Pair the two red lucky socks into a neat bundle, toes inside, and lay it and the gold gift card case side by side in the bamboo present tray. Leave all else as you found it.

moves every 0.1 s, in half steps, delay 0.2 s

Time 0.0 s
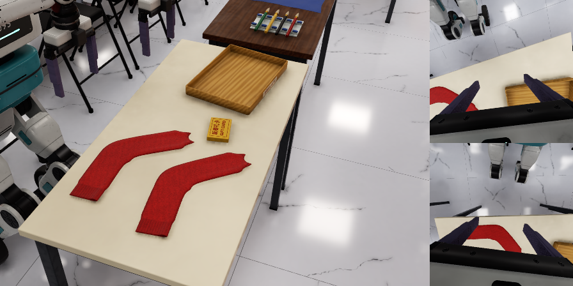C540 R410686528500600500548500588128e350630485 L459693597500600500548500588128e423637662

hold
B504500499
B513500498
B526500496
B539500494
B549500493
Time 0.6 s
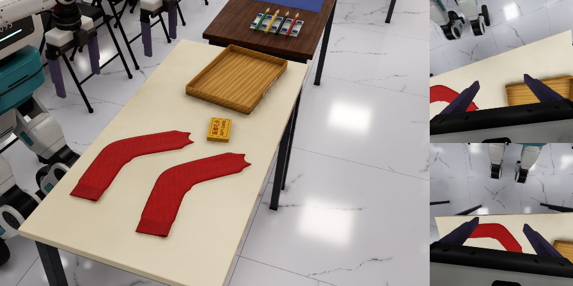C540 R415686525500600500549500587128e354630482 L464693594500600500549500587128e428637658

B556499492
B560499491
B561500491
B559500491
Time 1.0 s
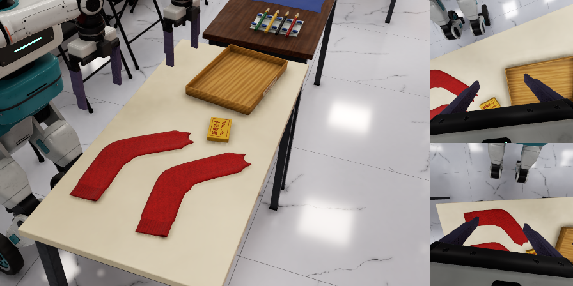C540 R434686510500600500551500586128e372630469 L486693578500600500551500586128e451637644

B554499492
B547499493
B537500494
B525500496
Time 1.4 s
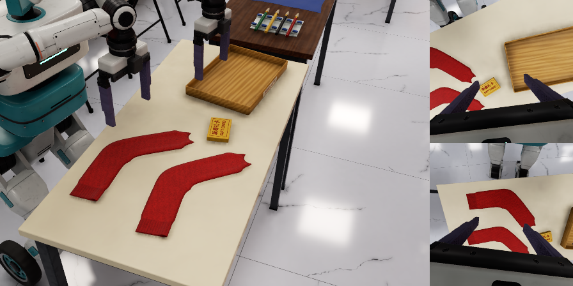C540 R456687493500600500553500585128e391630455 L509694560500600500553500585128e474637628

B512500498
hold
hold
hold
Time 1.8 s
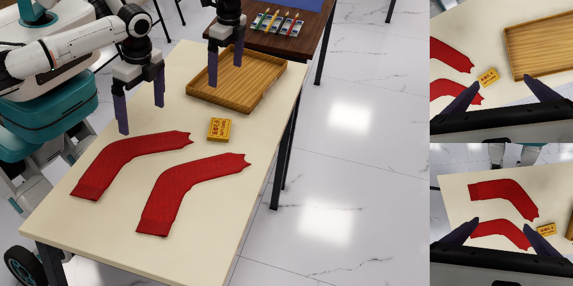C540 R459686490500600500554500584128e396630451 L513693557500600500554500584128e480637623

hold
hold
hold
R486514491500532500460 L486510487500474500460
R473526485500564500460 L473520475500446502460
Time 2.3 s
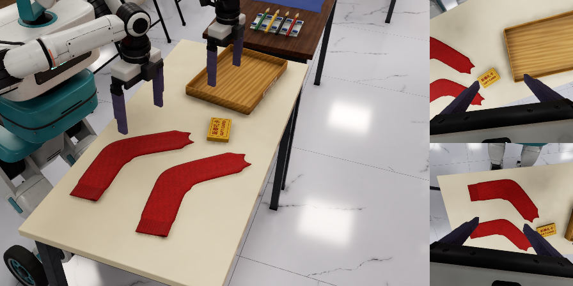C540 R459687490500600500557500582128e396630452 L512694556500600500551500586128e480637623

R467530483500574500460 L467524471500438502460
R467530483500574500460e467490479 L467524473498438502500e498492492
R469530483500574500460e465488483 L467524473498436502460e496490492
R469528481500574500460e467492483 L467522473498436502460e498490490
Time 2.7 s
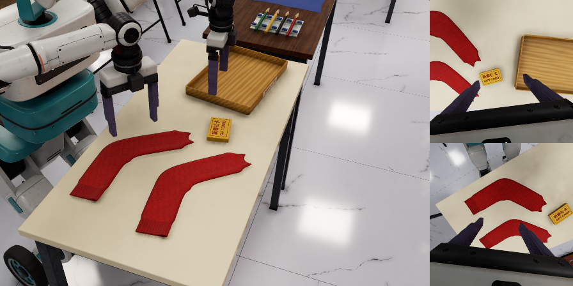C540 R451694486500600499592500539088e389629447 L505699550499600499506501600092e480636621

R467530481502574500460e467494483 L467524471498438502472e498492488
R467530483502574500460e467492485 L469524473498438502500e499490486
R469530483500574500477e470492487 L469524473498438500500
R469530483500574500500e470492489 L467524473498438500500
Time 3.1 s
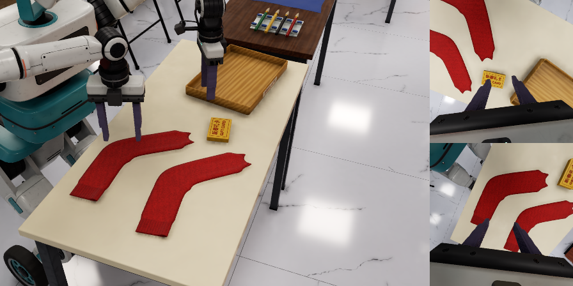C540 R444700482500600500598500483048e381627443 L498704544499600498458502591060e480634618

R467530483500574502500e470492491 L467524471498436502500
R467528481500574502500e470492493 L469522471498436502500
R469530481500574500500e470492493 L469522473498438502500
R469530483500574500500 L467524473498438502500
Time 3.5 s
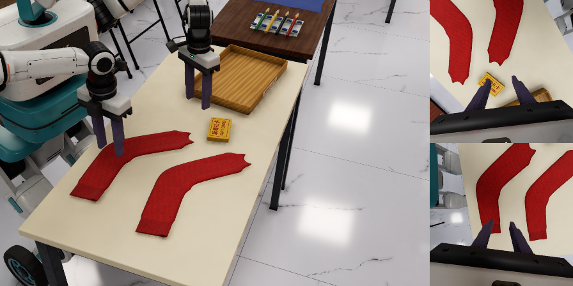C540 R438706479500600500578500437047e375625441 L492709538500600497424502565060e479630614

R469530483500574500500 L467524473498436502500
R469530483500574500500 L469524473498436502500e501496472
R469528483500574500500 L469522473498438502500e505504472
R469530483500574500500e472508487 L467524473498438502500
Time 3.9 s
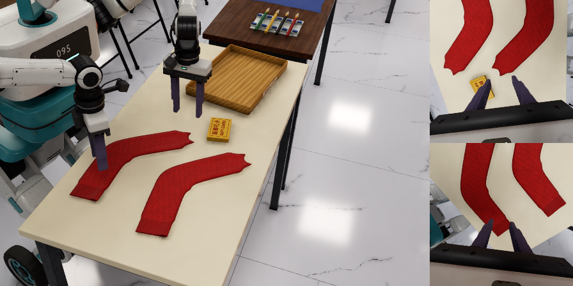C540 R431713475500600500531500405047e368624439 L484714532500600496403501522060e479628607

R467530483500574500500e475530473 L467524471498438502500
R469528483500570500500e477536469 L471520473498442502500
R482516489500542500500e485522481 L483512485500464500500
R494506498500514502500e496508494 L494504496500488500500
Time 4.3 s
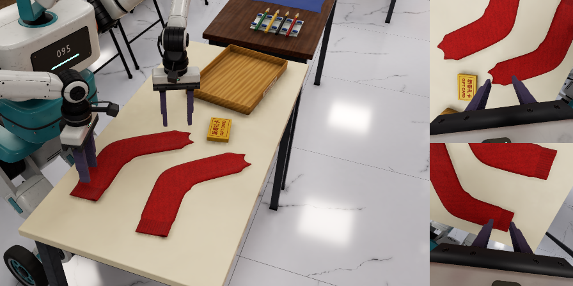C540 R424720471501600500476500403047e362628434 L477720526501600495403500476060e478626600

hold
hold
R504530500 L504530498
R506560500e524530489 L506560496e529544487
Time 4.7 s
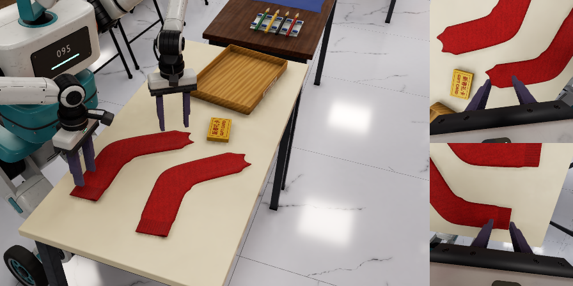C540 R423721471500600500470500405047e362630433 L477721525502600495404500471060e477626599

R504562498e523542483 L506564496
R502548500e515532487 L504548498
R500526500 L500524498
R500508500 L500508500
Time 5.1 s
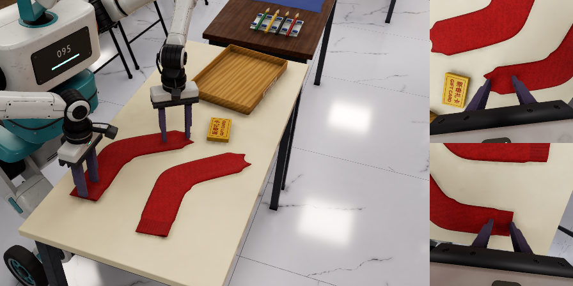C540 R424732471500600500470500405047e367637431 L477732525501600495404500471060e482633596

hold
hold
R502508504500500500490 L494508500500500500490
R504508510500500500490 L488506498500500500490
R503508514502500500490 L482506495500500500490
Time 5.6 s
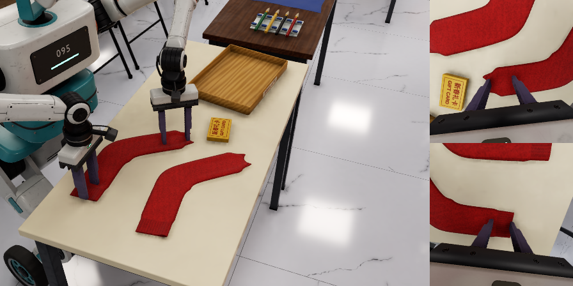C540 R424733471500600500470499405047e367636431 L477732525501600495404500471060e482633596

R503508516502500500490 L478508495
R503508516502500500490 L480506495500500500490
R503508518502500500490 L478506495502500500490
R501508514502500502490 L484508495502500500490
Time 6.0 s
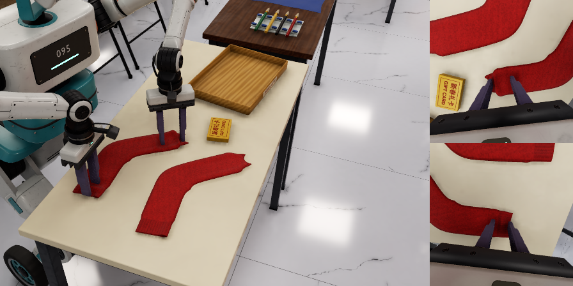C540 R425733473501600499470500405028e370636432 L474732523501600494404499471041e481632594

R502508508502500502490 L490508498500502500490
R500508504502500500491 L496506500500500500490
R500508502502500500492 L496506500500500500490
L500508502500500500490
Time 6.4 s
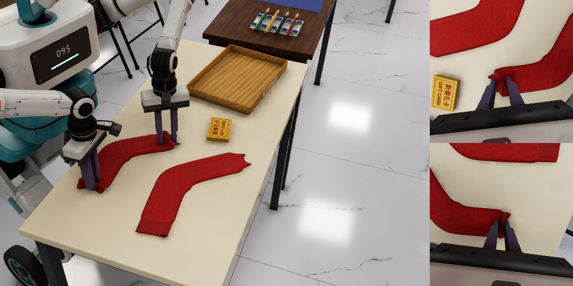C540 R426733476500600500470500405009e371636433 L471732522501600495404500471020e481632592

L500508502500500500491
L502506502502500500495
L502506502502500500495
R498506500 L502506502500500498495
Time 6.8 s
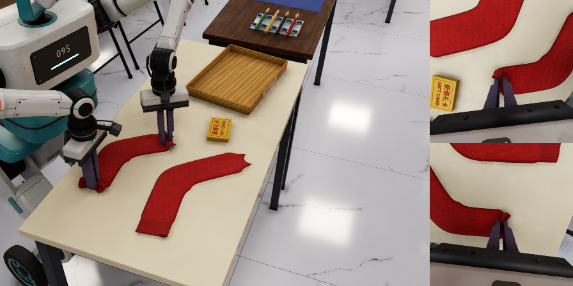C540 R426733476500600500469500405008e371636433 L471732522501600494404499471010e481632592

R502492498 L504492500
R506474496 L508474498
R510460494500500500495 L510460494
R510458494 L508458494500500500490
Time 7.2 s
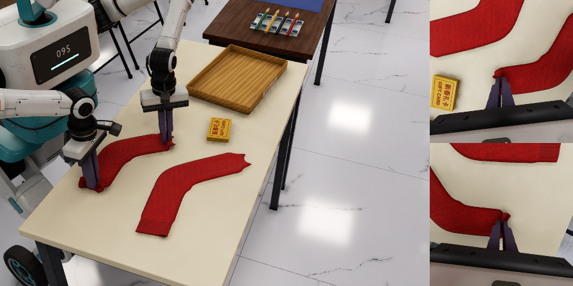C540 R426731475500600500470500405007e371635433 L471731522502600495404500471005e480631593

R506472496 L506472496
L502490500
hold
hold
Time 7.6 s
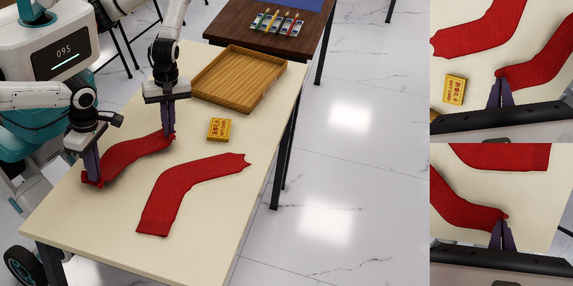C540 R428724474500600500469500405004e369633433 L473724521502600495404500471004e480629595

hold
hold
R535494479500498500500 L533494481500498500500
R570488457500496500500 L565488462
R582492449500496500500e540508510 L576492455502496500500
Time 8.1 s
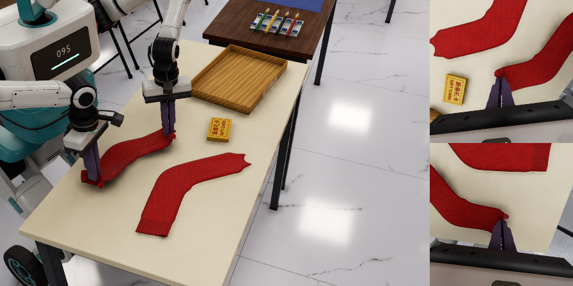C540 R433723471500600500471500404004e370634433 L478722519502600495405500470004e480630594

R580494449500496498500e544508514 L574496455500496500500
R580496449498496498500 L574496455498496498500
R582500451 L574500457498496498500
R580506451498496498500 L572504457500496498500
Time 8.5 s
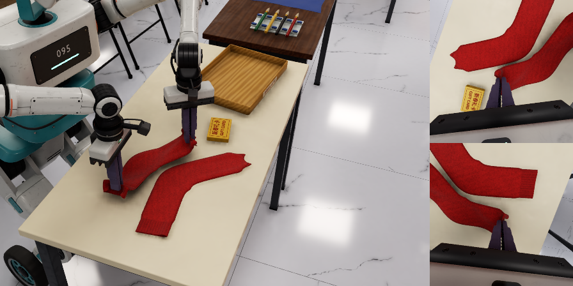C540 R449722461499600501473500404004e380636436 L492721510501600495405499468004e482636585

R574510453 L570510459500496498500
R566520459500498498500 L561520462
R557530466500498498500 L553530468498498498500
R543538476498498498500 L539538477
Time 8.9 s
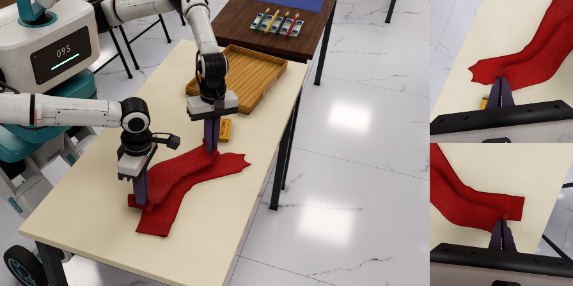C540 R467725450499600501475501403004e392643440 L509725500501600495406499465004e482644574

R527540483498498498540 L525540485500498498540
R512526492498498500540 L512524492500498498540
R504508498500500500540 L504508498500498498540
R500500500500500498540 L502500502498498498540
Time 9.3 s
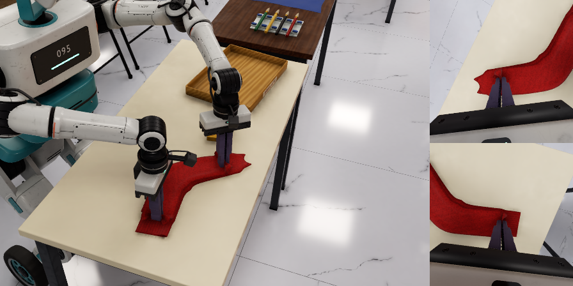C540 R472732447499600500477500403005e398649442 L513731497502600495407500464008e481651567

R500502500500500498536 L500500500498500500540
L500500500500500500524
hold
hold
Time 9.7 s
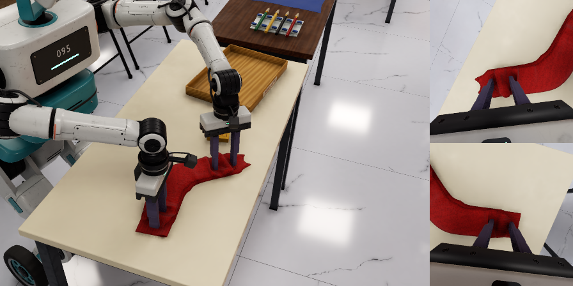C540 R472732447500600500477500403044e398649442 L514731497502600495407500464058e482651568

hold
hold
hold
hold
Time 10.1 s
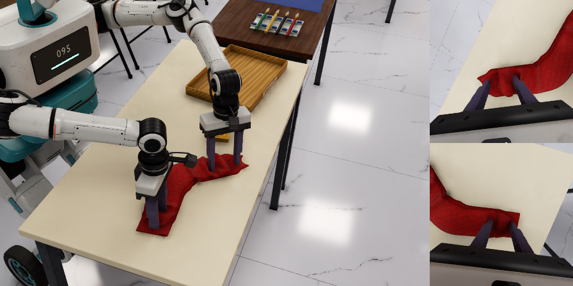C540 R472732447500600500477500403049e398649442 L514731497502600495407500464064e482651568

R501498484502488500500 L514498505500508504500
R501498472506478500500 L526500509498516506500
R503508480506486500500 L518508507498512504500
R502514496502496500486 L504512502500504502482
R500510504 L496508498
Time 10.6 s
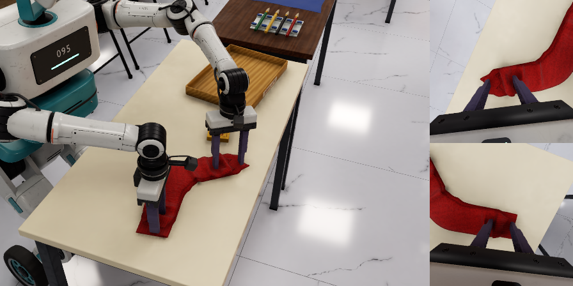C540 R472732443500600504486504401049e398652441 L517732499499600494404497471064e482654568

R502508508500500500472 L488508496500500500463
R501508514 L482508495
R501508518500500500460 L482508495500500498461e498486500
R501508516 L482508495
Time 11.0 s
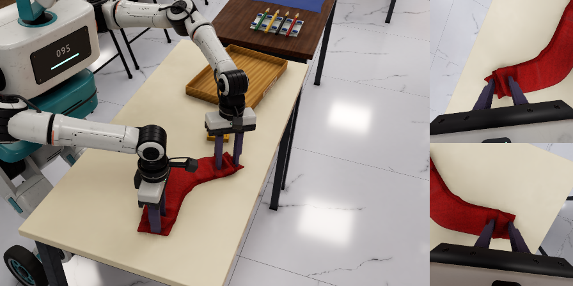C540 R472732446501600504487504401013e398652441 L514732498498600493404497471018e482653568

R501510514 L482508495502498500500
R502510512 L484508495
R500508508 L488508498
R500510506
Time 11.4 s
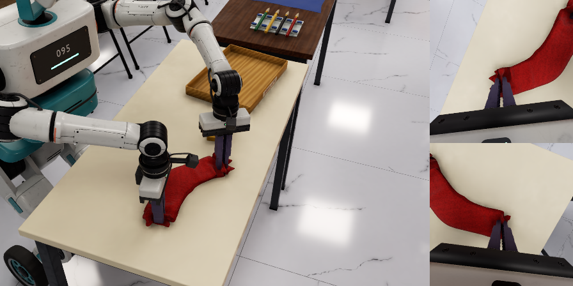C540 R473732448501600503487503401006e398651442 L511732497499600494404497471007e482651568

hold
hold
hold
R500502504510500500500 L486478495500496500500
R500496504518500499500 L474450493500492500500
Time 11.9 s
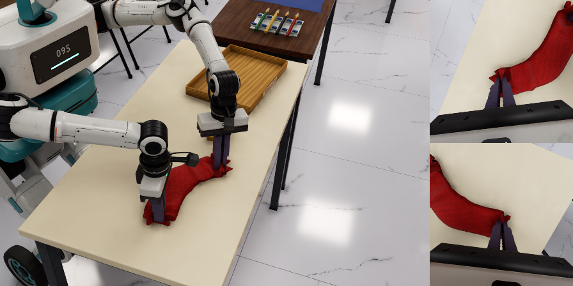C540 R473732448501600503487503401006e399651442 L511732497499600494404497471007e482651568

R498494502524500497500 L462438489496486502500
R500492502526500495500 L449444484494478506500
R500494502528500495500 L437454480492470512500
R500496502530500495500 L431460475489464516500
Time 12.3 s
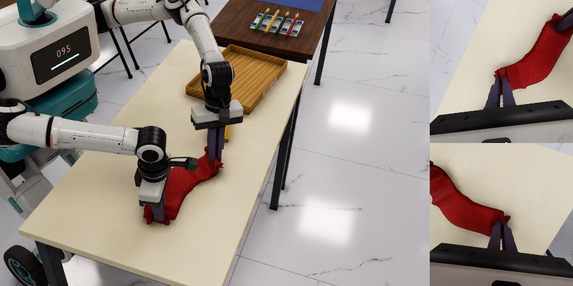C540 R473731449503598520487520403006e396655439 L502720494499600491408495461007e480642571

R500498500528500497500 L433472467487460518500
R500498500522500497500 L440488460487460518500
R500498502514500499500 L452508448487460520500
R500498500506500500500 L460524438489458522500
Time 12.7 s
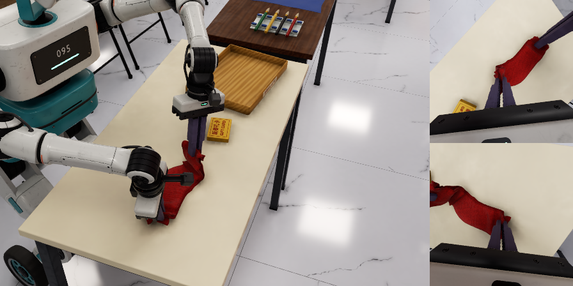C540 R473730449506592539488540409006e396661437 L488714487491598480425480437007e479638573

L470538441491464522500
L476544447491472516500e497526472
L480548457494478512500
L483546467496486508519
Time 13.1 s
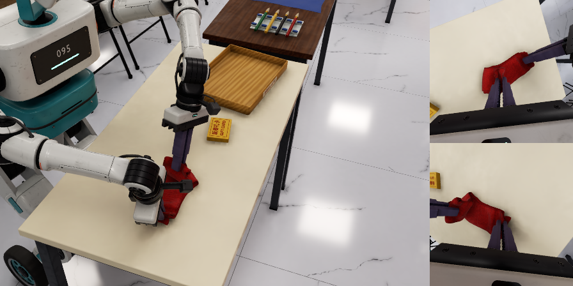C540 R473730449505591542488542410006e396662438 L480722474483594470448466422007e479644567

L491528484498492504500
L498508496
hold
L502496500
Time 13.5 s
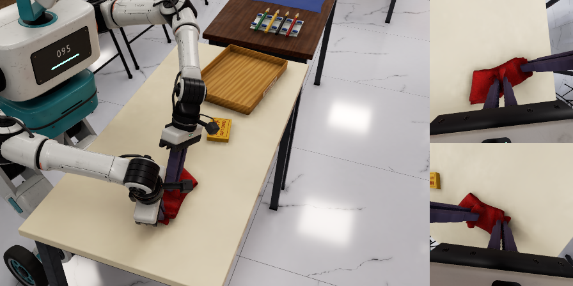C540 R473730449505591542488542410006e396662438 L478728470482593467455463419026e478647563

L500468498
L498440498
R500500500 L506432510
L517442531
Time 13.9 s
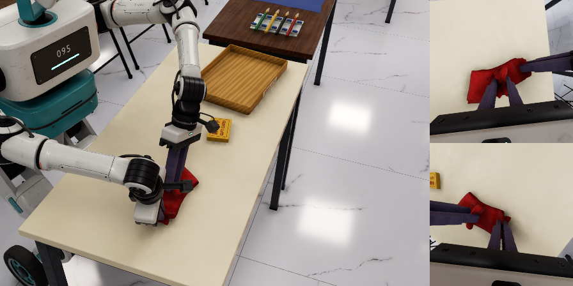C540 R473730449505591542488542410006e396662438 L478723469482593467455463419026e477644564

L530456555
L538468565
L524484543
L507496514
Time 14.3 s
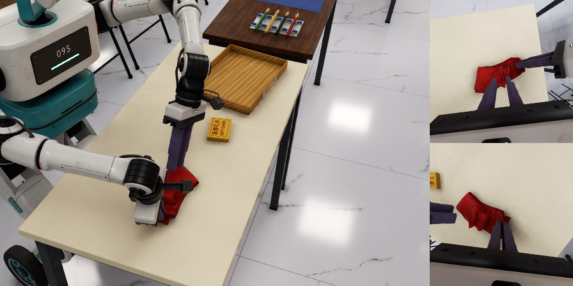C540 R473730449505591542488542410006e396662438 L483711478482593467455463419026e480639575

hold
hold
hold
hold
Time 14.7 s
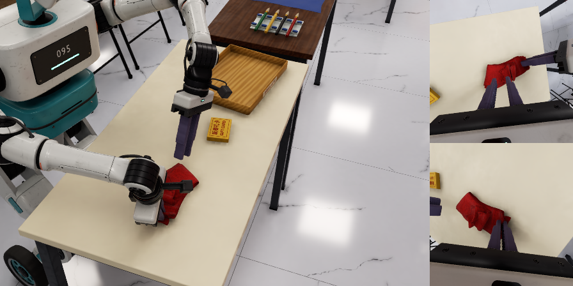C540 R473730449505591542488542410006e396662438 L485710482482593467455463419026e481638577

R500496502 L502500506500498500500
R502478512 L519500539504484502500
R503458526500502500500 L539496574508470502540e504474560
R506452544494504502500e498458506 L545494588510462504540e499468568
R508456558490508506500 L541496584512456504540e498472562
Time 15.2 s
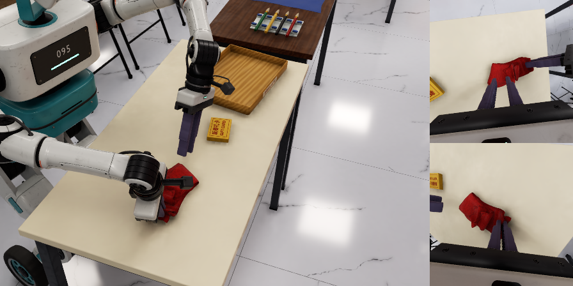C540 R473724453506591541487541410006e395659438 L491709493486594468469465412026e481636584

R509464568486512507500 L539498580514452505540e498482556
R511472570484516507500 L537498575514452505540e500492552
R517486569480520509500 L535496571514452505540e500496546
R522500561476522509500 L534496565514452505540e501500538
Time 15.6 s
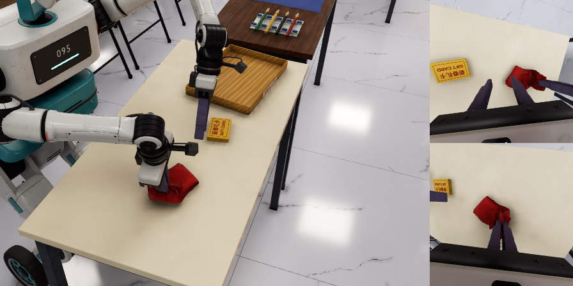C540 R476717468504596529475529408006e397649442 L499709510493596473505473404081e481631597

R524514551472524509500 L530498557514452505500e499502528
R524526545472526507500 L524498549514452505500e501504520
R521536537474524505500 L519498539514452505500e502504510
R517540529480518503521 L515500529512454504500e504506502
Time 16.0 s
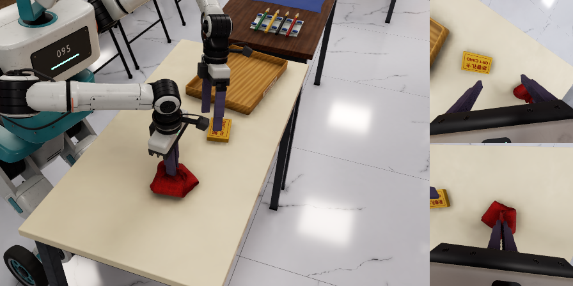C540 R481721479501600507457507410006e407643455 L505708522498598481541484410111e481632605

R509526516490510502500 L509500514508472502500e502506500
L502500504
hold
R500500500500500500500 L498500500500500500500
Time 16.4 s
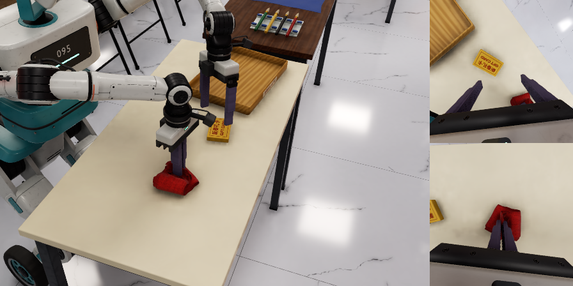C540 R483725482500600500451500413014e411643462 L507708525499599485556488418111e482633605

L500500500
hold
hold
hold
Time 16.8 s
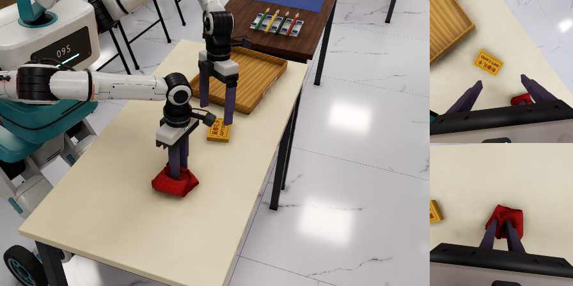C540 R483725482500600500451500413027e412643462 L507708525499599485556488418111e482633605

R498464498
R496432494 L498502498
R485434471 L492502490502494502500
R470456447 L489502480504486502500
R461472426 L485502471506482502500
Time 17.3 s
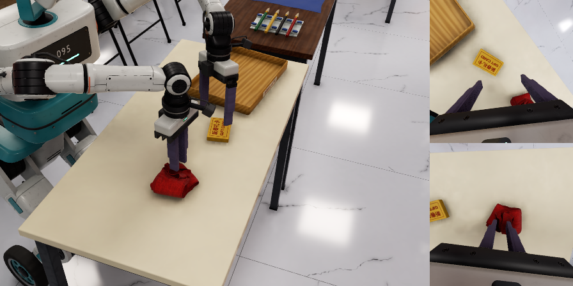C540 R481714480500600500451500413027e408639460 L506708525499599486558489419111e482633604

R453480418 L483502469506480502500
R451484414 L481504465504478502500
R453484414500500502540 L479504461504478500500
R455486418500500502540e453490464 L474506453506480500500
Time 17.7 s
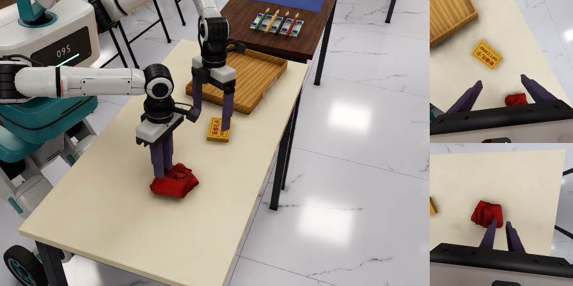C540 R470709459501600500451501413027e397635449 L502709516499600490571494430111e481631595

R459488426500500500540 L468508443504482502500
R463488433500500500540 L463512431504484502500
R464488437498500502540 L457514422504486502500
R466490441498500502520 L453514416502486502500
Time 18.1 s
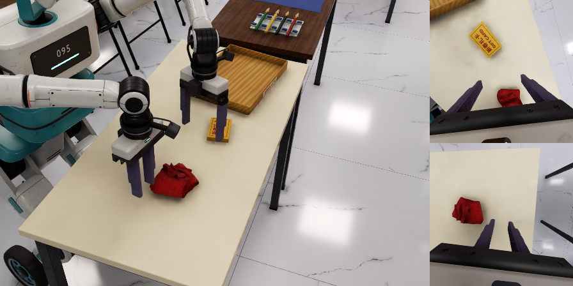C540 R461706443500600501451501413071e387634441 L494711503499600494580498441111e478631581

R468490443500500500500 L451514414502486500500
R468490443 L449514412502486500500
R470492447 L453514416502488500500
R483494467 L472508449
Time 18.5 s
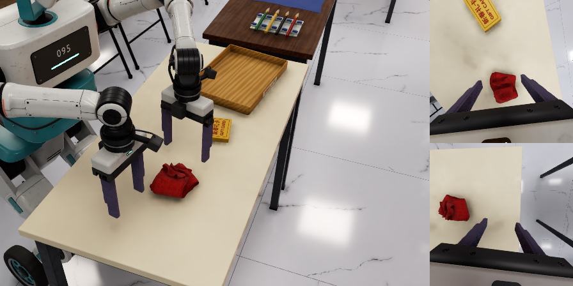C540 R454704432500600500452501413080e379635436 L484714486498600496586499449111e471635561

L493502486500498500500
hold
hold
L500500500
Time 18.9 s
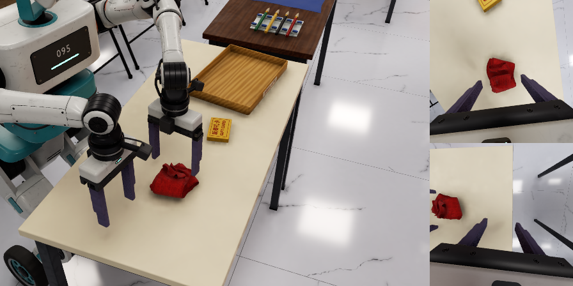C540 R452703428500600500452500413080e377635435 L481715479498600497587500451111e467638554

hold
L502512498500500500504
L504538496
L502554496
L500556498
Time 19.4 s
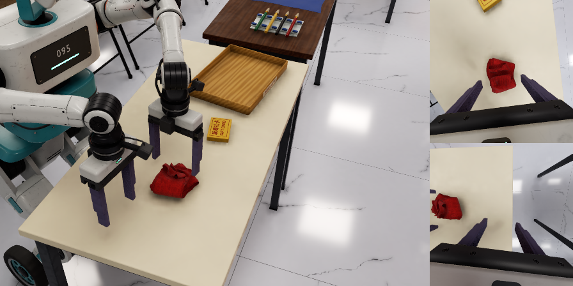C540 R452703428500600500451500413080e377635435 L481719479498600497587500451111e468640553

L500554500
L500554500
L500542500
L500518500
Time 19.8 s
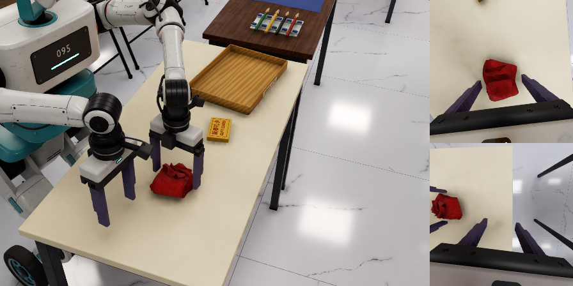C540 R452703428500600500451500413080e377635435 L481729479498600497587500451115e469645552

hold
hold
L500504500500500500460
L500504500500500500460
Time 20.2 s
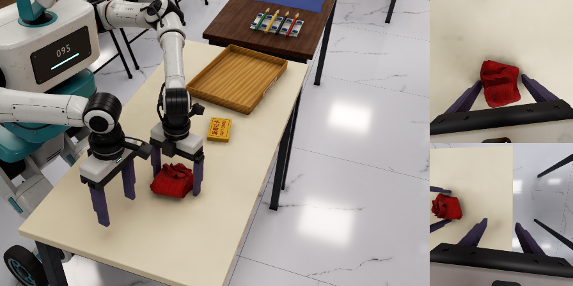C540 R452703428500600500451500413080e377635435 L481733479499600497587500451115e470646552

L500504500500500500460
hold
L498504500500500500460
L498504502500500500460
L500504500500500500490
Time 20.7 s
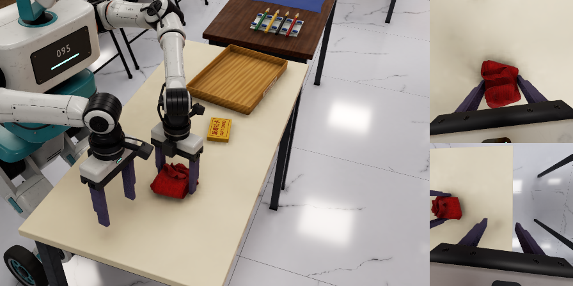C540 R452703428500600500451500413080e377635435 L481733479499600497587500452076e470646552

L500504500500500500490
L498504500500500500490
L502504498498500500490
L504504500498500500490
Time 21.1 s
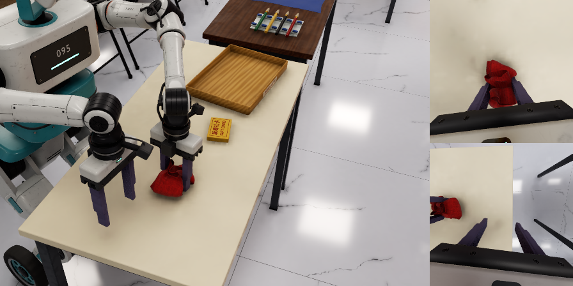C540 R452703428500600500451500413080e377635435 L481733479499600497588500452065e469646552

L502504500500500500490
L502504500500500500490
L502504498500500500490
L504504498500500500490
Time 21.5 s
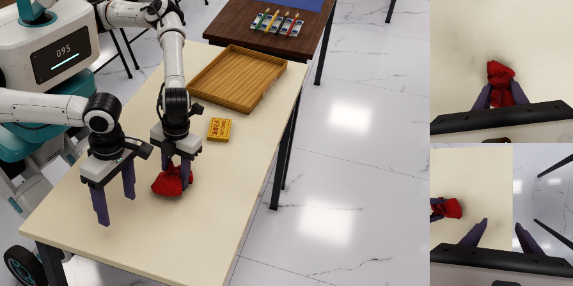C540 R452703428500600500451500413080e377635435 L481733479498600497588500452049e470646552

L504504498500500500490
L502504500500502500490
L502504500498502500490
L502504500498500500490
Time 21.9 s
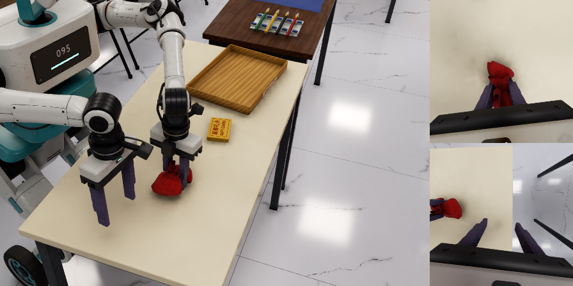C540 R452703428500600500451500413080e377635435 L481733479498600497587500451034e470646552

L502504500500500500490
L500504500502500500490
L500504500500500500490
L500504500500500500490
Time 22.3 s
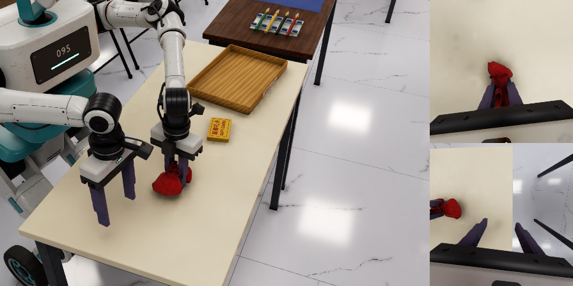C540 R452703428500600500451500413080e377635435 L481733479498600497587500451020e470646552

hold
hold
hold
L500488500
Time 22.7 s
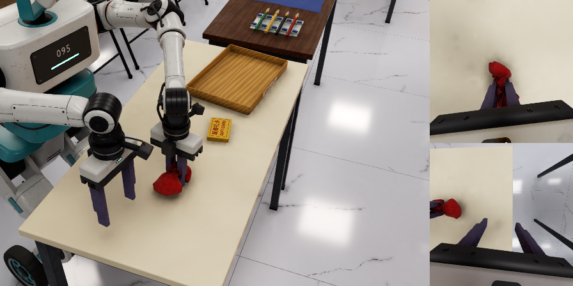C540 R452703428500600500451500413080e377635435 L481733479498600497587500451018e470646552

L500462500
L502438500
L502430500
L498446500
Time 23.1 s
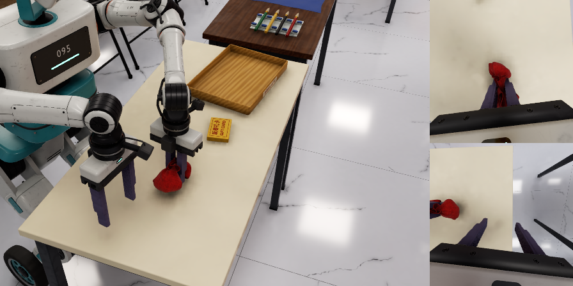C540 R452703428500600500451500413080e377635435 L481725479499600497587500451018e469643553

L500476500
L500496500
hold
hold
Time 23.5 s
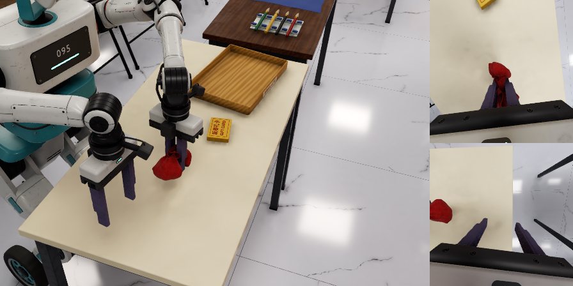C540 R452703428500600500451500413080e377635435 L481718479498600497587500451018e468640553

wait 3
L516500549500518500500e522476545
L532498597500536500500
L537496618500542502500
L536500615502544500500
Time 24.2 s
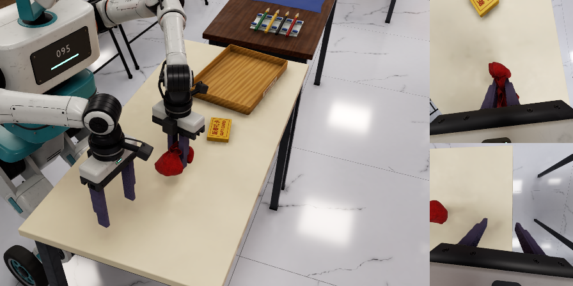C540 R452703428500600500451500413080e377635435 L485718489499600497580499440018e473635563

L536500613502544498500
L536498613502544500500
L536498615502544500500
L538500614502544500500
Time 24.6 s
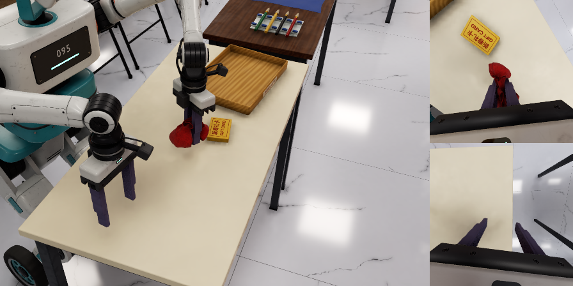C540 R452703428500600500451500413080e377635435 L493718515498600497556499417017e481633588

L536500613502544500500
L536498613502544498500e502528604
L536498613502544498500e496534602
R500500500 L536498611502544498500
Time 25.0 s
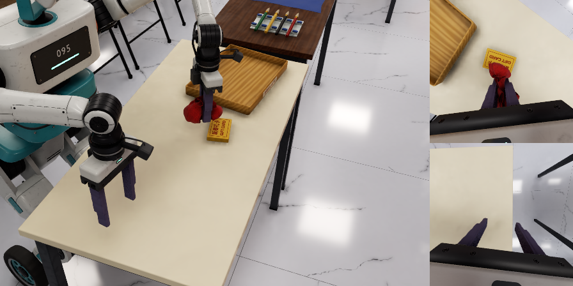C540 R452703428500600500451500413080e377636435 L501718540498600498525498403017e483637613

L536500611502544498500
L536500613502544500500e481548585
L538500614502544500500e475552583
L538500614502542498500
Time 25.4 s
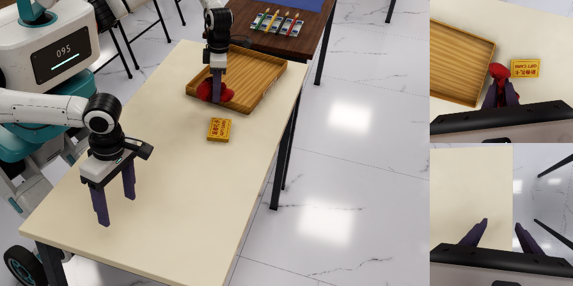C540 R452703428500600500451500413080e377636435 L509718565499600499492498400016e479646635

L534502607502542498500
L532508599502540498500
L525528579502530498500
L518546555502518500500
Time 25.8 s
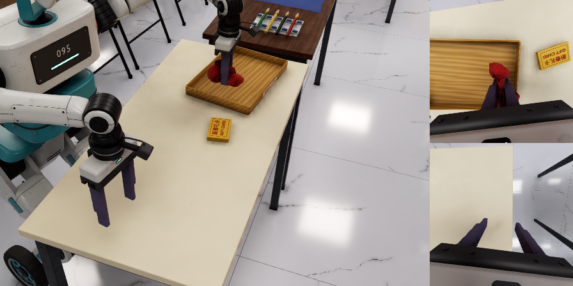C540 R452703428500600500451500413080e377636435 L517719592500600499460499408016e472656650

L511554528502510500500
L504554510502504500540
L500534502500502498540
L500510500500500498540
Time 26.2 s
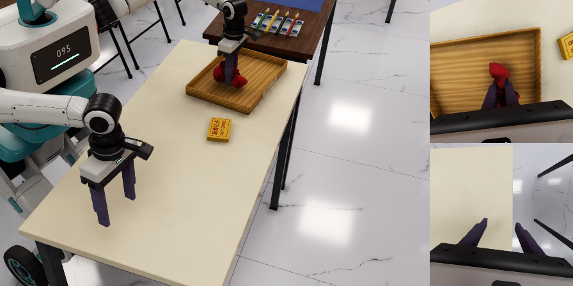C540 R452703428500600500451500413080e377636435 L519731598499600500454500411016e470661653

L500500500500500500540
L500500498500500500540
L500500498500500500540
L500500500500500500535
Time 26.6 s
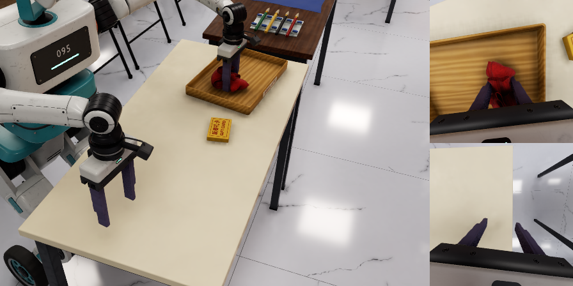C540 R452703428500600500451500413080e377636435 L519731597500600500454500411077e469661653

hold
hold
hold
L500460500
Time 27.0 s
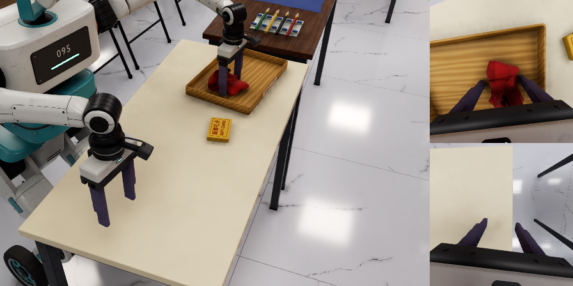C540 R452703428500600500451500413080e377636435 L519731598500600500454500411102e469661653

L500420498500502500494
L498414492500506500500
L497428480500512500500
L492454452500530500500
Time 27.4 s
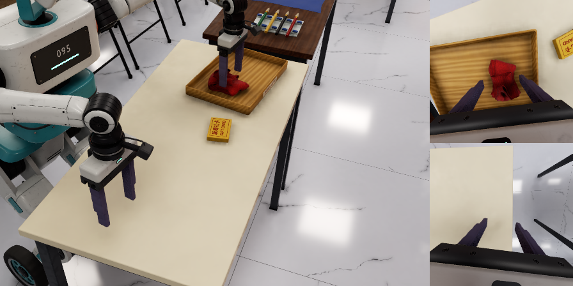C540 R452703428500600500451500413080e377636435 L519716596500600500451500413096e470659653

L487480421500548502500
L486496405500556500500
L484500401500560500500
L482502397500562500500e533468431
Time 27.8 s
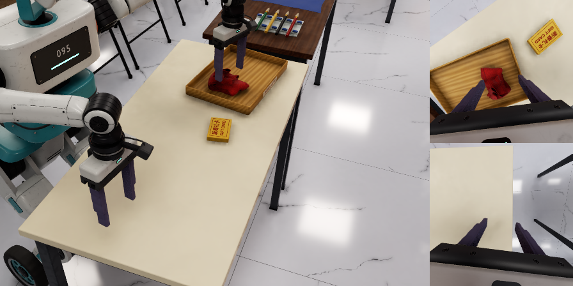C540 R452703428500600500451500413080e377636435 L517711581500600500427500432096e476653644

L484502397500562500500e531470425
L484502399498562500500e527480427
L484504401498562500500e525486423
L486512407498556500500
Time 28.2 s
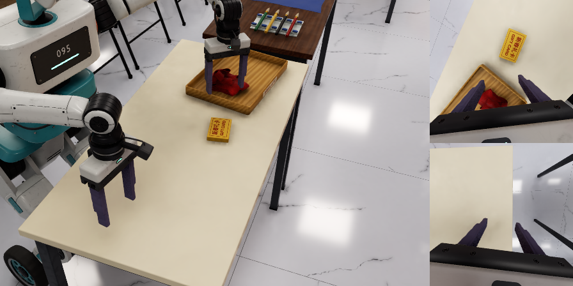C540 R452703428500600500451500413080e377636435 L512712556500600501402500480096e483646627

L487524417498546500500
L490546438498530500500
L494556456498514500500
L497538476
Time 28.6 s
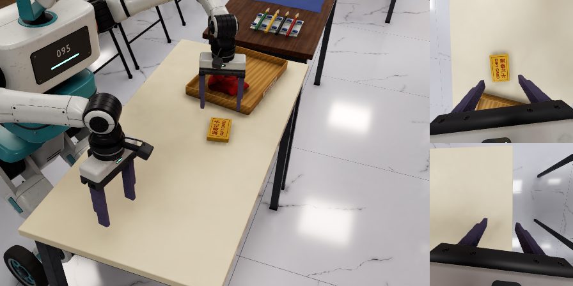C540 R452703428500600500451500413080e377635435 L509719539500600500401500510096e487647612

L498512494500500500500
L500500500
hold
L500504500
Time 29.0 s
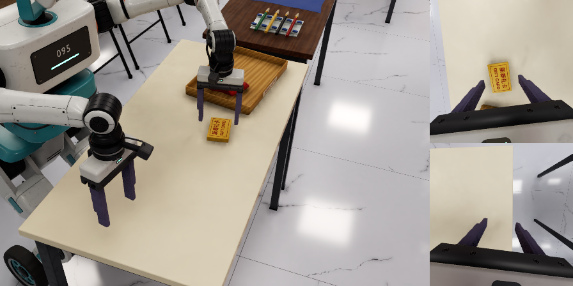C540 R452703428500600500451500413080e377635435 L509722537500600500401500511096e488649609

L502520496500502500500
L506536492
L504544492
L500540496
L500524500
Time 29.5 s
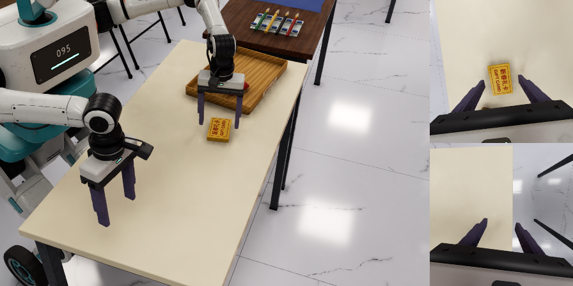C540 R452703428500600500451500413080e377635435 L510729536500600501401500512096e489652607

hold
hold
L500500500498500500495
hold
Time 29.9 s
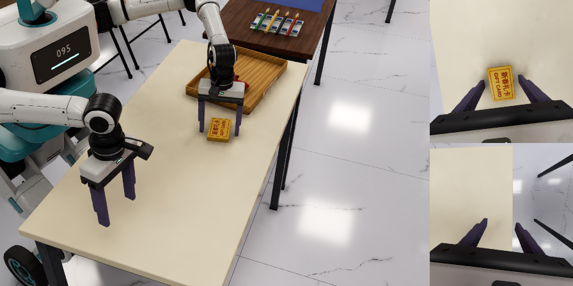C540 R452703428500600500451500413080e377635435 L510732536500600500401500512096e489653607

L500500500500500500500
L498500500500500500495
L498500500500500500495
L500498500500500500495
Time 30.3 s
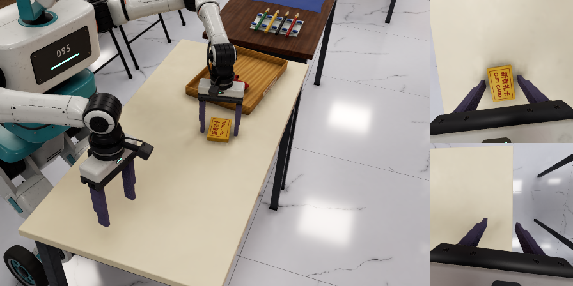C540 R452703428500600500451500413080e377635435 L510732536500600500401500512089e489653607

L502498500500500500495
L500500500500500500495
L500500500500500500495
L500500500500500500495
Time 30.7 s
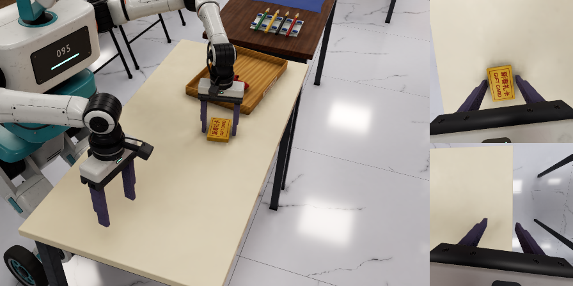C540 R452703428500600500451500413080e377635435 L510732536500600500401500512079e489653607

L500500500500500500495
L500500500500500500495
L500500500500500500495
L500500500500500500495
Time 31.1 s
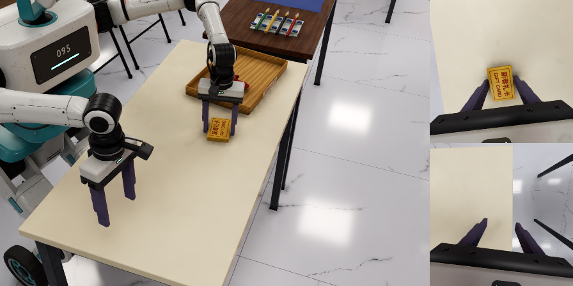C540 R452703428500600500451500413080e377635435 L510732536500600500401500512068e489653607

L500500500500500500495
hold
L500496500500500500495
L500476500e496482498
L500452500500500500504
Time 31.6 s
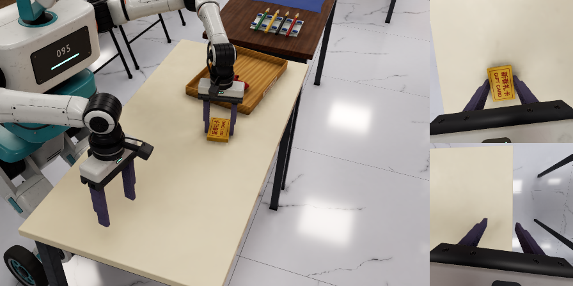C540 R452703428500600500451500413080e377635435 L510732536500600500401500512065e489653607

L500442500
L500446500
L500466500
hold
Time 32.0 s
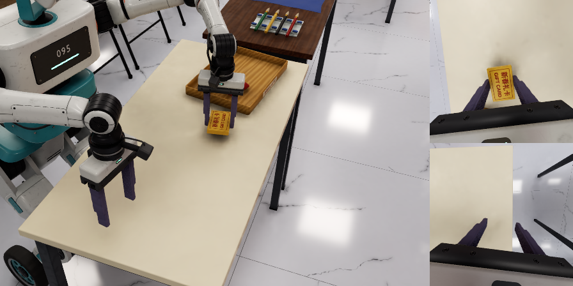C540 R452703428500600500451500413080e377636435 L510722536500600500401500512065e488648608

hold
hold
hold
L505472518500490500500
L510450542500480500500
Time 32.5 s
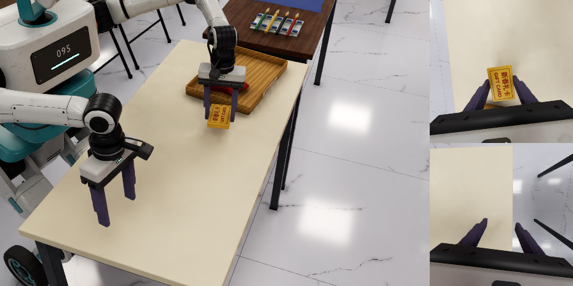C540 R452703428500600500451500413080e377636435 L510719536500600500401500512065e488647608

L519460573500468500500
L526484599502458500500
L528496609502456502500
L528496611500456500500e473512583
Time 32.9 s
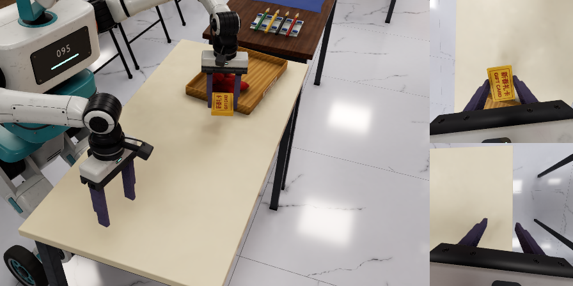C540 R452703428500600500451500413080e377636435 L513712548500600499400500493065e485646621

L528498611502454500500e469510577
L528498609502454500500
L530496609502454500500
L530496611502454500500
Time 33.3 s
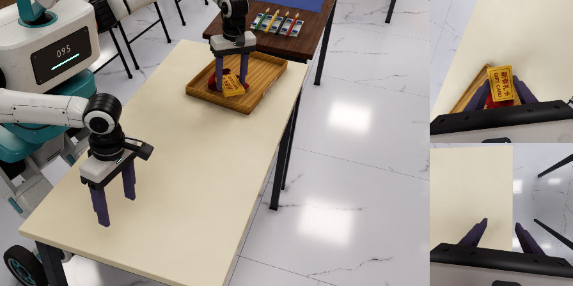C540 R452703428500600500451500413080e377636435 L520711576500600499411500455065e478650638

L530496611502456500500
L528498609502456500500
L528502605502458500500
L526510597502462500500
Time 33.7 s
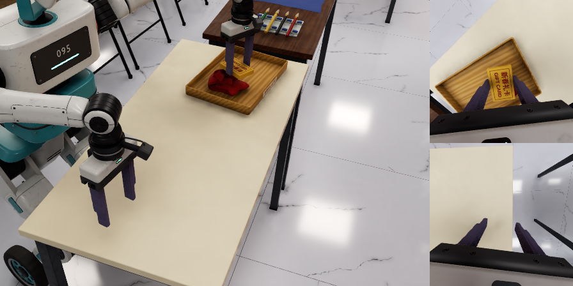C540 R452703428500600500451500413080e377636435 L527710601499600499432499426065e472656650

L521528577502470498500
L516546557502480498500
L511558538500488500500
L507566524500494500500
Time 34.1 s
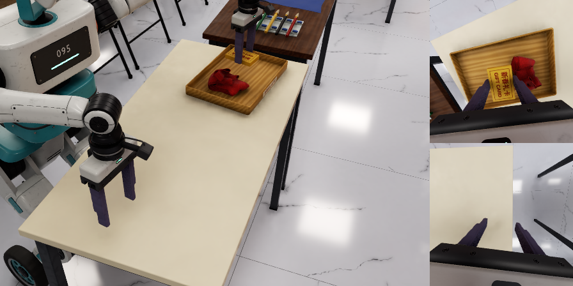C540 R452703428500600500451500413080e377636435 L531716619500600500451500413065e468661655

L504562512
L500552504500500498518
L500530500
L500510500
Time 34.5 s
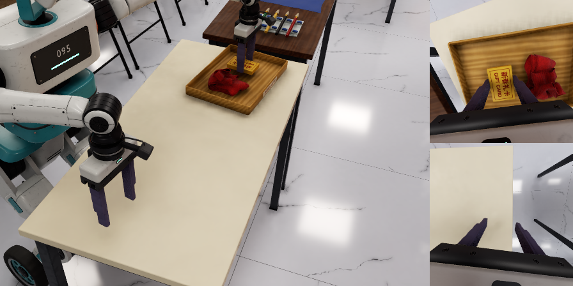C540 R452703428500600500451500413080e377636435 L532728622500600500454500411065e466665657

hold
hold
hold
hold
L500460500
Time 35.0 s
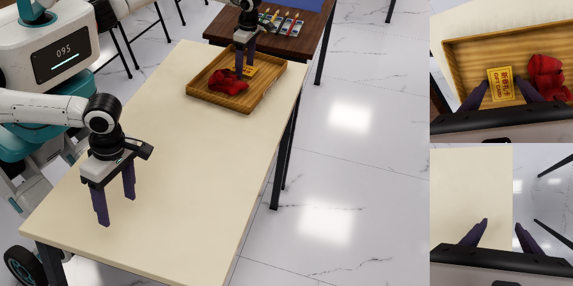C540 R452703428500600500451500413080e377636435 L532731622500600500454500411083e466665657

L500422500
L496410498e502478494
L486416497500500502540e500474496
L468422495500500502540e494488504
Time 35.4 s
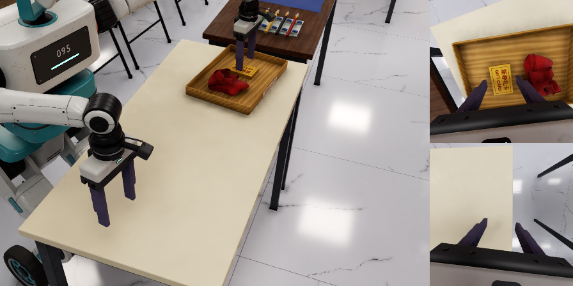C540 R452703428500600500451500413080e377636435 L532715622500600500454500411083e466663657

L450432490502500500540
L444448490502500500540
L444460490500500502540
L448468490500500502531
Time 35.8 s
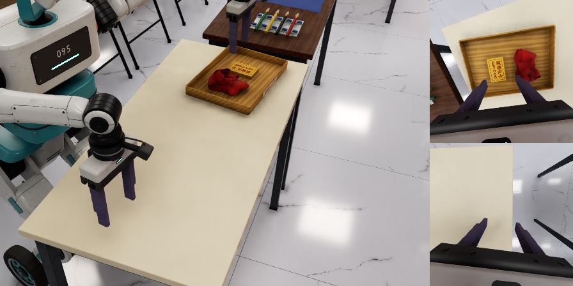C540 R452703428500600500451500413080e377636435 L522702620501600500454501411097e464662659

L468482495
L488494498
hold
hold
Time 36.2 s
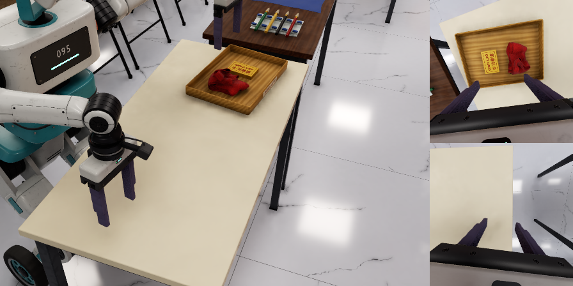C540 R452703428500600500451500413080e377636435 L515698619500600500454500411128e462663660

hold
hold
L499512478500500500495
L498524456e506486492
L496528450
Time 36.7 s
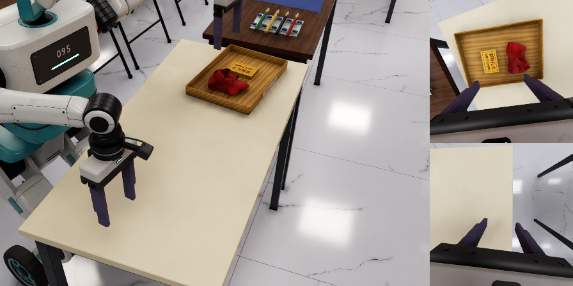C540 R452703428500600500451500413080e377636435 L515699617500600500454500411128e462663660

L496524450
L496526450
L496528450
L496534456
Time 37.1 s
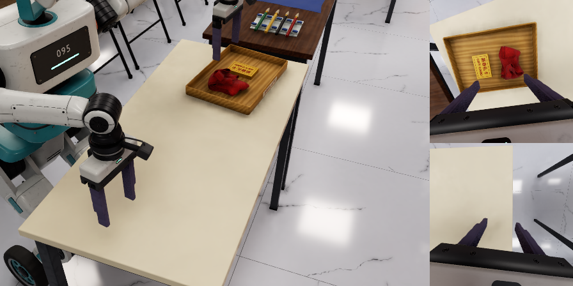C540 R452703428500600500451500413080e377635435 L514704607500600501454501411128e465660657

L495538464498500500495
L497544476
L499548486498500500495
L500548494
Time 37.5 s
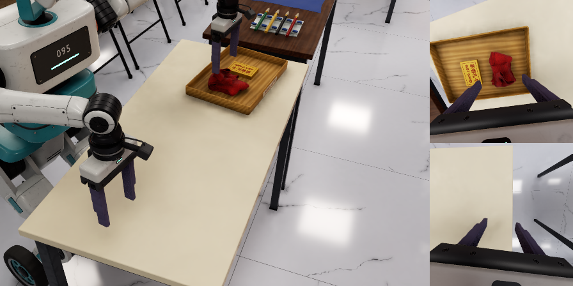C540 R452703428500600500451500413080e377635435 L513712598500600500454500411117e467659655

L500546498500500500495
L500544500
L500540500500500500495
L500524500
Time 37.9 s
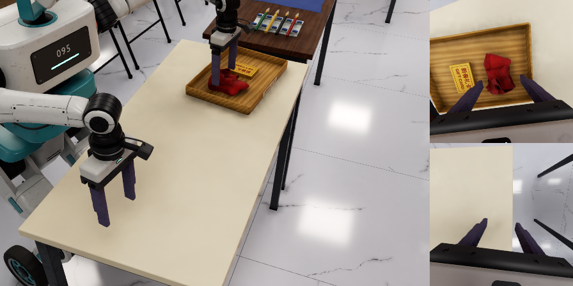C540 R452703428500600500451500413080e377635435 L513724597499600501454500411107e467661655

L500508500498500498495
hold
L500498500500500500495
hold
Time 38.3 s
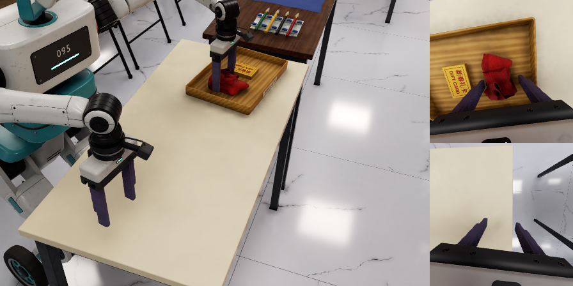C540 R452703428500600500451500413080e377635435 L513727597500600500454500411097e467662656

L500500500500500500495
hold
L500492500500500500495
L500466500
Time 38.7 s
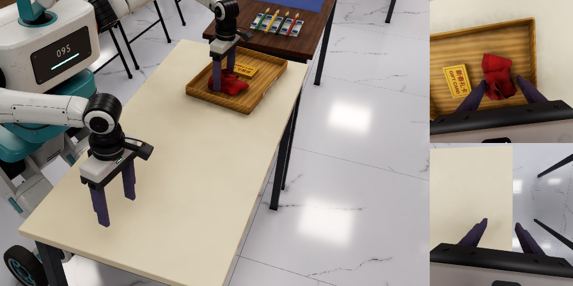C540 R452703428500600500451500413080e377635435 L513727597500600500454500411087e467662656

L500444502500500500495
L500438506
L499442514500500502540
L499446526500500500540
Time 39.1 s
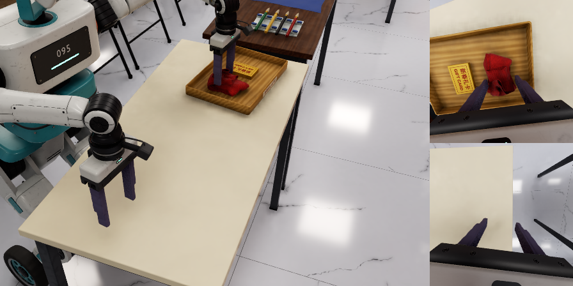C540 R452703428500600500451500413080e377635435 L513717597500600500454500411078e467661656

L498450540500500500540
L498454552502500500540
L498458556502500500540
L498462552500500502521
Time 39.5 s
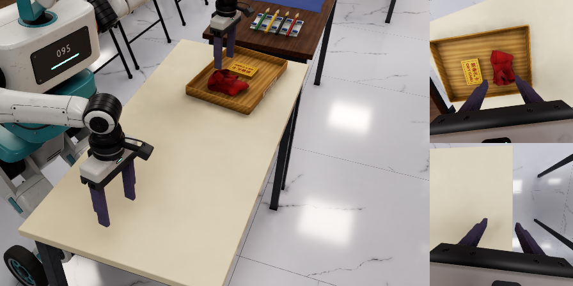C540 R452703428500600500451500413080e377635435 L513705606500600500454500411107e464662658

L498466548
L499476534
hold
L500500502
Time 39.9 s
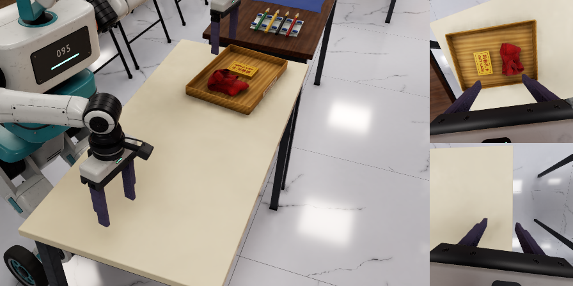C540 R452703428500600500451500413080e377635435 L512698615500600499454499411128e462664661

hold
hold
hold
hold
L489518482500500500460
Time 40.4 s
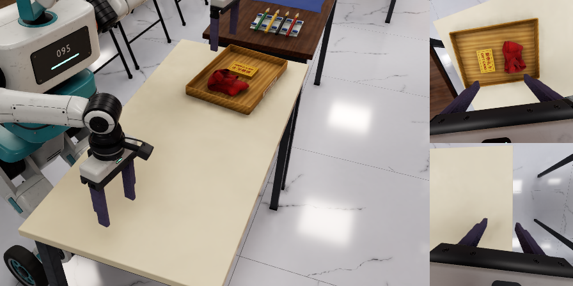C540 R452703428500600500451500413080e377635435 L512698616499600500454499411128e462664661

L477534465500500500460
L471538461500500502460
L474536459498500502460
L475538463498500500460
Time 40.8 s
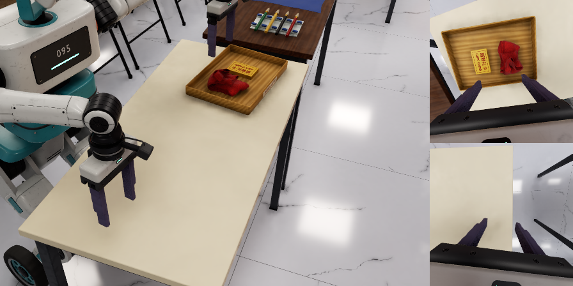C540 R452703428500600500451500413080e377635435 L508704610499600500454500411094e462665661

L477542467500500500460
L485544475500500500460
L491542486498500500460
L494526494498500500460
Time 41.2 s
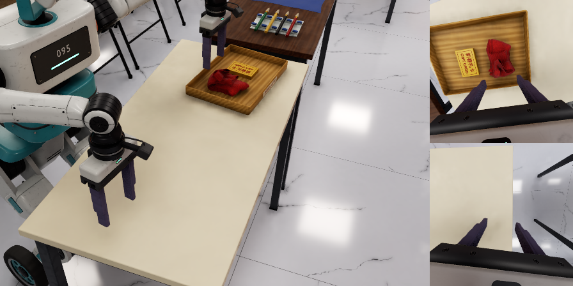C540 R452703428500600500451500413080e377635435 L503714602499600500454500411059e462666661

L498508498500500500476
hold
hold
hold
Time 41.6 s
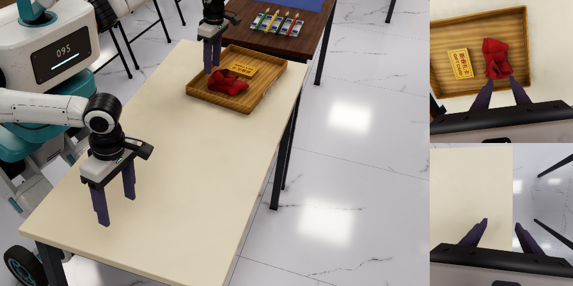C540 R452703428500600500451500413080e377635435 L503717602499600500454499411031e461667661

hold
hold
L512514494
L522526489
L529526485
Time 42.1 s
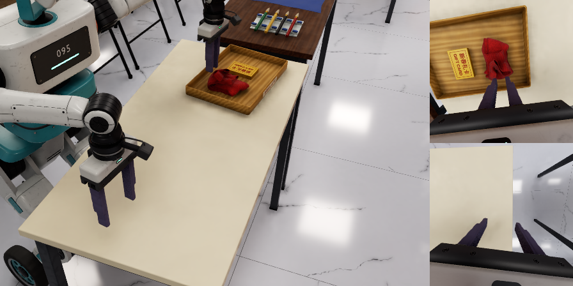C540 R452703428500600500451500413080e377635435 L504718601499600499454499411024e462666661

L533520481
L533520481
L531520481
L531518481
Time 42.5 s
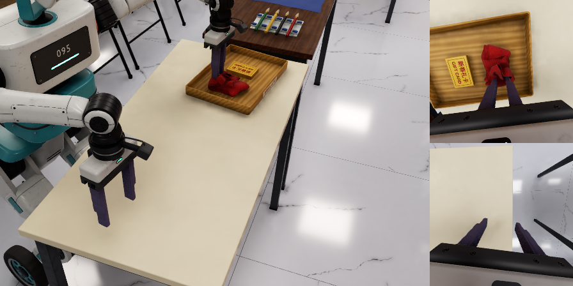C540 R452703428500600500451500413080e377635435 L511723598499600500454499411024e466663657

L529518485e517484481
L518512491
hold
hold
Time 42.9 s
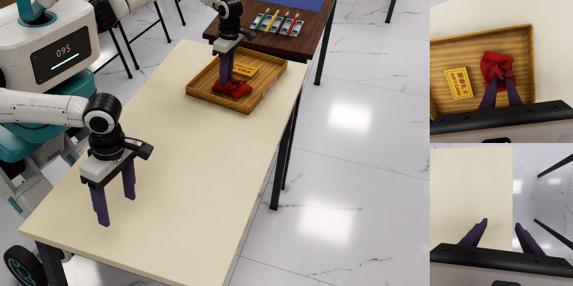C540 R452703428500600500451500413080e377635435 L516726594499600500454499411024e470660653

hold
L500496500
L500474500
L500450502
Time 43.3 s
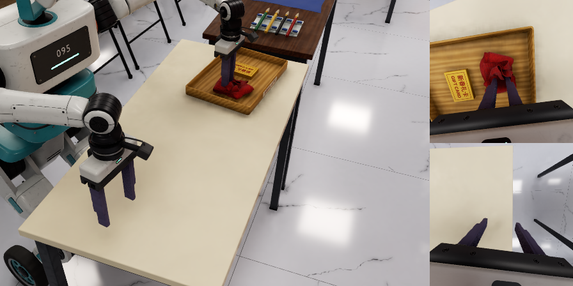C540 R452703428500600500451500413080e377635435 L516726594499600500454499411024e470660653

L498440508
L495440516500500500540
L493446530500500500540
L488452546500500500540
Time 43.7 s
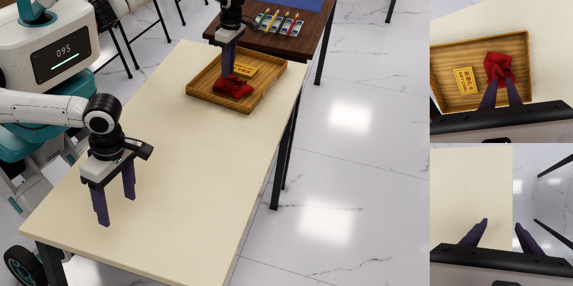C540 R452703428500600500451500413080e377635435 L516712597499600499454499411024e469659653

L484456559500500502540
L482460561500500502540
L488474544502500500540
L495488524502500500540
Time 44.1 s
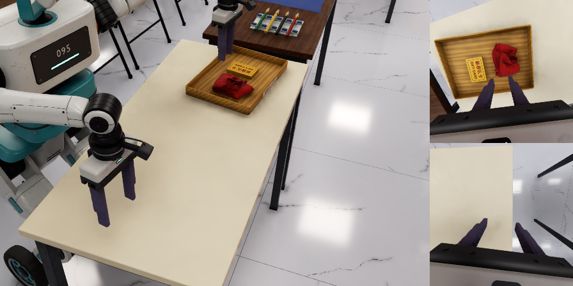C540 R452703428500600500451500413080e377635435 L513704608499600499454498411062e464662659

L497494514502500500540
L496494512500500500540
L496492512500500500532
L498492512
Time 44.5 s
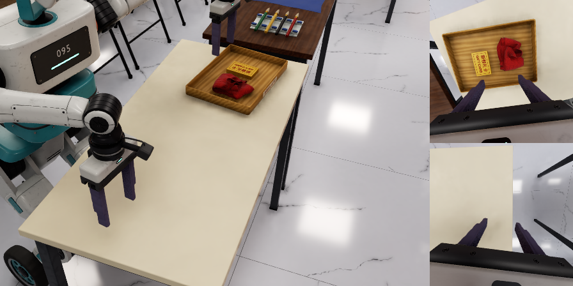C540 R452703428500600500451500413080e377635435 L511701613499600499454499411124e462664660

L498492512
L498492512
Re500502500 L497492514e494492506
L495492514e488490506
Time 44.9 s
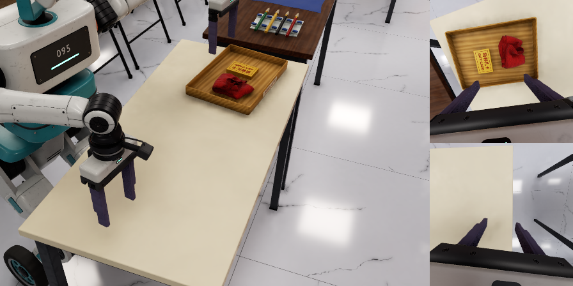C540 R452703428500600500451500413080e377635435 L511699615499600499454499411128e461664661

L495490514e488492508
hold
L500500504
hold
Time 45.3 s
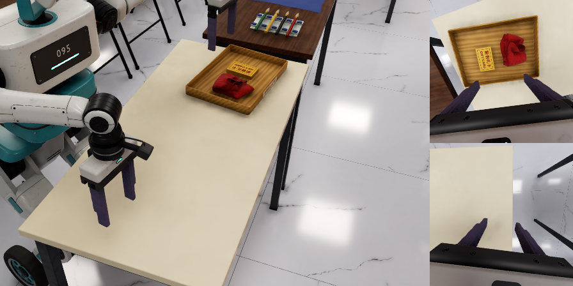C540 R452703428500600500451500413080e377636435 L510698617499600499453499411128e460663662

hold
hold
hold
hold
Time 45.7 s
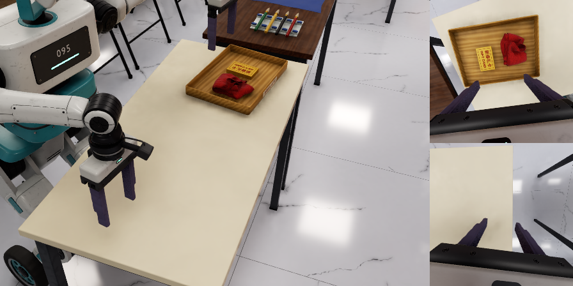C540 R452703428500600500451500413080e377636435 L510698617499600499454499411128e460663662

hold
hold
hold
hold
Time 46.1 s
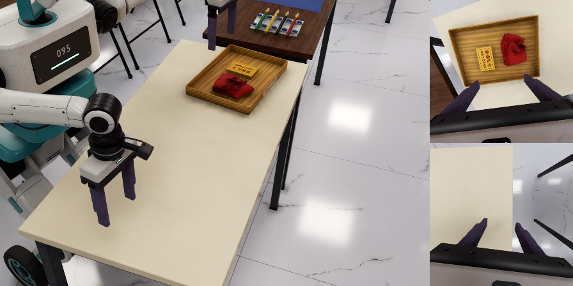C540 R452703428500600500451500413080e377636435 L510698617499600499454499411128e460663662

hold
hold
hold
hold
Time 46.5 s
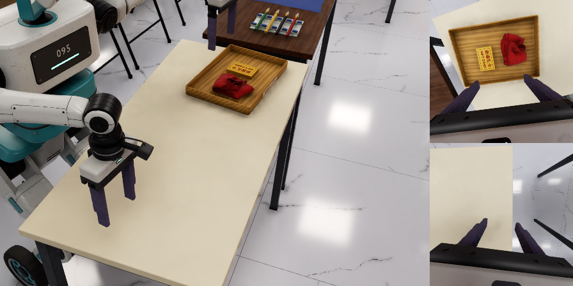C540 R452703428500600500451500413080e377636435 L510698617499600499454499411128e460663662

done
